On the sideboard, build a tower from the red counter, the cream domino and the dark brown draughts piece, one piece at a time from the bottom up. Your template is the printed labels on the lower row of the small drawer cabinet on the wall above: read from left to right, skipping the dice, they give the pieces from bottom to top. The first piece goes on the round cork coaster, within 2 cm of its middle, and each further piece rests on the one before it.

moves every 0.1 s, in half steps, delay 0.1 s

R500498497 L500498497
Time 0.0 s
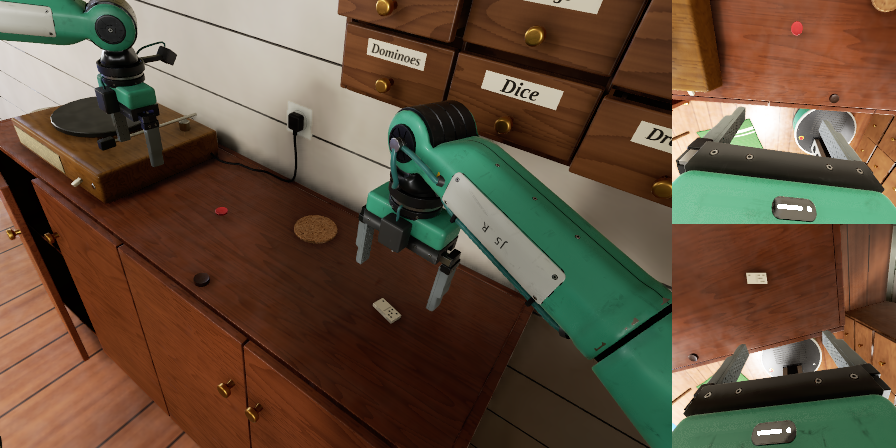C537 R531602352500600499574500433110e573563272 L418599422499600499574500433110e334534382

hold
L496498498
L490498498500498500500
L484502500500494500500
L480504501500492500500e488508494
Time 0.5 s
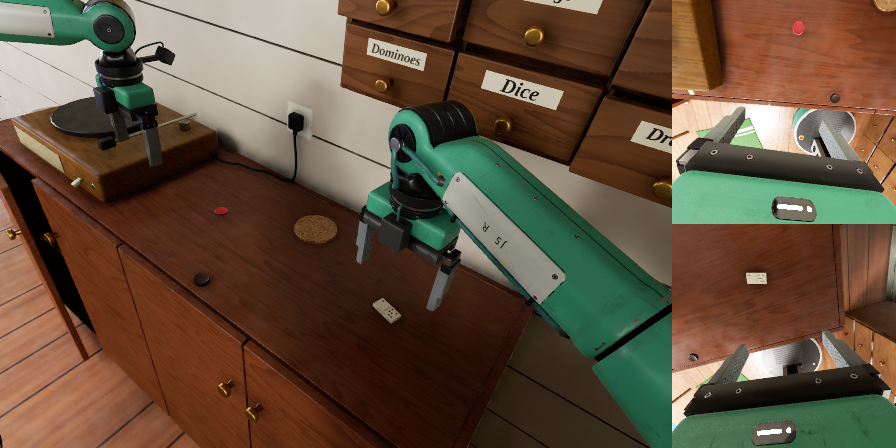C537 R531602352500600499574500433110e573563272 L416599422499600499576500435110e332536382

L476506499499492498500e485510491
L473508499499492498500e481516489
L470512498499490498500e478524489
L470516498497488497500e480528491
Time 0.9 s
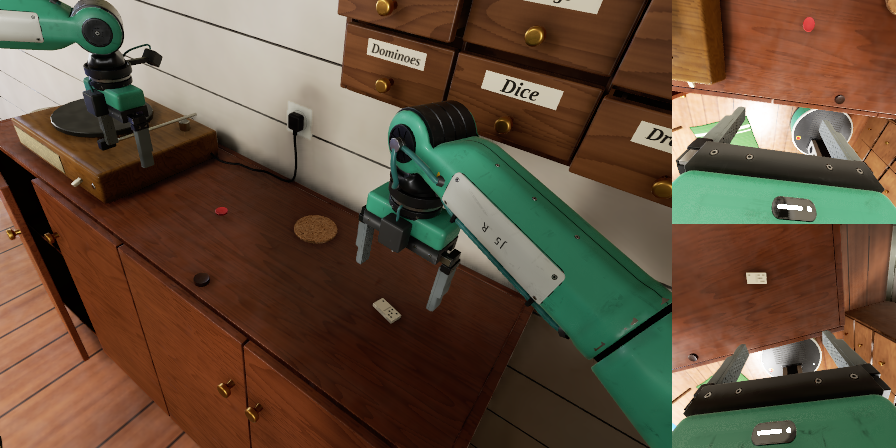C537 R531602352500600499574500433110e573563272 L411602422501600498580498440110e328540379

L472522494497488497500e480532491
L474526493496488498500e481538492
L478528489495490497500e481546492
L486532489493490495500e485546494
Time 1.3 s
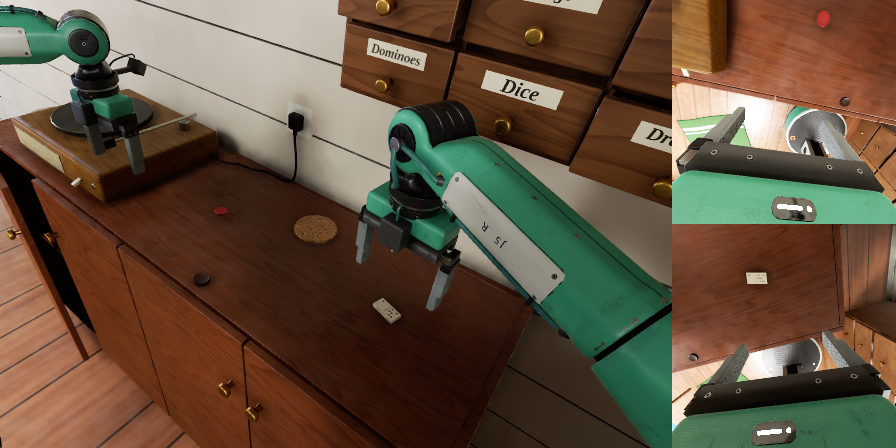C537 R531602352500600499574500433110e573563272 L405607422504600495585494447110e323550377

L493534485493492495500e490550498
L501538482495492497500e497558503
L511538478495496497500
L522538477492498496500e509574511
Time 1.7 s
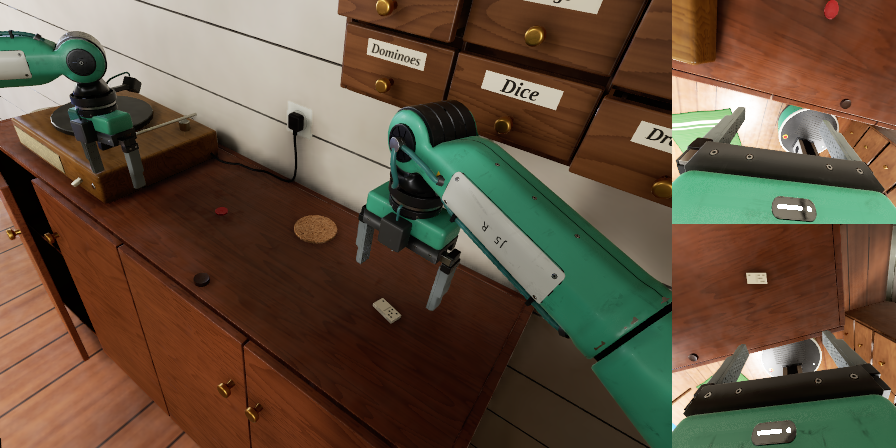C537 R531602352500600499574499433110e573563272 L406616419507599491587489452110e321561377

L531538475492500496500e517582515
L544534475493502495500e525578518
L553530473495504497500e535572524
L563522472496508498500e544564529
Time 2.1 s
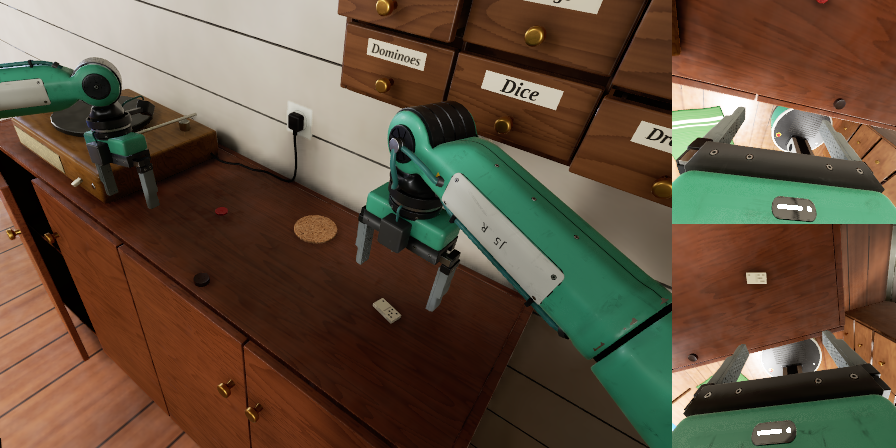C537 R531602353500600499574499433110e573563272 L415623414510598485586484452110e326575380

L567518471499510498500e551558531
L570514472500510500500e555546533
L573508472503512500500e562538535
L573500472503514500500e565528535
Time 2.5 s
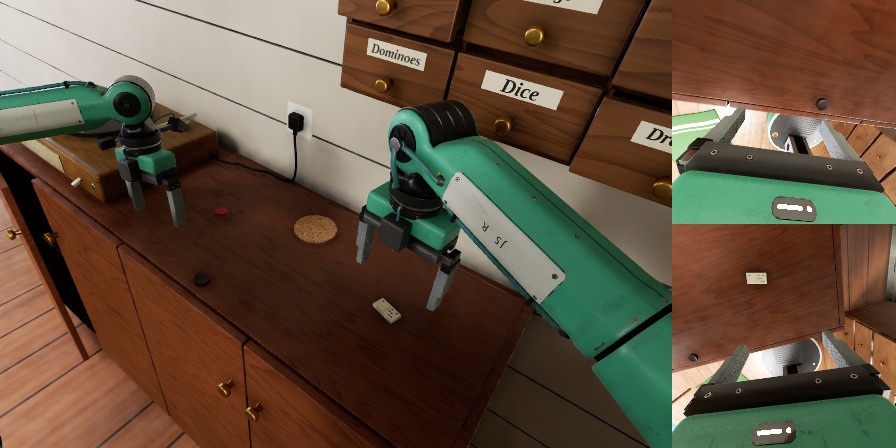C537 R531602352500600499574499433110e573563272 L430627409509598484582484445110e337585387

L570496472504514502500e565518535
L567492474507512502500e566510534
L564490474507512502500e564508531
L558486476508512504500e562500529
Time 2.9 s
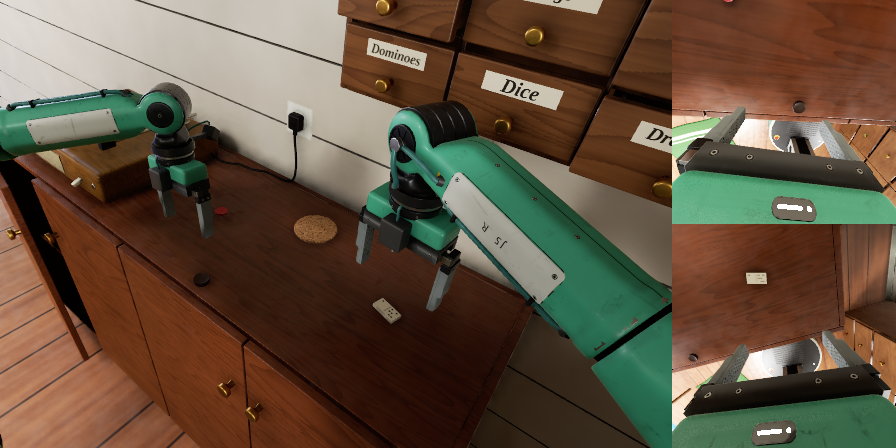C537 R531602353500600499574499433110e573563272 L444626404506599487576487437110e351588394

L552484478510512502500e560494526
L548484479510512502500e554492523
L542484482510510502500e550488521
L534484485508508504500e545488518
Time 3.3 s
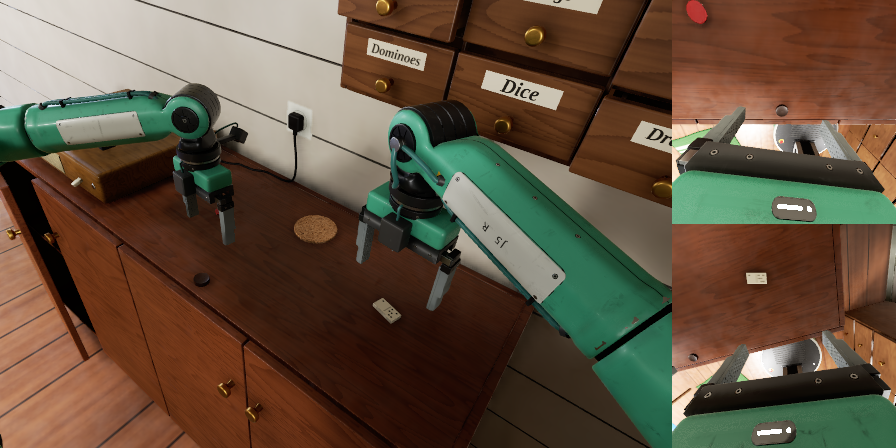C537 R531602352500600499574499433110e573563272 L454623400503600494571494430110e362585399

L528486487508508504500e540490514
L522488490507506502500e532490510
L515490490507504502500e525490508
L512492493e518492506
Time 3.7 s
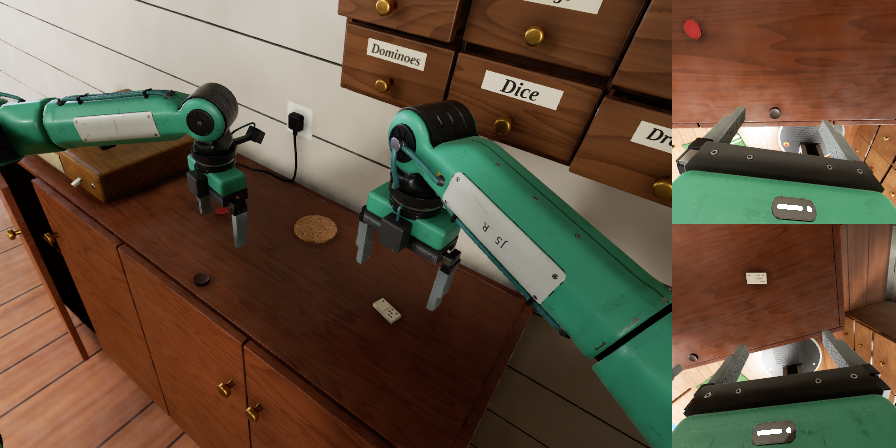C537 R531602353500600499574499433110e573563272 L459621398500600499568499427110e368583402

L508494494503502500500
hold
hold
hold
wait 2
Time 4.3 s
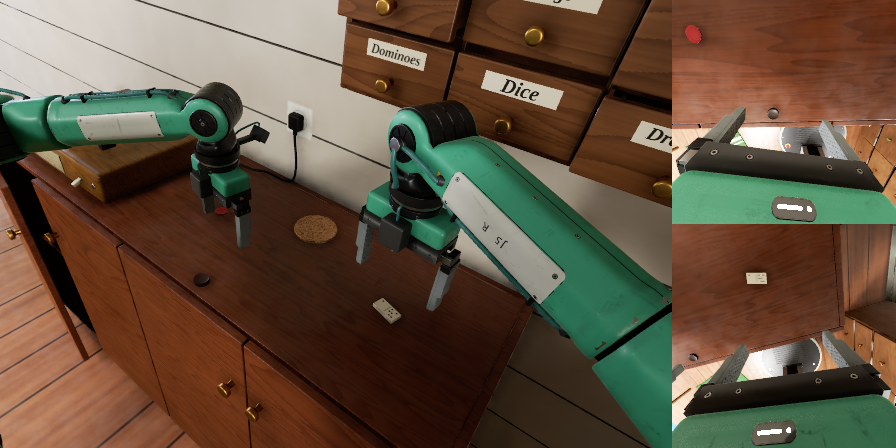C537 R531602352500600499574499433110e573563272 L460621398500600500567500426110e369582402

L499496496
hold
hold
R501498494 L503500497500500500463
R509500480 L522504492
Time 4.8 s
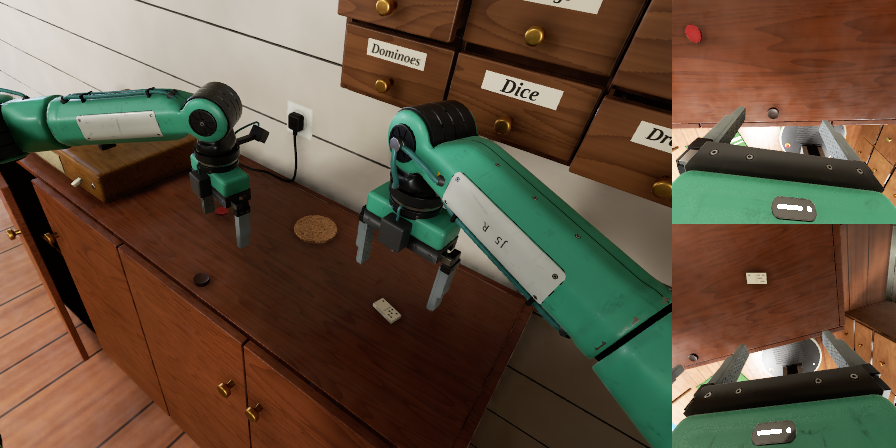C537 R531602352500600499574499433110e573563272 L460621397500600500567500426100e369582402

R519504464 L544510488500502500500
R532506444 L570516482
R539506430 L588522478500502500500
R541508420 L599522473500502500500
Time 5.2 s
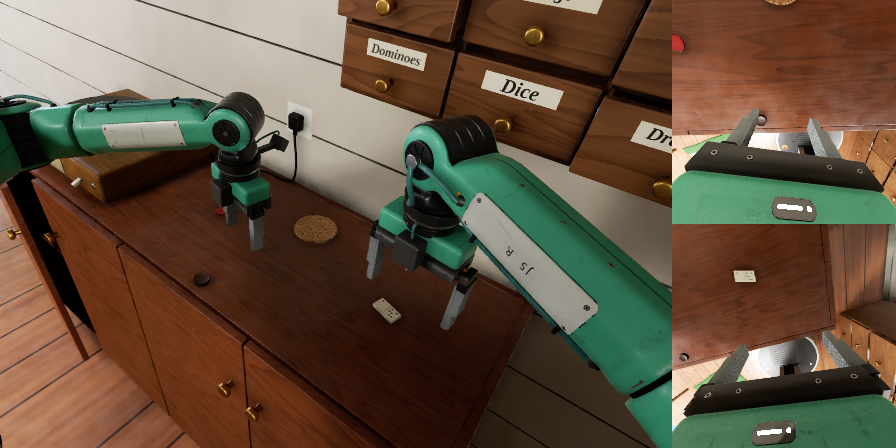C537 R537604342500600499574500433110e579565262 L474624395500600500566500425073e383586404

R543508416 L604522472500504500500
R543508416 L605522474e606512494
R543508419 L606522476502502499500
R536506430 L605522477502502499500
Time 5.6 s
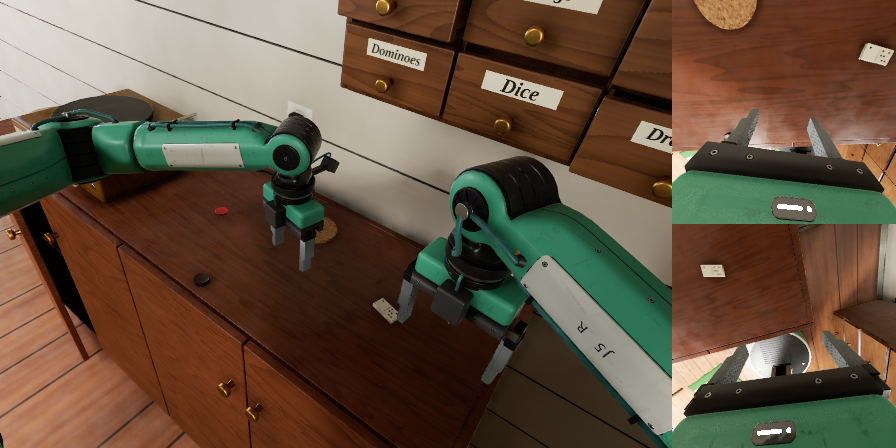C537 R546606325500600499574500433110e584567243 L496630390499600499565500424073e406589403

R529504443 L604524475502504499500
R518504465 L602526477
R508502481 L602528477
R502498493 L602534479500502497500
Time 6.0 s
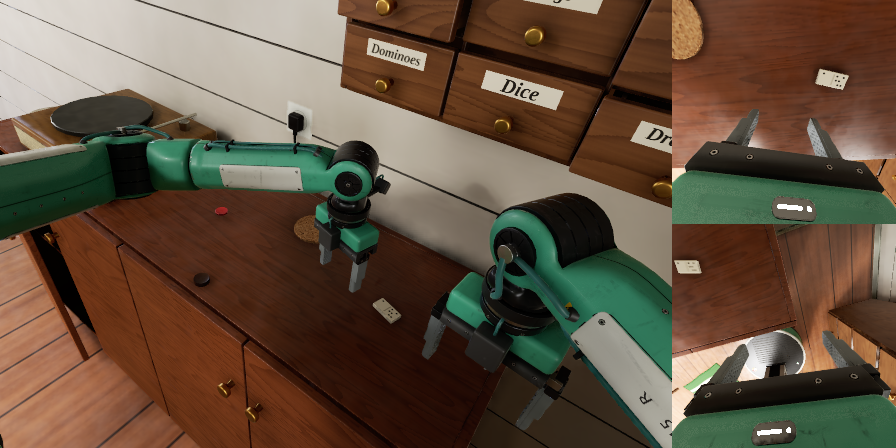C537 R551607316499600499574500433110e586567233 L519636385499600500564500423073e427591396

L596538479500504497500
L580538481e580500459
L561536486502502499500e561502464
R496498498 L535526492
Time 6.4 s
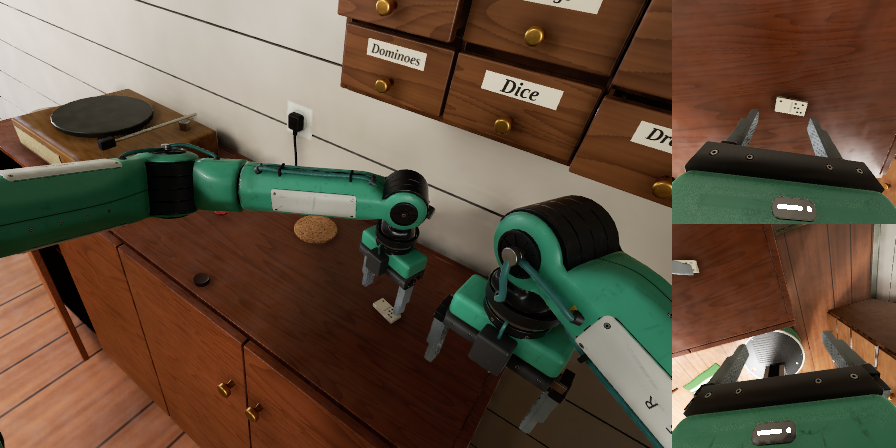C537 R551607316499600499574500433110e586567233 L537644381499600500562500422073e444592388

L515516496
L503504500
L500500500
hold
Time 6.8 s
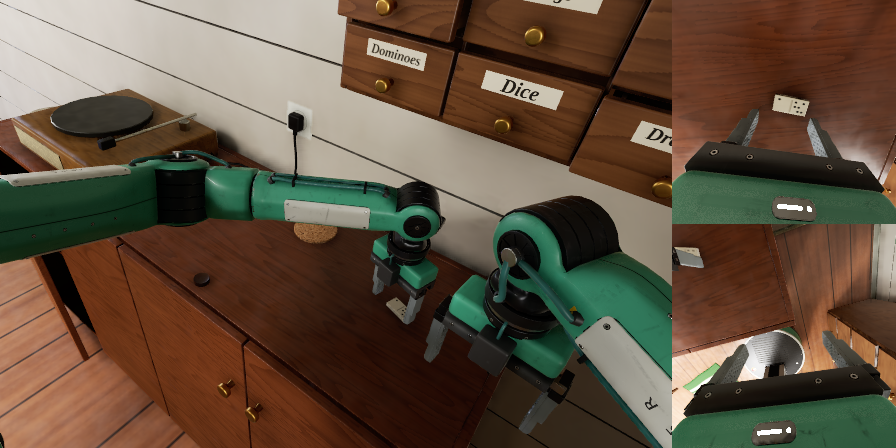C537 R551607316499600499574500433110e586567233 L539646380500600500562500421073e446593386

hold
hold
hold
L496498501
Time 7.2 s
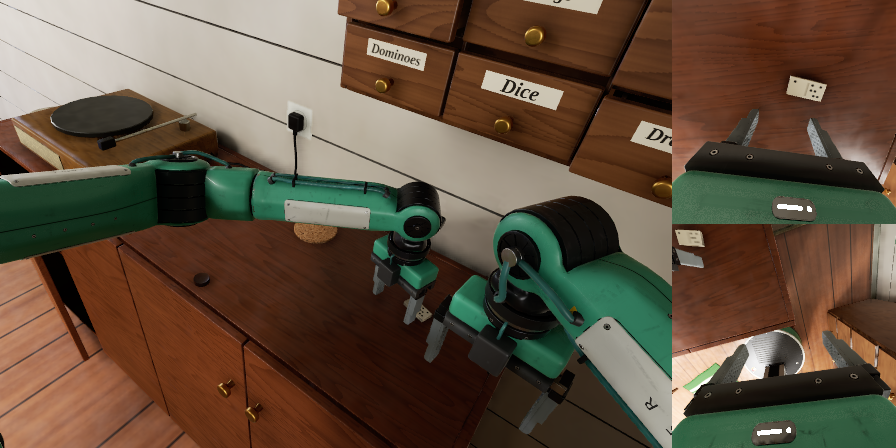C537 R551607316499600499574500433110e586567233 L539647380500600500562500421073e446593386

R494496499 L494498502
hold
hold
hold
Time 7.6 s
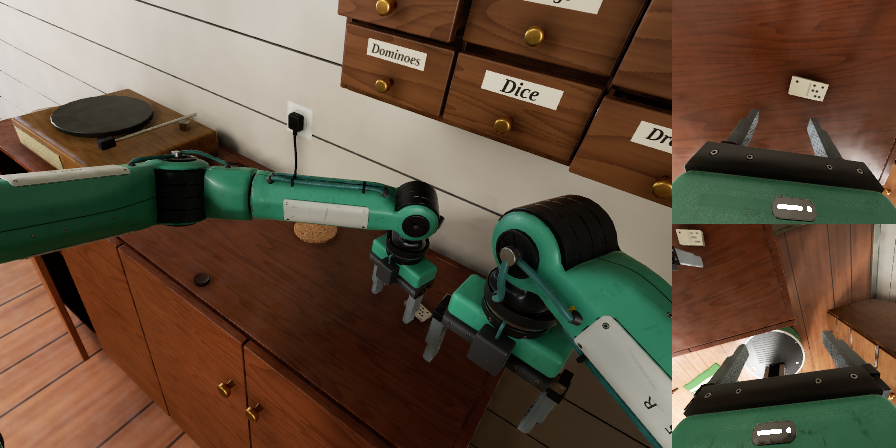C537 R551607316499600499574500433110e586567233 L539647381500600500562500421073e446593387

L517490502500502500500
L538484505500504500500
L554488510500504500500
L557500510500504500500
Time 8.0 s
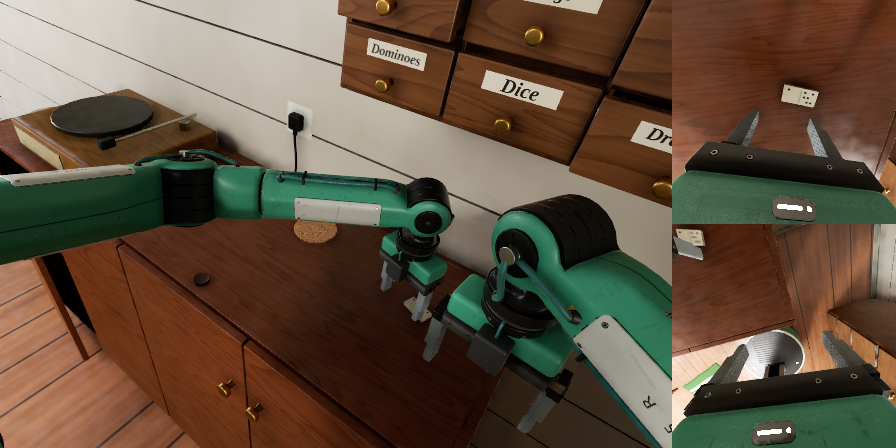C537 R551607316499600499574500433110e586567233 L546645382499600500560500420073e453591382

L542504507
L518506503
L504504502
hold
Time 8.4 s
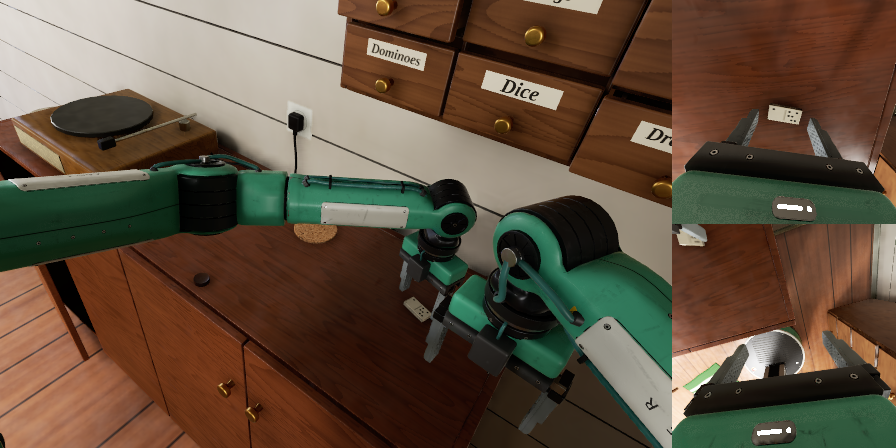C537 R551607316499600499574500433110e586567233 L552646383499600500559500419073e459589378

hold
hold
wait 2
L497502500
L499506498
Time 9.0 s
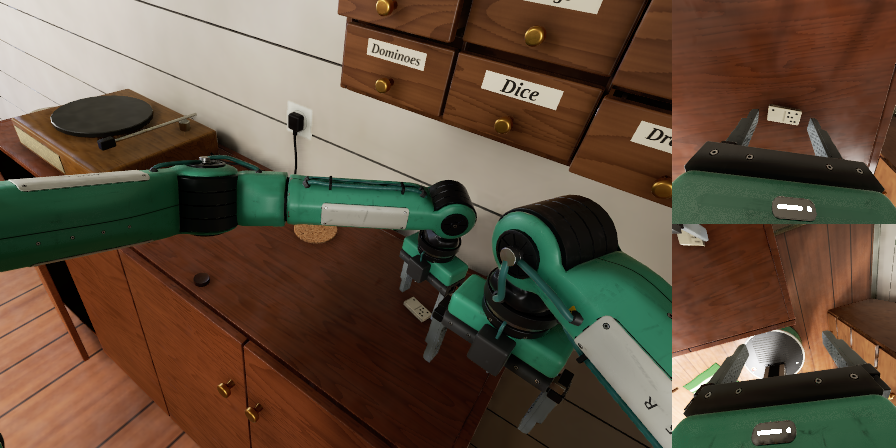C537 R551607316499600499574500433110e586567233 L552647383499600500559500419073e459589377

L499510496
L497510497
L497510500
L498508501
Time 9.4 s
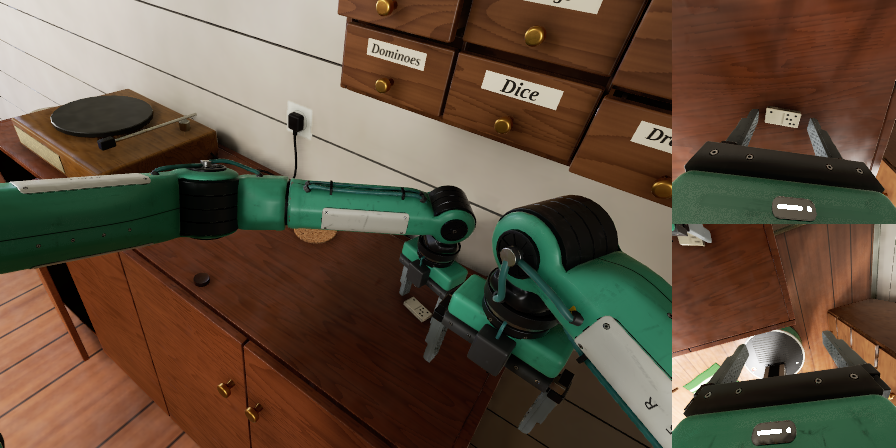C537 R551607316499600499574500433110e586567233 L552649383499600500559500419073e459591377

L497508500
L497508500
L497508500
L497508500
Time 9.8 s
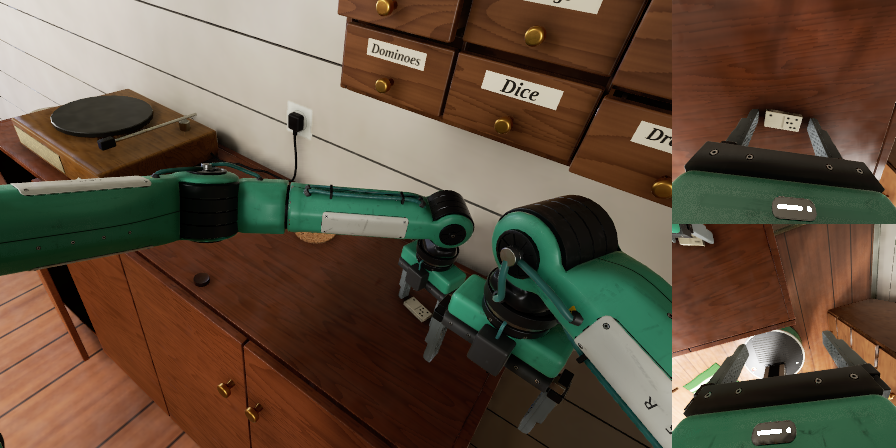C537 R551607316499600499574500433110e586567233 L552652383499600500559500419073e459592376

L497508500
L497498500
hold
hold
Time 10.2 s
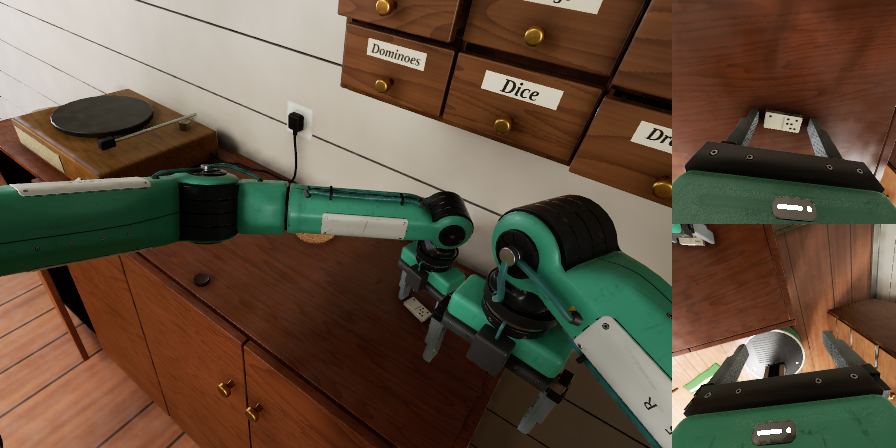C537 R551607316499600499574500433110e586567233 L552652383500600500559500419073e460592376

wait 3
L497496500
L497492500500502500472
hold
hold
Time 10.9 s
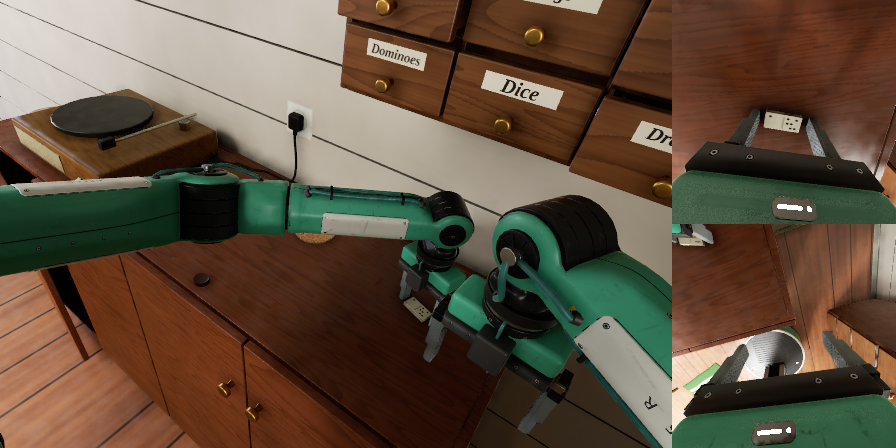C537 R551607316499600499574500433110e586567233 L552651383499600500559500419051e460591376

hold
hold
L496498501500500500492
hold
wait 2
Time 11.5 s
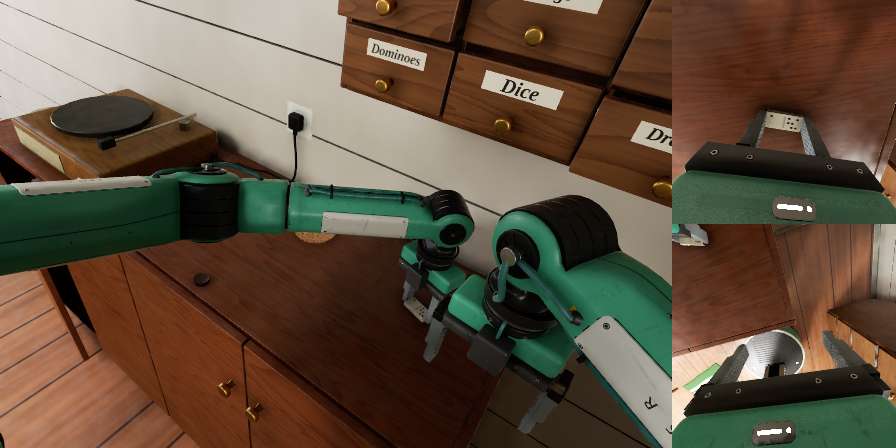C537 R551607316499600499574500433110e586567233 L552651383499600500559500419051e459591376

L497484497
L494472502
L480464519
L460466540
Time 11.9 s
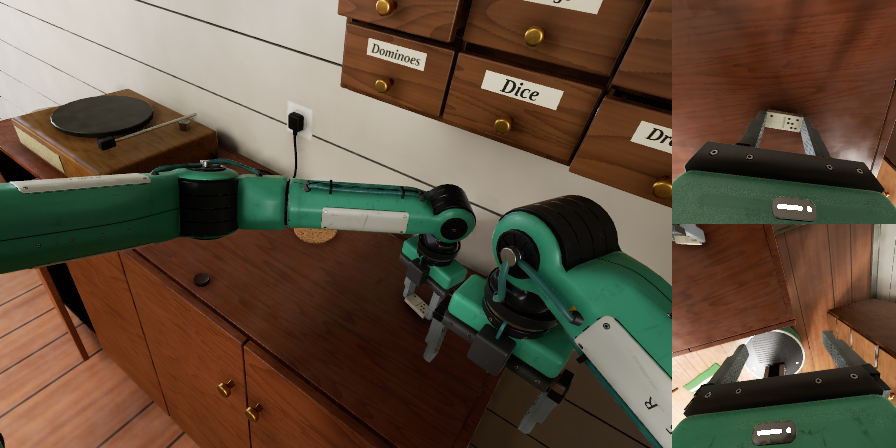C537 R551607316499600499574500433110e586567233 L551647384499600500559500419051e458590378

L441472563
L429482578
L423490583e433496547
L423494583e432494543
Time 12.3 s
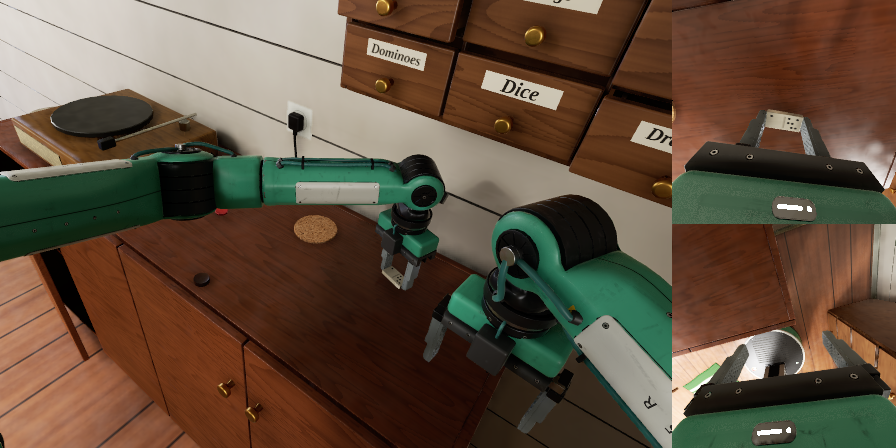C537 R551607316499600499574500433110e586567233 L537643400500600500559500419051e445589389

L423494583e438494538
L423498583
L422500584
L423502583
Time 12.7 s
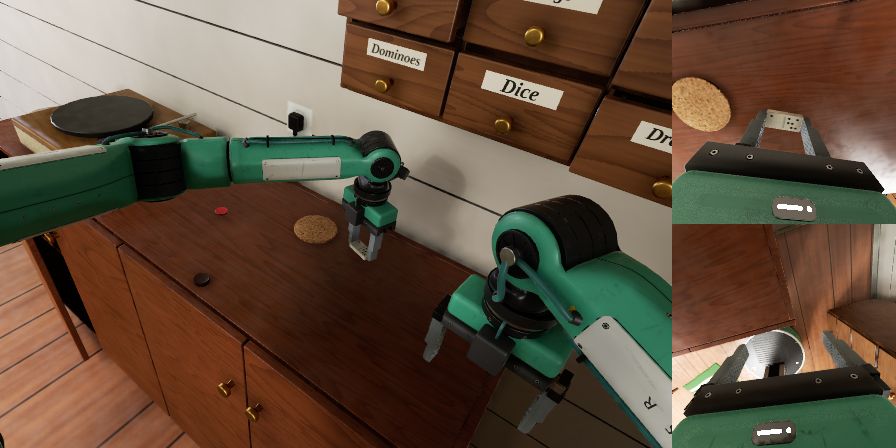C537 R551607316499600499574500433110e586567233 L521642418500600500559500419051e431589396

L423506583
L426508580
L436510570e463498512
L452510555e475494507
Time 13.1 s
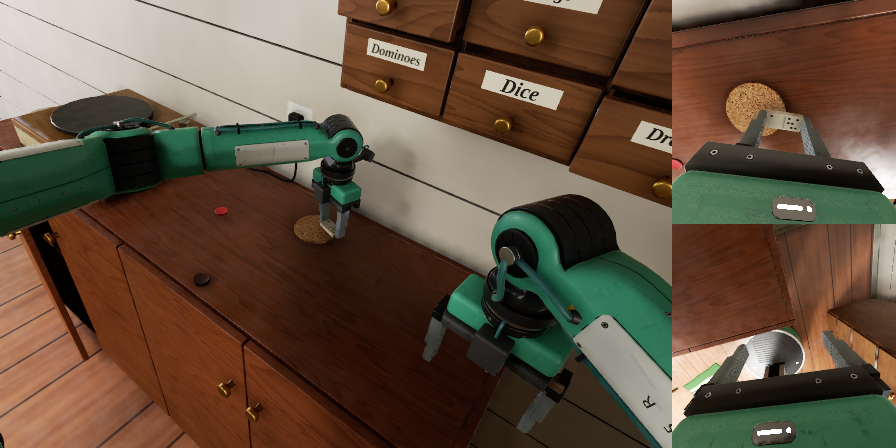C537 R551607316499600499574500433110e586567233 L506644434499600499559500419051e419589400

L470510532
L484506515
L494504505
hold
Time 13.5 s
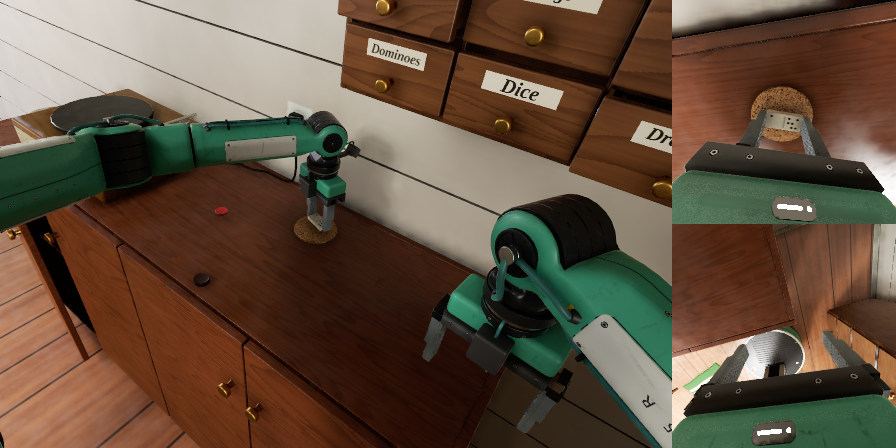C537 R551607316499600499574500433110e586567233 L502646439499600500559500419051e417588401

hold
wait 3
L499498496
L501498494
hold
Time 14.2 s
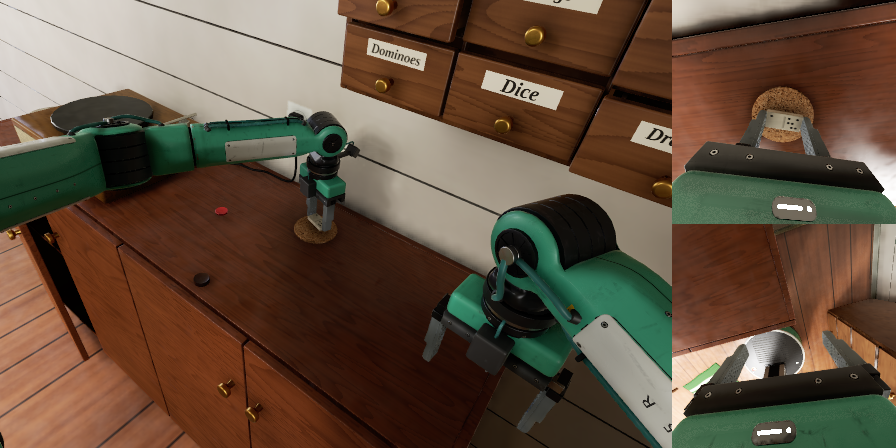C537 R551607316499600499574500433110e586567233 L502647439499600500559500419051e417589401

hold
hold
L493506498
L491514495
L492516496
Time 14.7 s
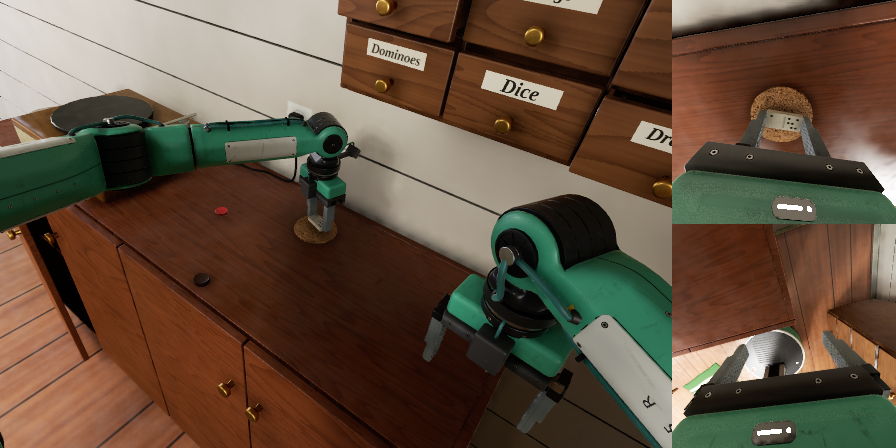C537 R551607316499600499574500433110e586567233 L501648439499600500559500419051e416589401

L496512498502500499521
hold
hold
hold
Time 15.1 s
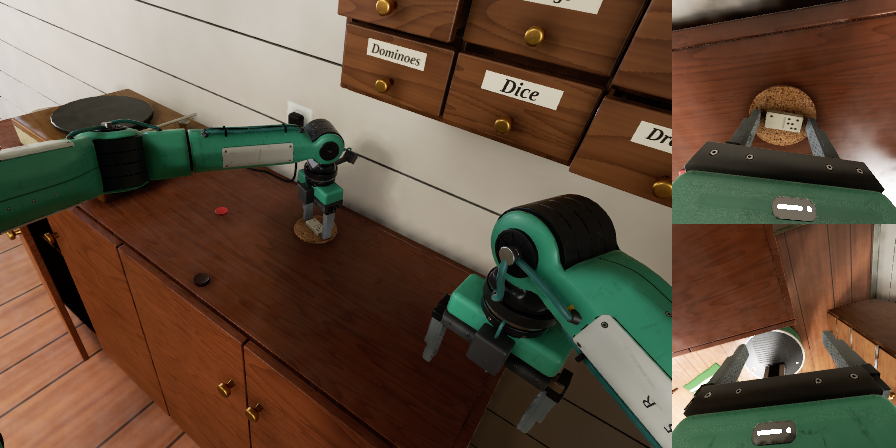C537 R551607316499600499574500433110e586567233 L501650438500600500559500419072e416590401

hold
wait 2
L499484498
L495470497
L478466479
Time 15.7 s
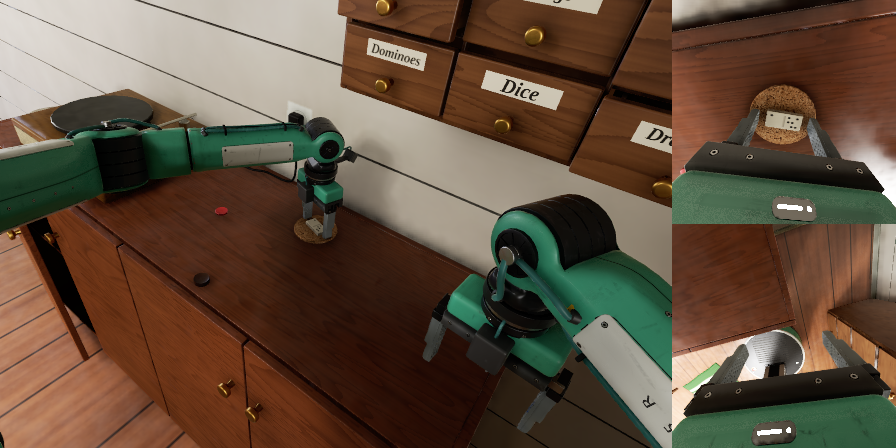C537 R551607316499600499574500433110e586567233 L501647438500600500559500419072e415589401

L457472463500498500484
L437482445
L424486435497500500500e412504509
L419492429e410502506
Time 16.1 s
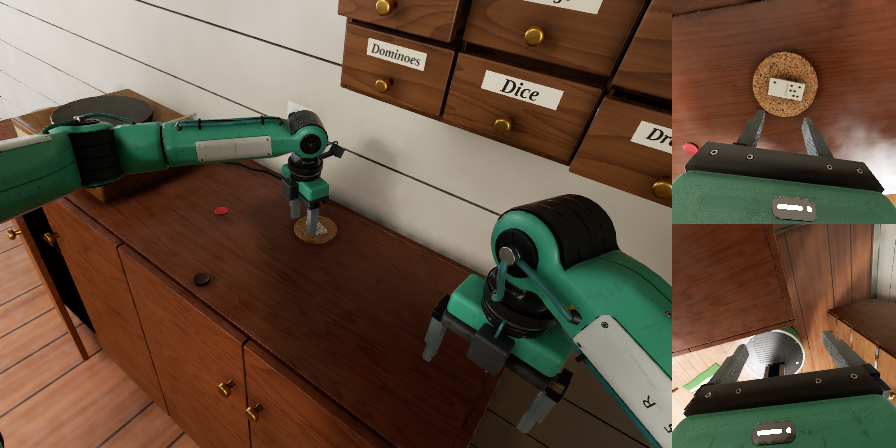C537 R551607316499600499574500433110e586567233 L489643428500600501559500419056e399590403

L419494429e413502501
L418500427e417504496
L418500427e417500493
L421502428
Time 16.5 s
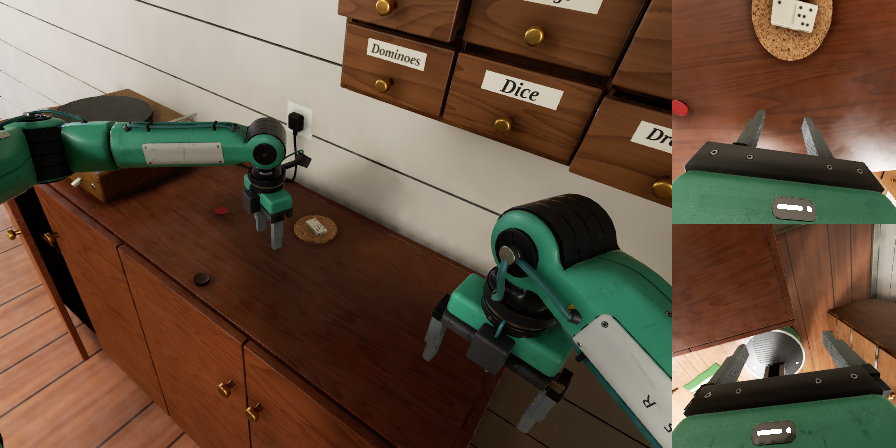C537 R551607316499600499574500433110e586567233 L472642413500600500559500419056e380590403

L421504428
L419510429
L421512431
L434516440
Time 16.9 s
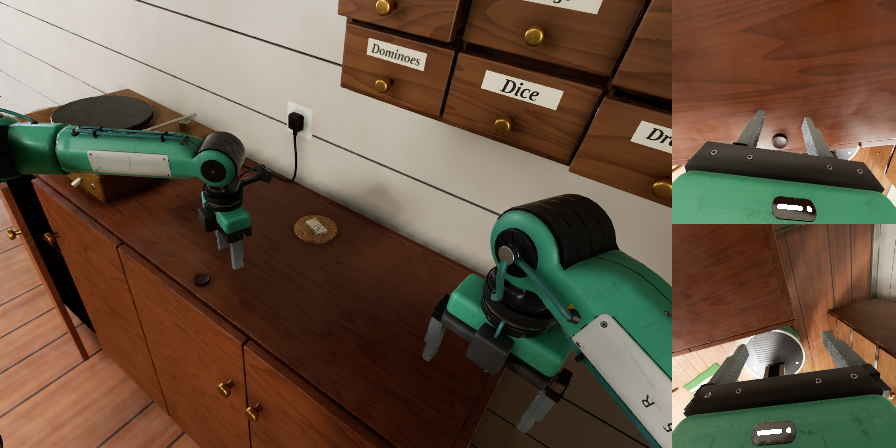C537 R550607316499600499574500433110e586567233 L456644399500600500559500419056e363589399

L449518453
L469518471
L486514486
hold
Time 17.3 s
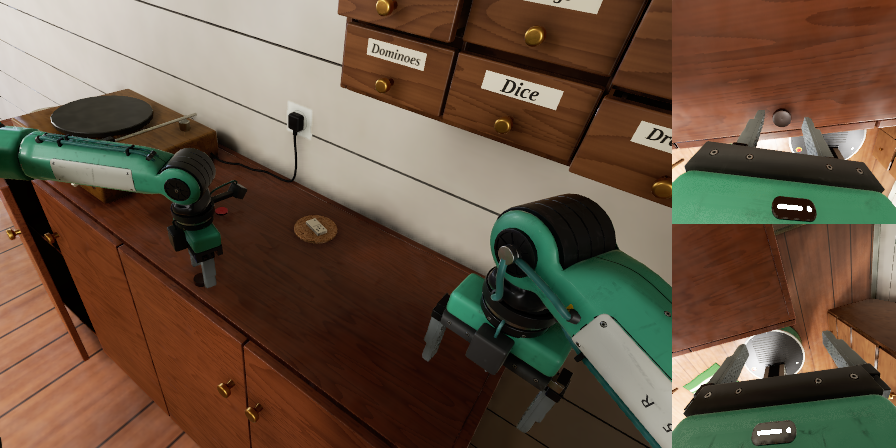C537 R550607316500600499574500433110e586567233 L449647392500600500559500419056e356589396

L499500498
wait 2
L499500498
L498504501
L497508503
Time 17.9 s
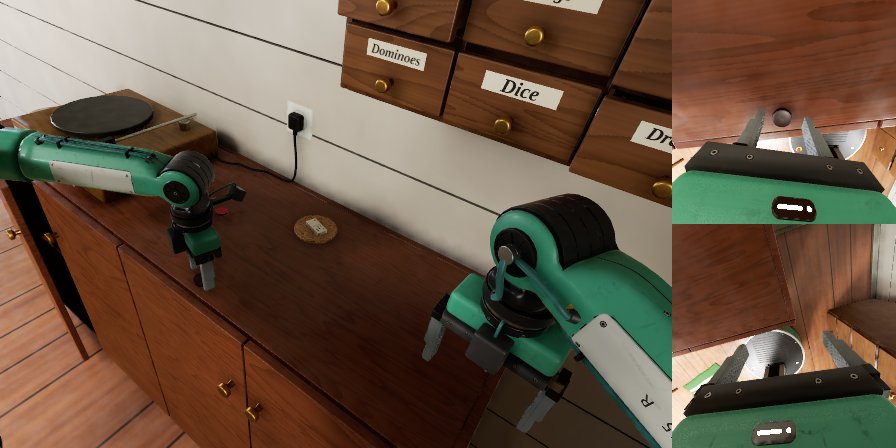C537 R550607316500600499574500433110e586567233 L448648392500600500559500419056e356589396

L498508501
L499508498
L500508497
L500510497
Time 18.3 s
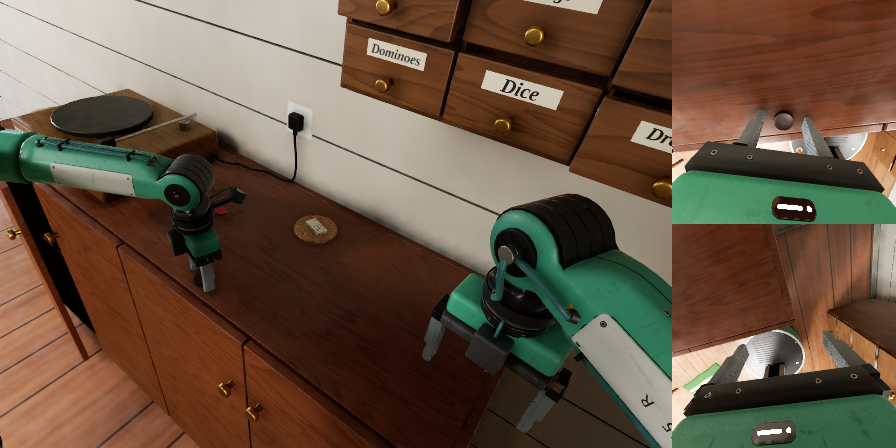C537 R550607316500600499574500433110e586567233 L448650393500600500559500419056e355589396

L500508497
L499508498
L499498498
hold
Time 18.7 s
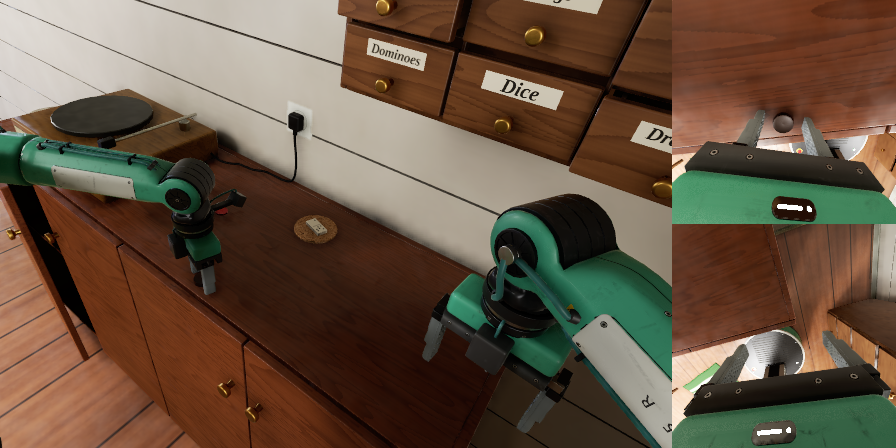C537 R550606316500600499574500433110e586567233 L448651392500600500559500419056e356590396

hold
hold
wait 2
L499496498
L499494498500500500470
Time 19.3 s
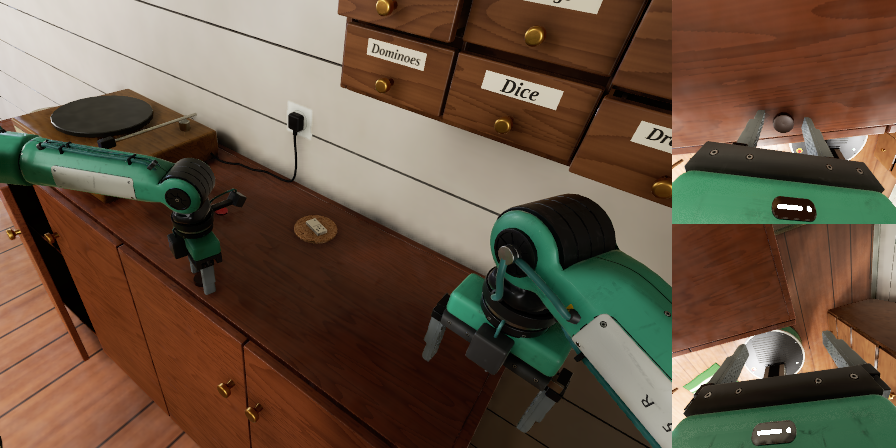C537 R550607316500600499574500433110e586567233 L448651393500600500559500419056e355590396

hold
L500496497
hold
hold
L499498498500500500494
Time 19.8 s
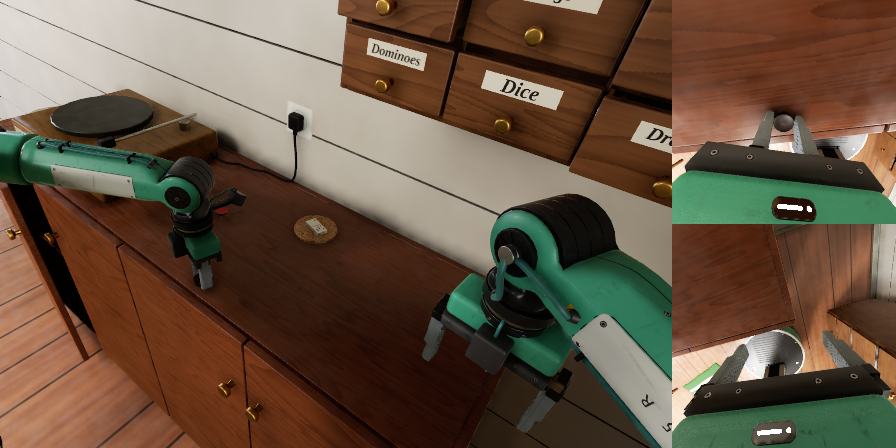C537 R550607316500600499574500433110e586567233 L448650392500600499559500419030e355590396

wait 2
L499486498
L503472500
L519464513
L538464531
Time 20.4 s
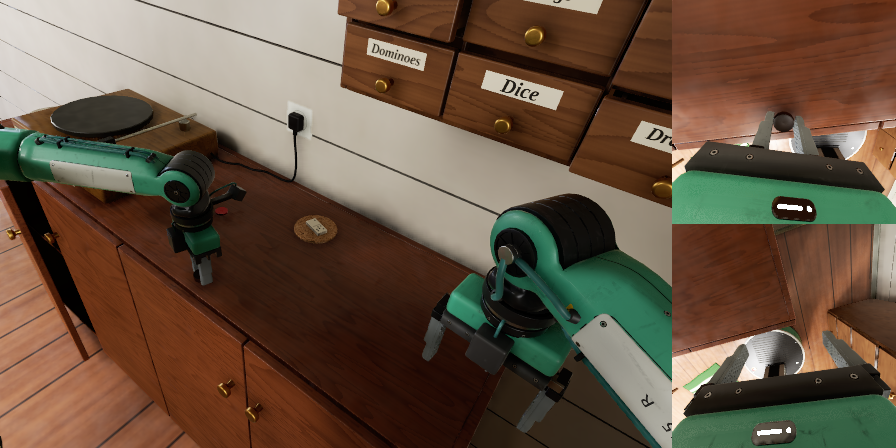C537 R550606316500600499574500433110e586567233 L449646394500600500559500419030e357589397

L557470549
L570478561
L577484566
L578488565
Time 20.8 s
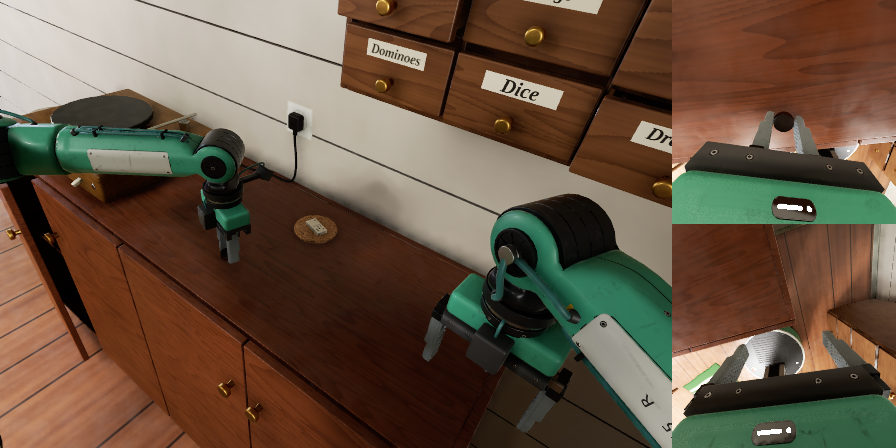C537 R551607316500600499574500433110e586567233 L464641406500600499559499419030e371591401

L578492565e587500515
L577494566
L578494568
L578498568
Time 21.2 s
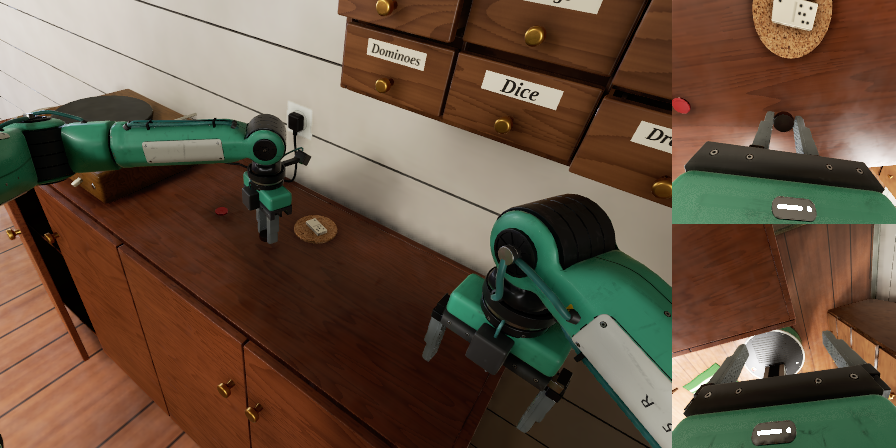C537 R551607316500600499574500433110e586568233 L480640421499600498559499419030e389590403

L577502566
L576504565504500499500
L565506555
L551508544
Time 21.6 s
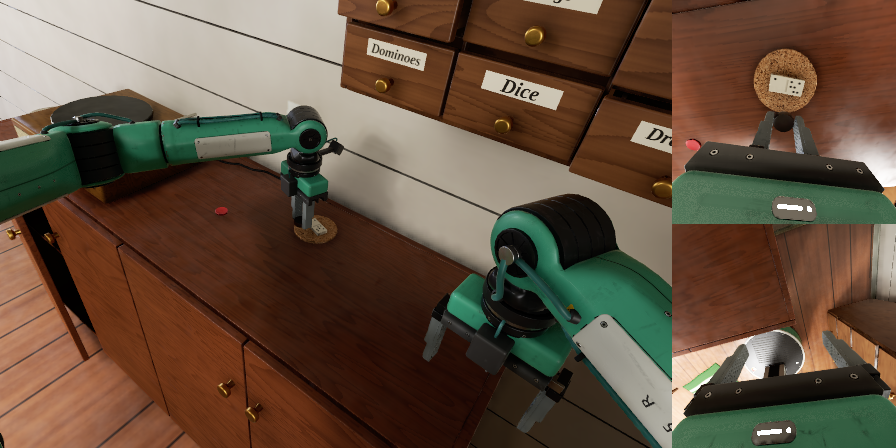C537 R551607316500600499574500433110e586567233 L496642434499600499559500419030e409589402

L530510527
L514508514
L504504505
hold
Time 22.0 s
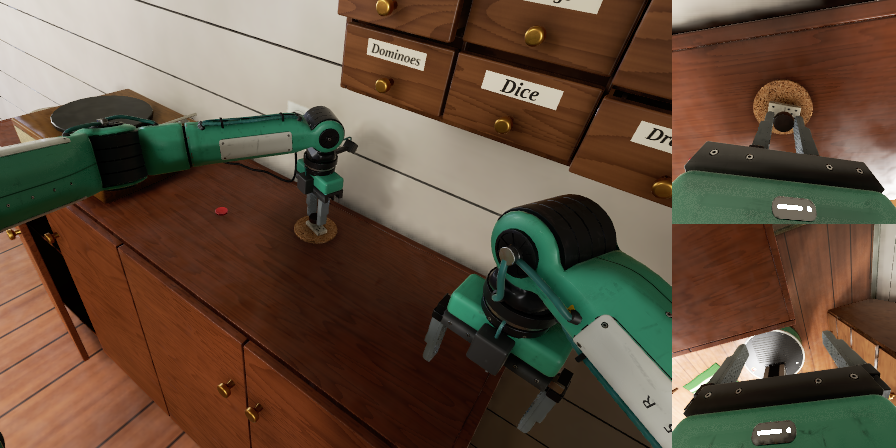C537 R551607316500600499574500433110e586567233 L500644438500600500559500419030e415589401

hold
L498508501
L498516501e509500498
L500516500
L500510500500500500521
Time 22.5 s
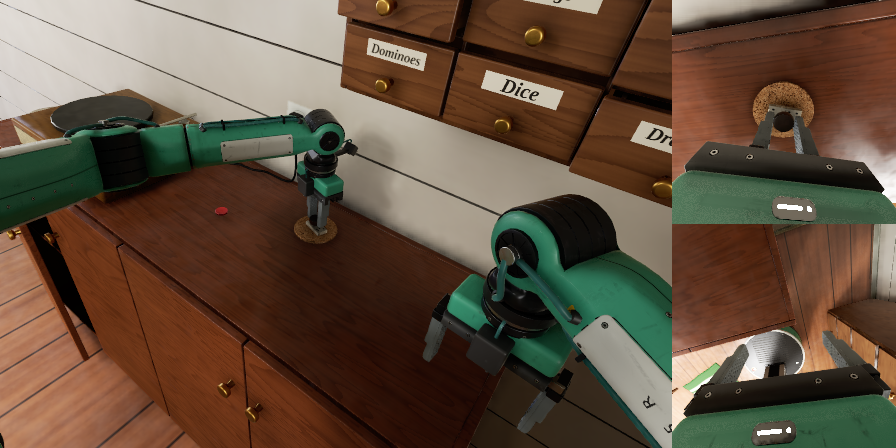C537 R551607316499600499574500433110e586567233 L501646438500600500559500419030e415589401

hold
hold
hold
hold
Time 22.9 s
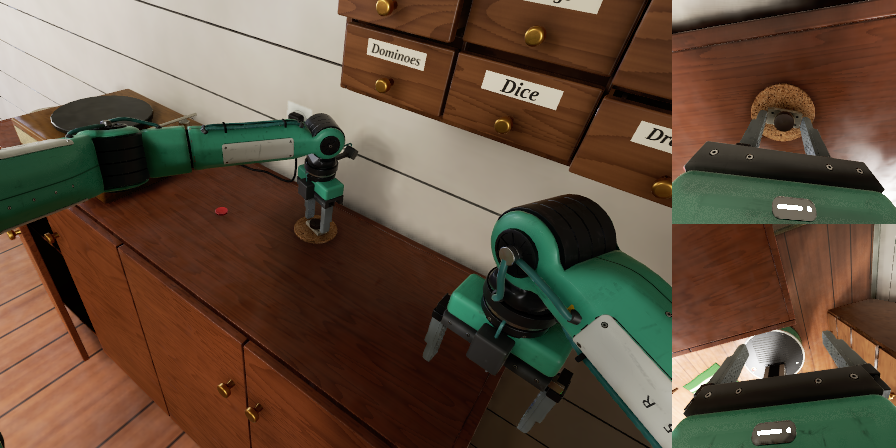C537 R551607316499600499574500433110e586567233 L501647439499600500559500419051e416590401

hold
L499486498
L493474498
L471468503
L445474508500500500505
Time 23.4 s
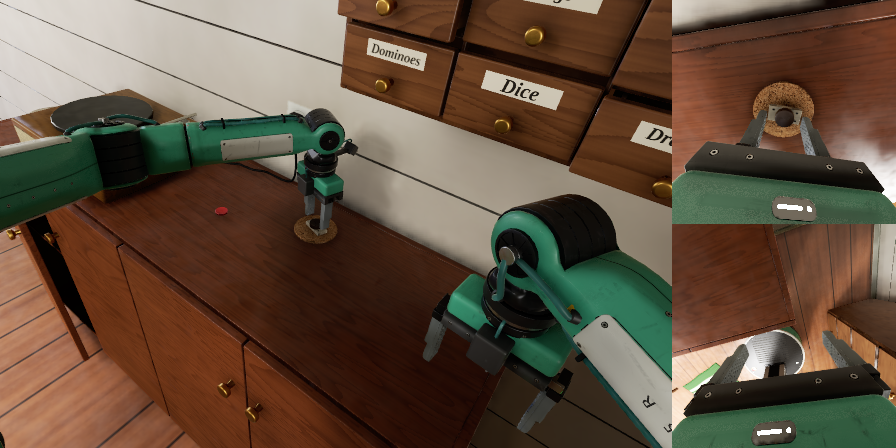C537 R551607316499600499574500433110e586567233 L499643439499600500559500419051e413588402

L422482515
L406490517
L399496518
L399498515
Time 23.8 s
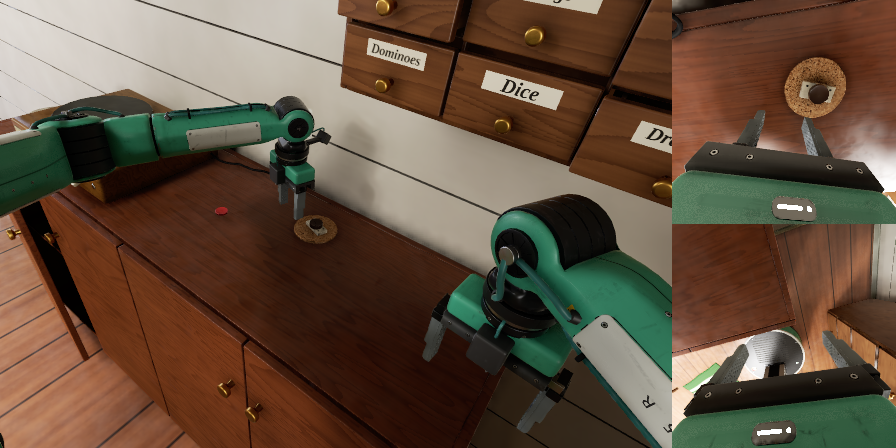C537 R550607316499600499574500433110e586567233 L480641442500600500559500419056e395588404

L400502517e415492500
L399506518
L399510518
L403514517
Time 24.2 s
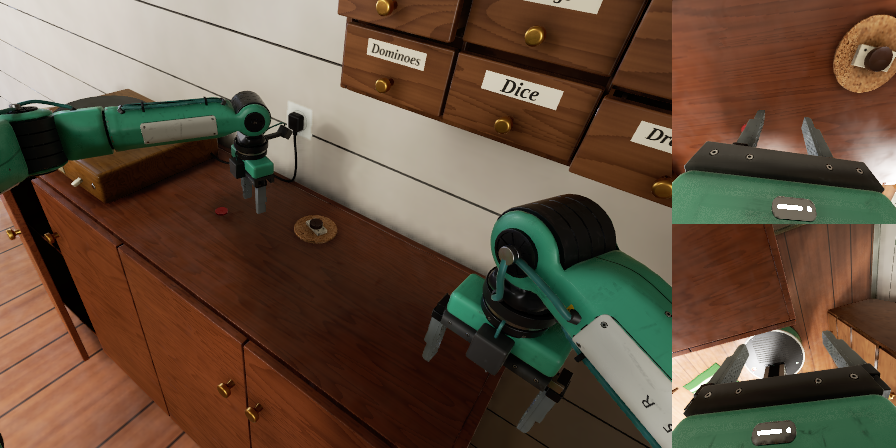C537 R550607316499600499574500433110e586568233 L459642446500600500559500419056e376587403

L419518514
L438520509
L465518505
L484512500
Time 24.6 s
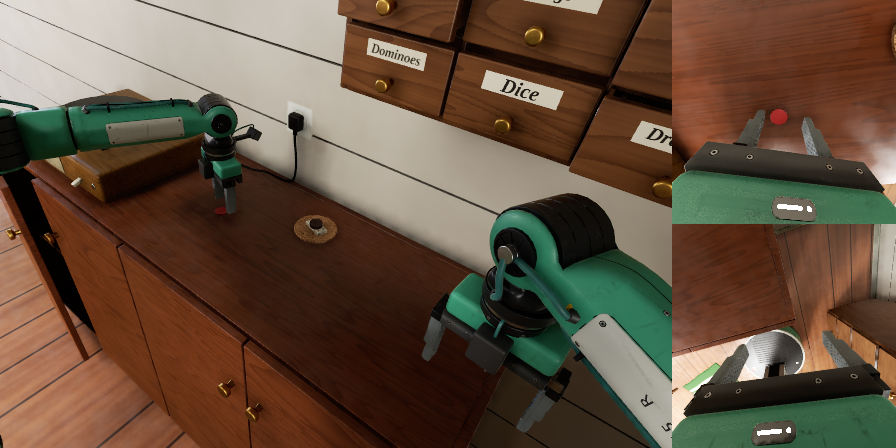C537 R550606316500600499574500433110e586568233 L445646449500600500559500419056e366587400

L496506498
hold
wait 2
L499498498
L496502498
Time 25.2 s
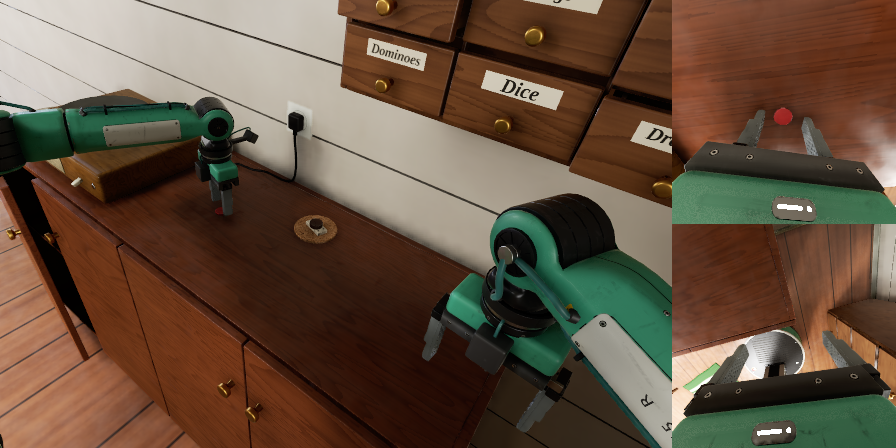C537 R550607316500600499574500433110e586568233 L445648449499600500559500419056e365587400

L496508498
L497508497
L500508497
L500508497
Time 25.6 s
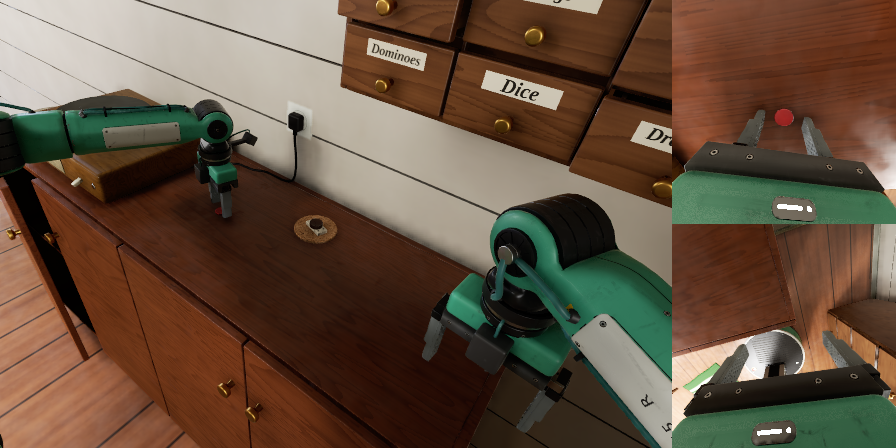C537 R550607316500600499574500433110e586568233 L444649449499600500559500419056e365588400

L499508498
L499506498
L500506497
L500506497
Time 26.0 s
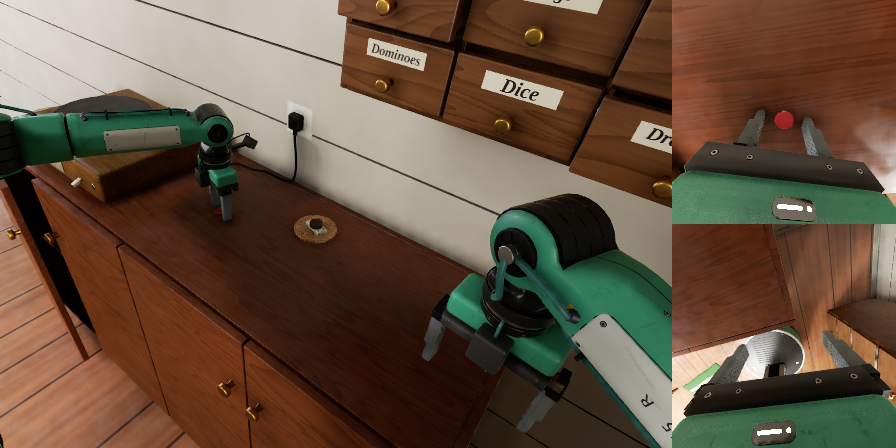C537 R550607316500600499574500433110e586568233 L444651449499600500559500419056e365589400

L500498497
hold
hold
hold
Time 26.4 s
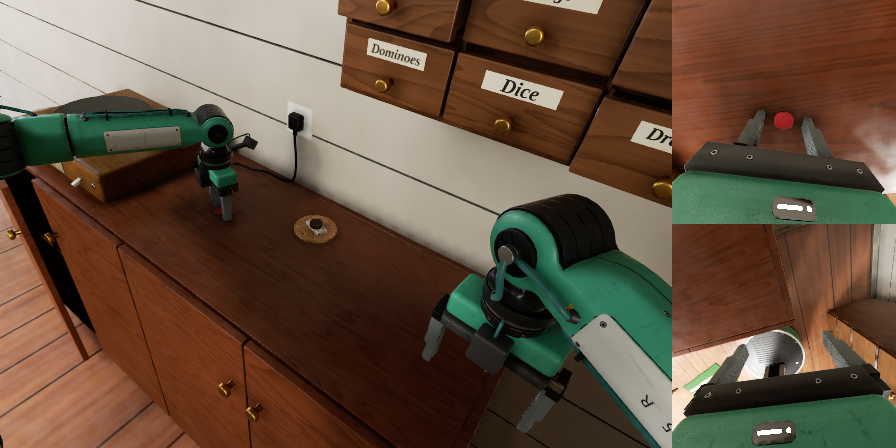C537 R550607316500600499574500433110e586568233 L444651449499600500559500419056e365589400

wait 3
L499496498
hold
L499496498500500500468
hold
hold
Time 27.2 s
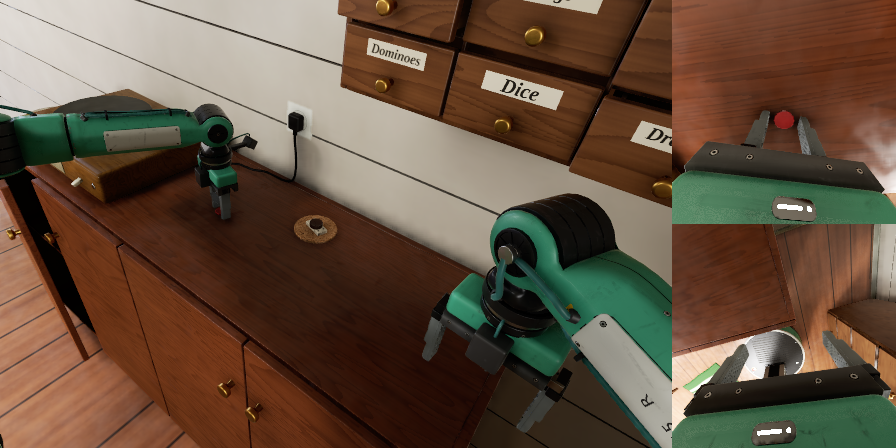C537 R550607316500600499574500433110e586568233 L444651449499600500559500419028e365589400

L502498499
hold
L500498497500500500494
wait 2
L499484498
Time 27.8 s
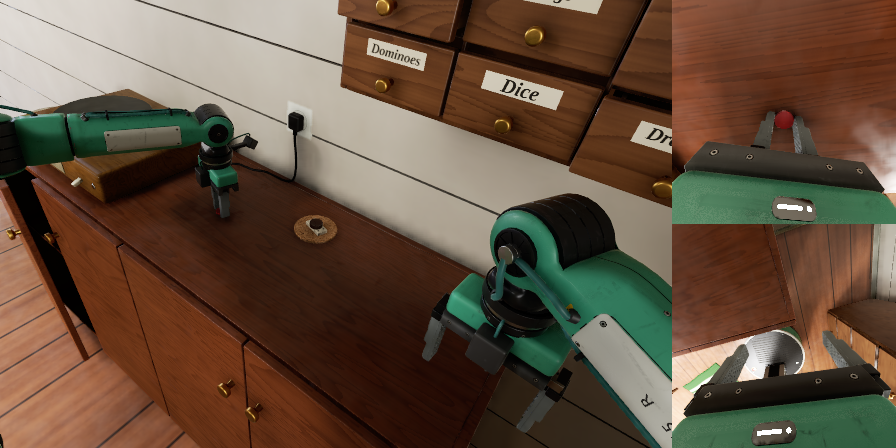C537 R550607316500600499574500433110e586568233 L444651449499600500559500419028e365589400

L503472497
L522462492
L545460489
L573464485
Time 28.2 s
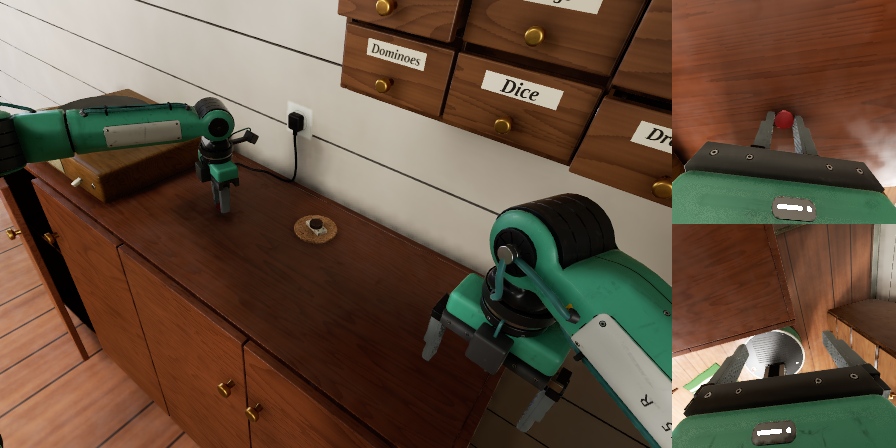C537 R550606316500600499574500433110e586568233 L447646448500600500559500419028e369587401

L590472481
L598480478
L600484478502500499500
L600488478e592500505
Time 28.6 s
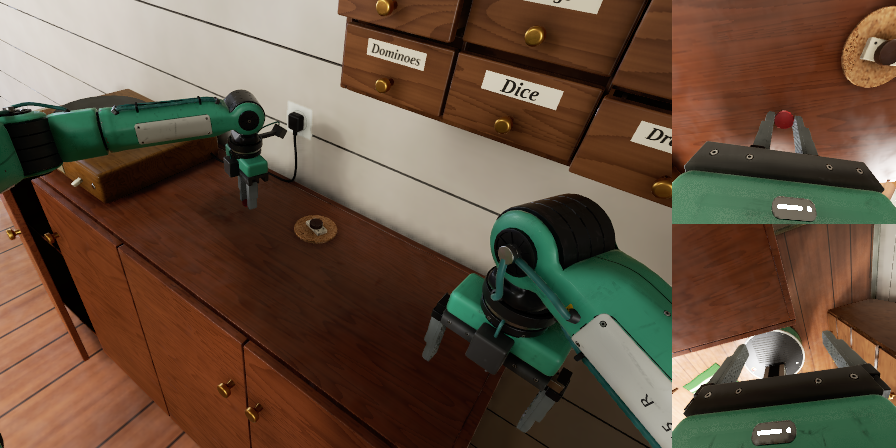C537 R551607316500600499574500433110e586568233 L466641445499600499559500419028e385589404

L599492479e595496503
L599496479
L597498480
L586502482
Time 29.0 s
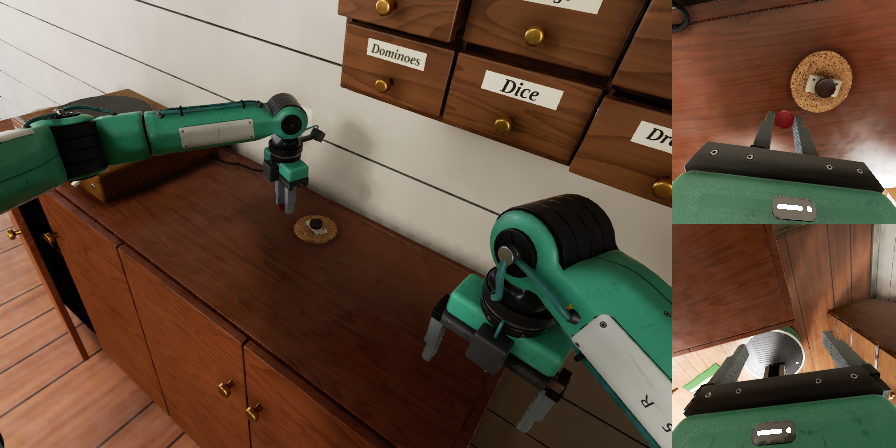C537 R551607316500600499574500433110e586568233 L488640441500600500559500419028e405588403

L566506486
L538508490
L516506495
L503504497
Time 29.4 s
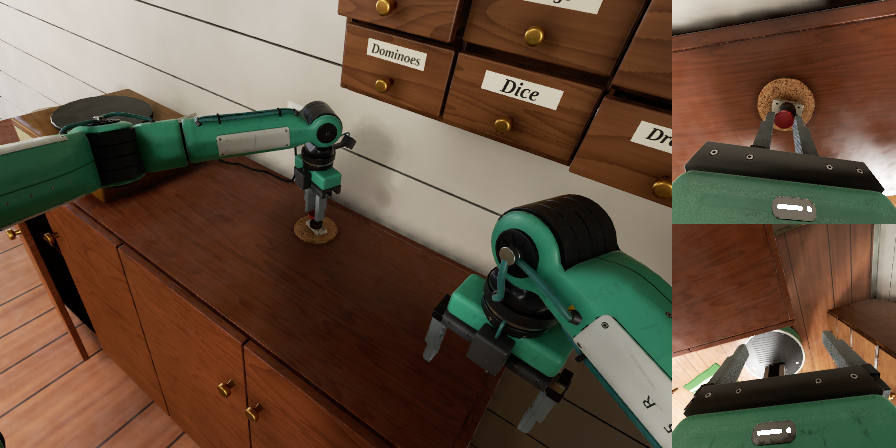C537 R551607316499600499574500433110e586568233 L500642438500600500559500419028e415589401

hold
L499498498
hold
L499498498
L499502496
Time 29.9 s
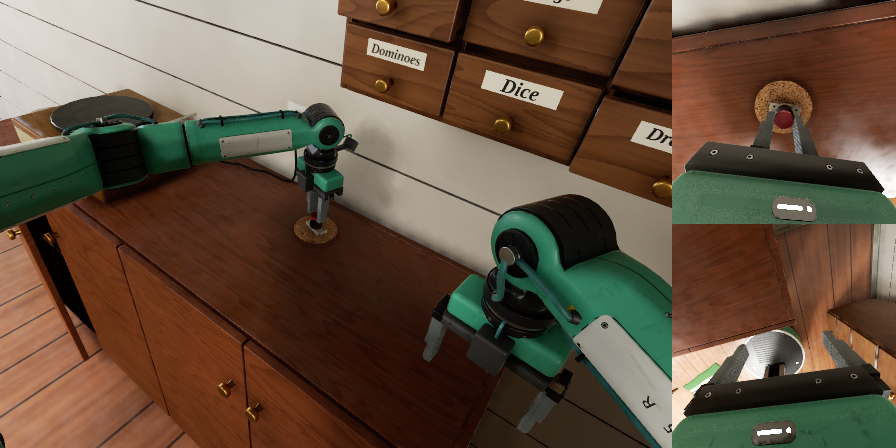C537 R551607316499600499574500433110e586568233 L500642438500600500559500419028e415589401

L498506494
L496510495
L496510498
L499508498
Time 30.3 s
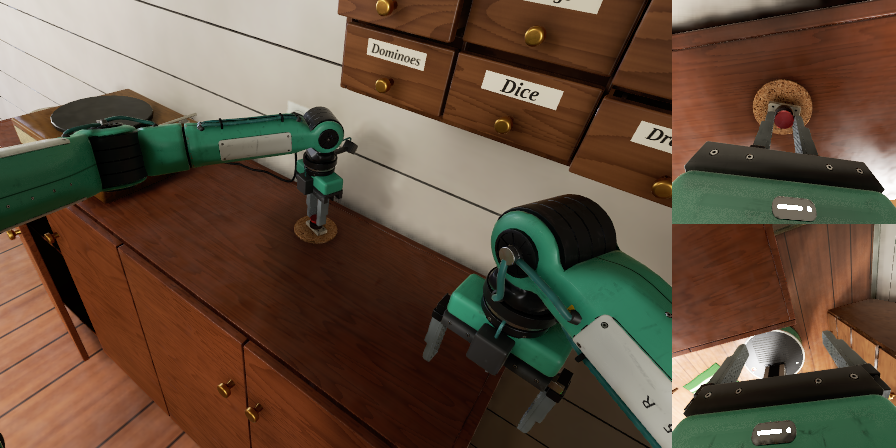C537 R551607316499600499574500433110e586568233 L500644438500600500559500419028e414590401

L500506500
L499506498
L499506498
L499508498
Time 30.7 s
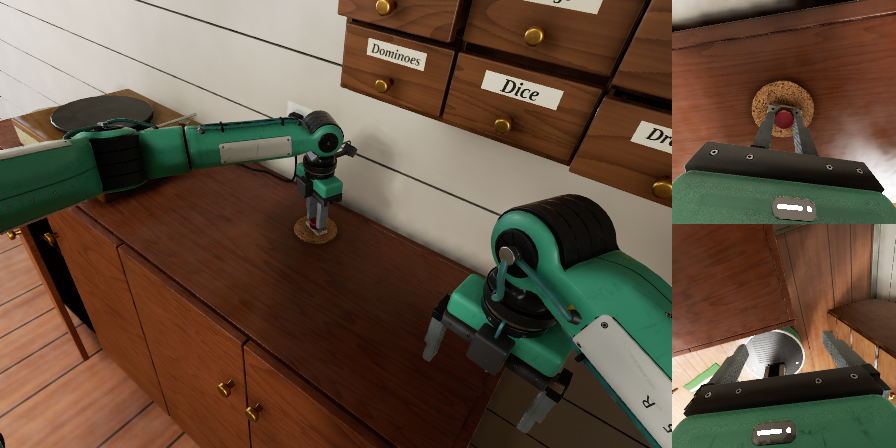C537 R551607316500600499574500433110e586568233 L500646438500600500559500419028e415591401

L499512498
L499498498
hold
hold
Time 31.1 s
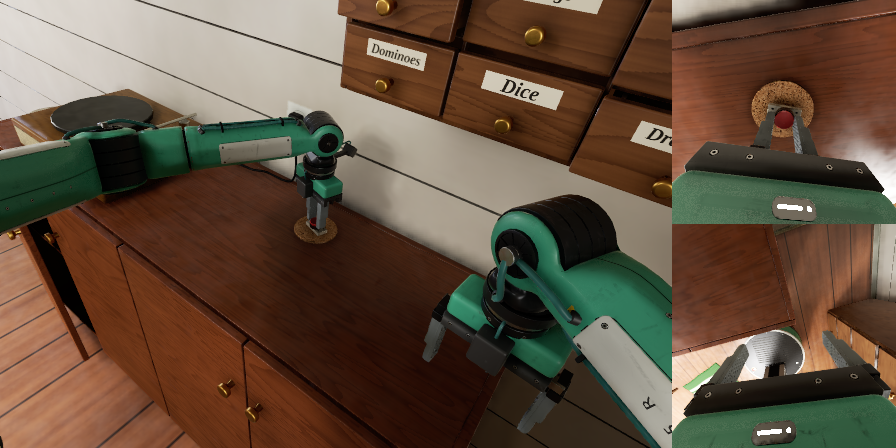C537 R551607316499600499574500433110e586568233 L500646438500600500559500419028e415591401

hold
hold
hold
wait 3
L499498498500500500521
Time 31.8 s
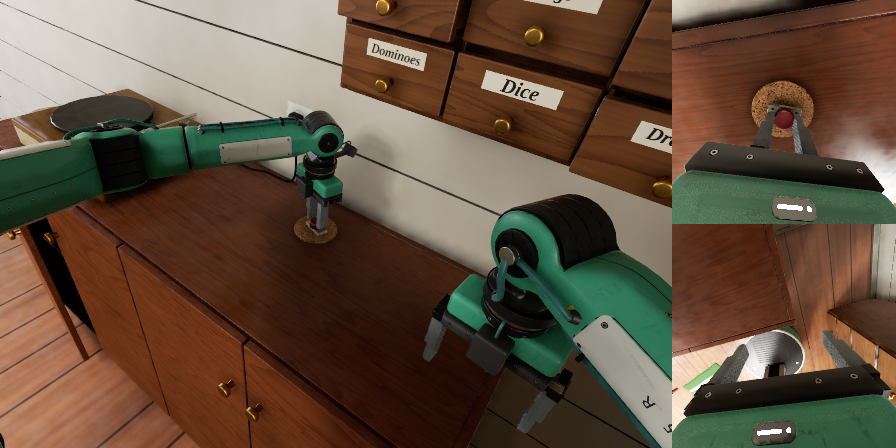C537 R551607316500600499574500433110e586568233 L500646438500600500559500419028e415591401

hold
hold
hold
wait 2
L499484498
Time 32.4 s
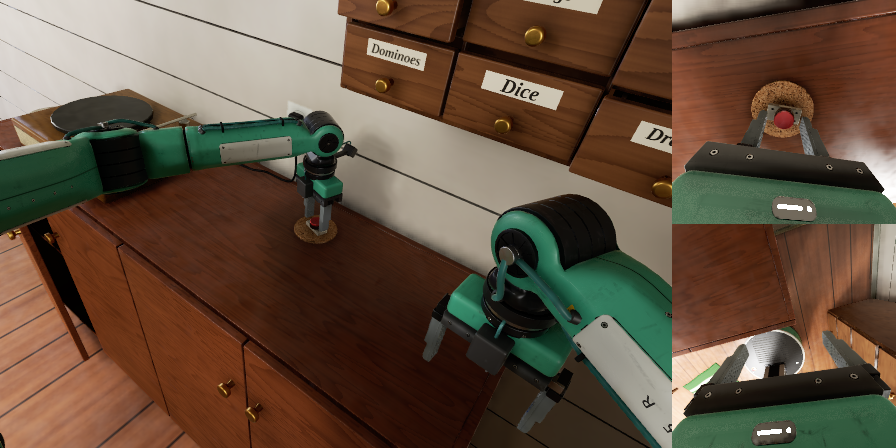C537 R551607316500600499574500433110e586568233 L500646438500600500559500419049e415591401

L496470495500500500540
L485458481500500500540
L472456466500500500540
L459456446500500500529
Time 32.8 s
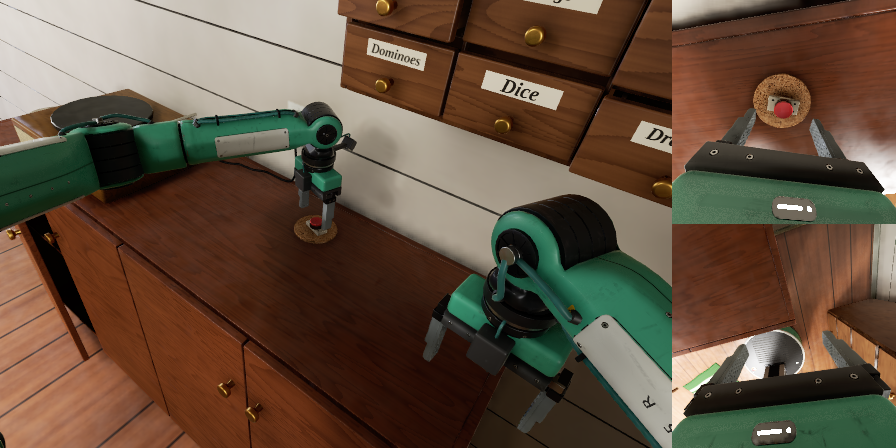C537 R551607316499600499574500433110e586568233 L498638434500600500559500419099e410589402

L449460431
L443464423
L444468424e440496505
L451476434
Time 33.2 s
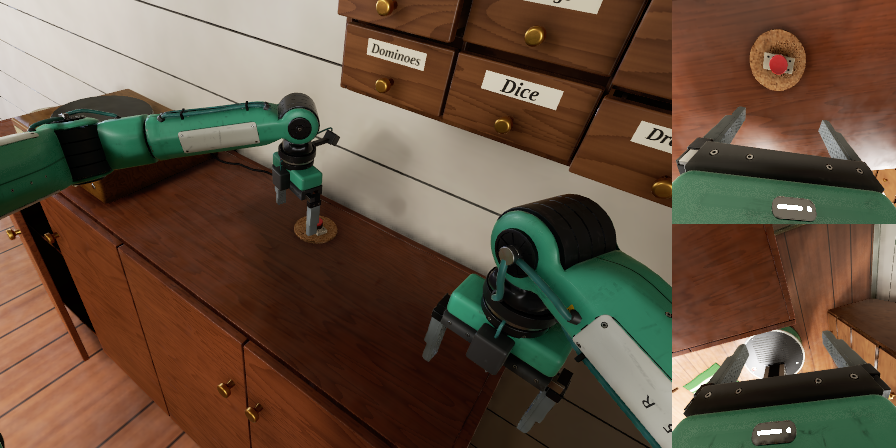C537 R551606316499600499574500433110e586568233 L487630419500600501559500419110e396589404

L463482448
L478490469
hold
hold
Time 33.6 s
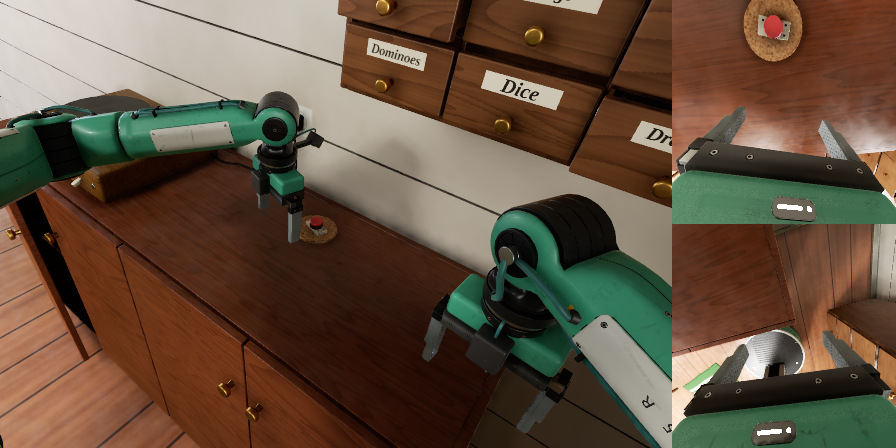C537 R551607316499600499574500433110e586568233 L482628413500600500559500419110e391589404

hold
hold
hold
hold
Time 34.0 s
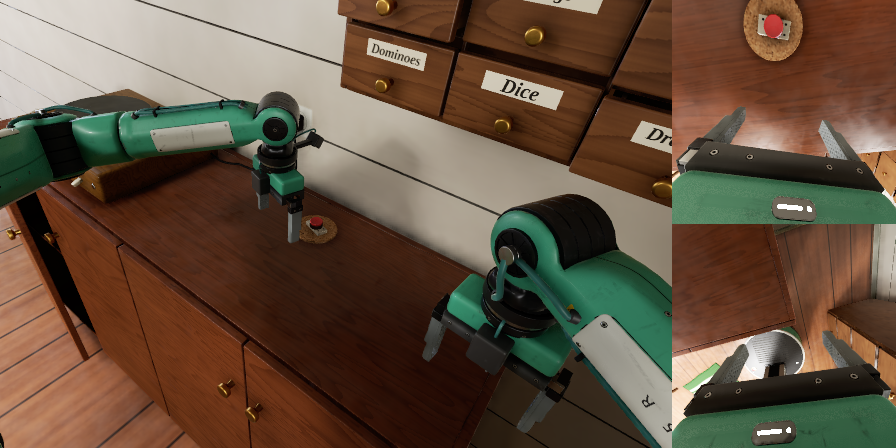C537 R550607316500600499574500433110e586568233 L482628413500600500559500419110e391589404

hold
hold
hold
hold
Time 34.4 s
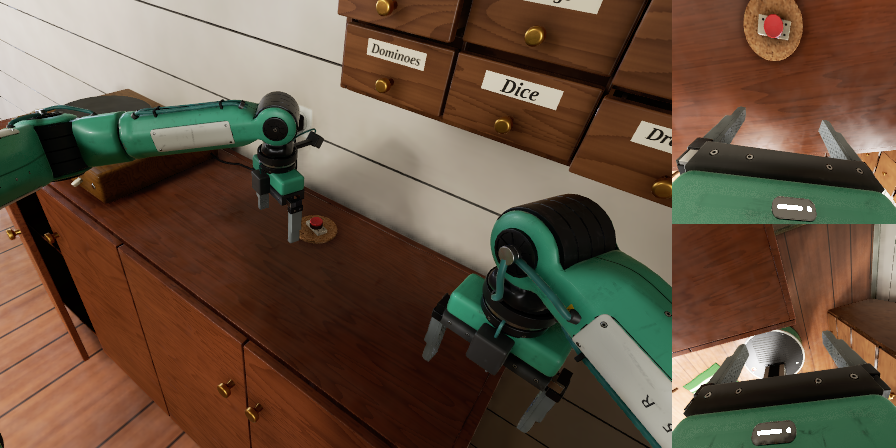C537 R551607316500600499574500433110e586568233 L482628413500600500559500419110e391589404

done
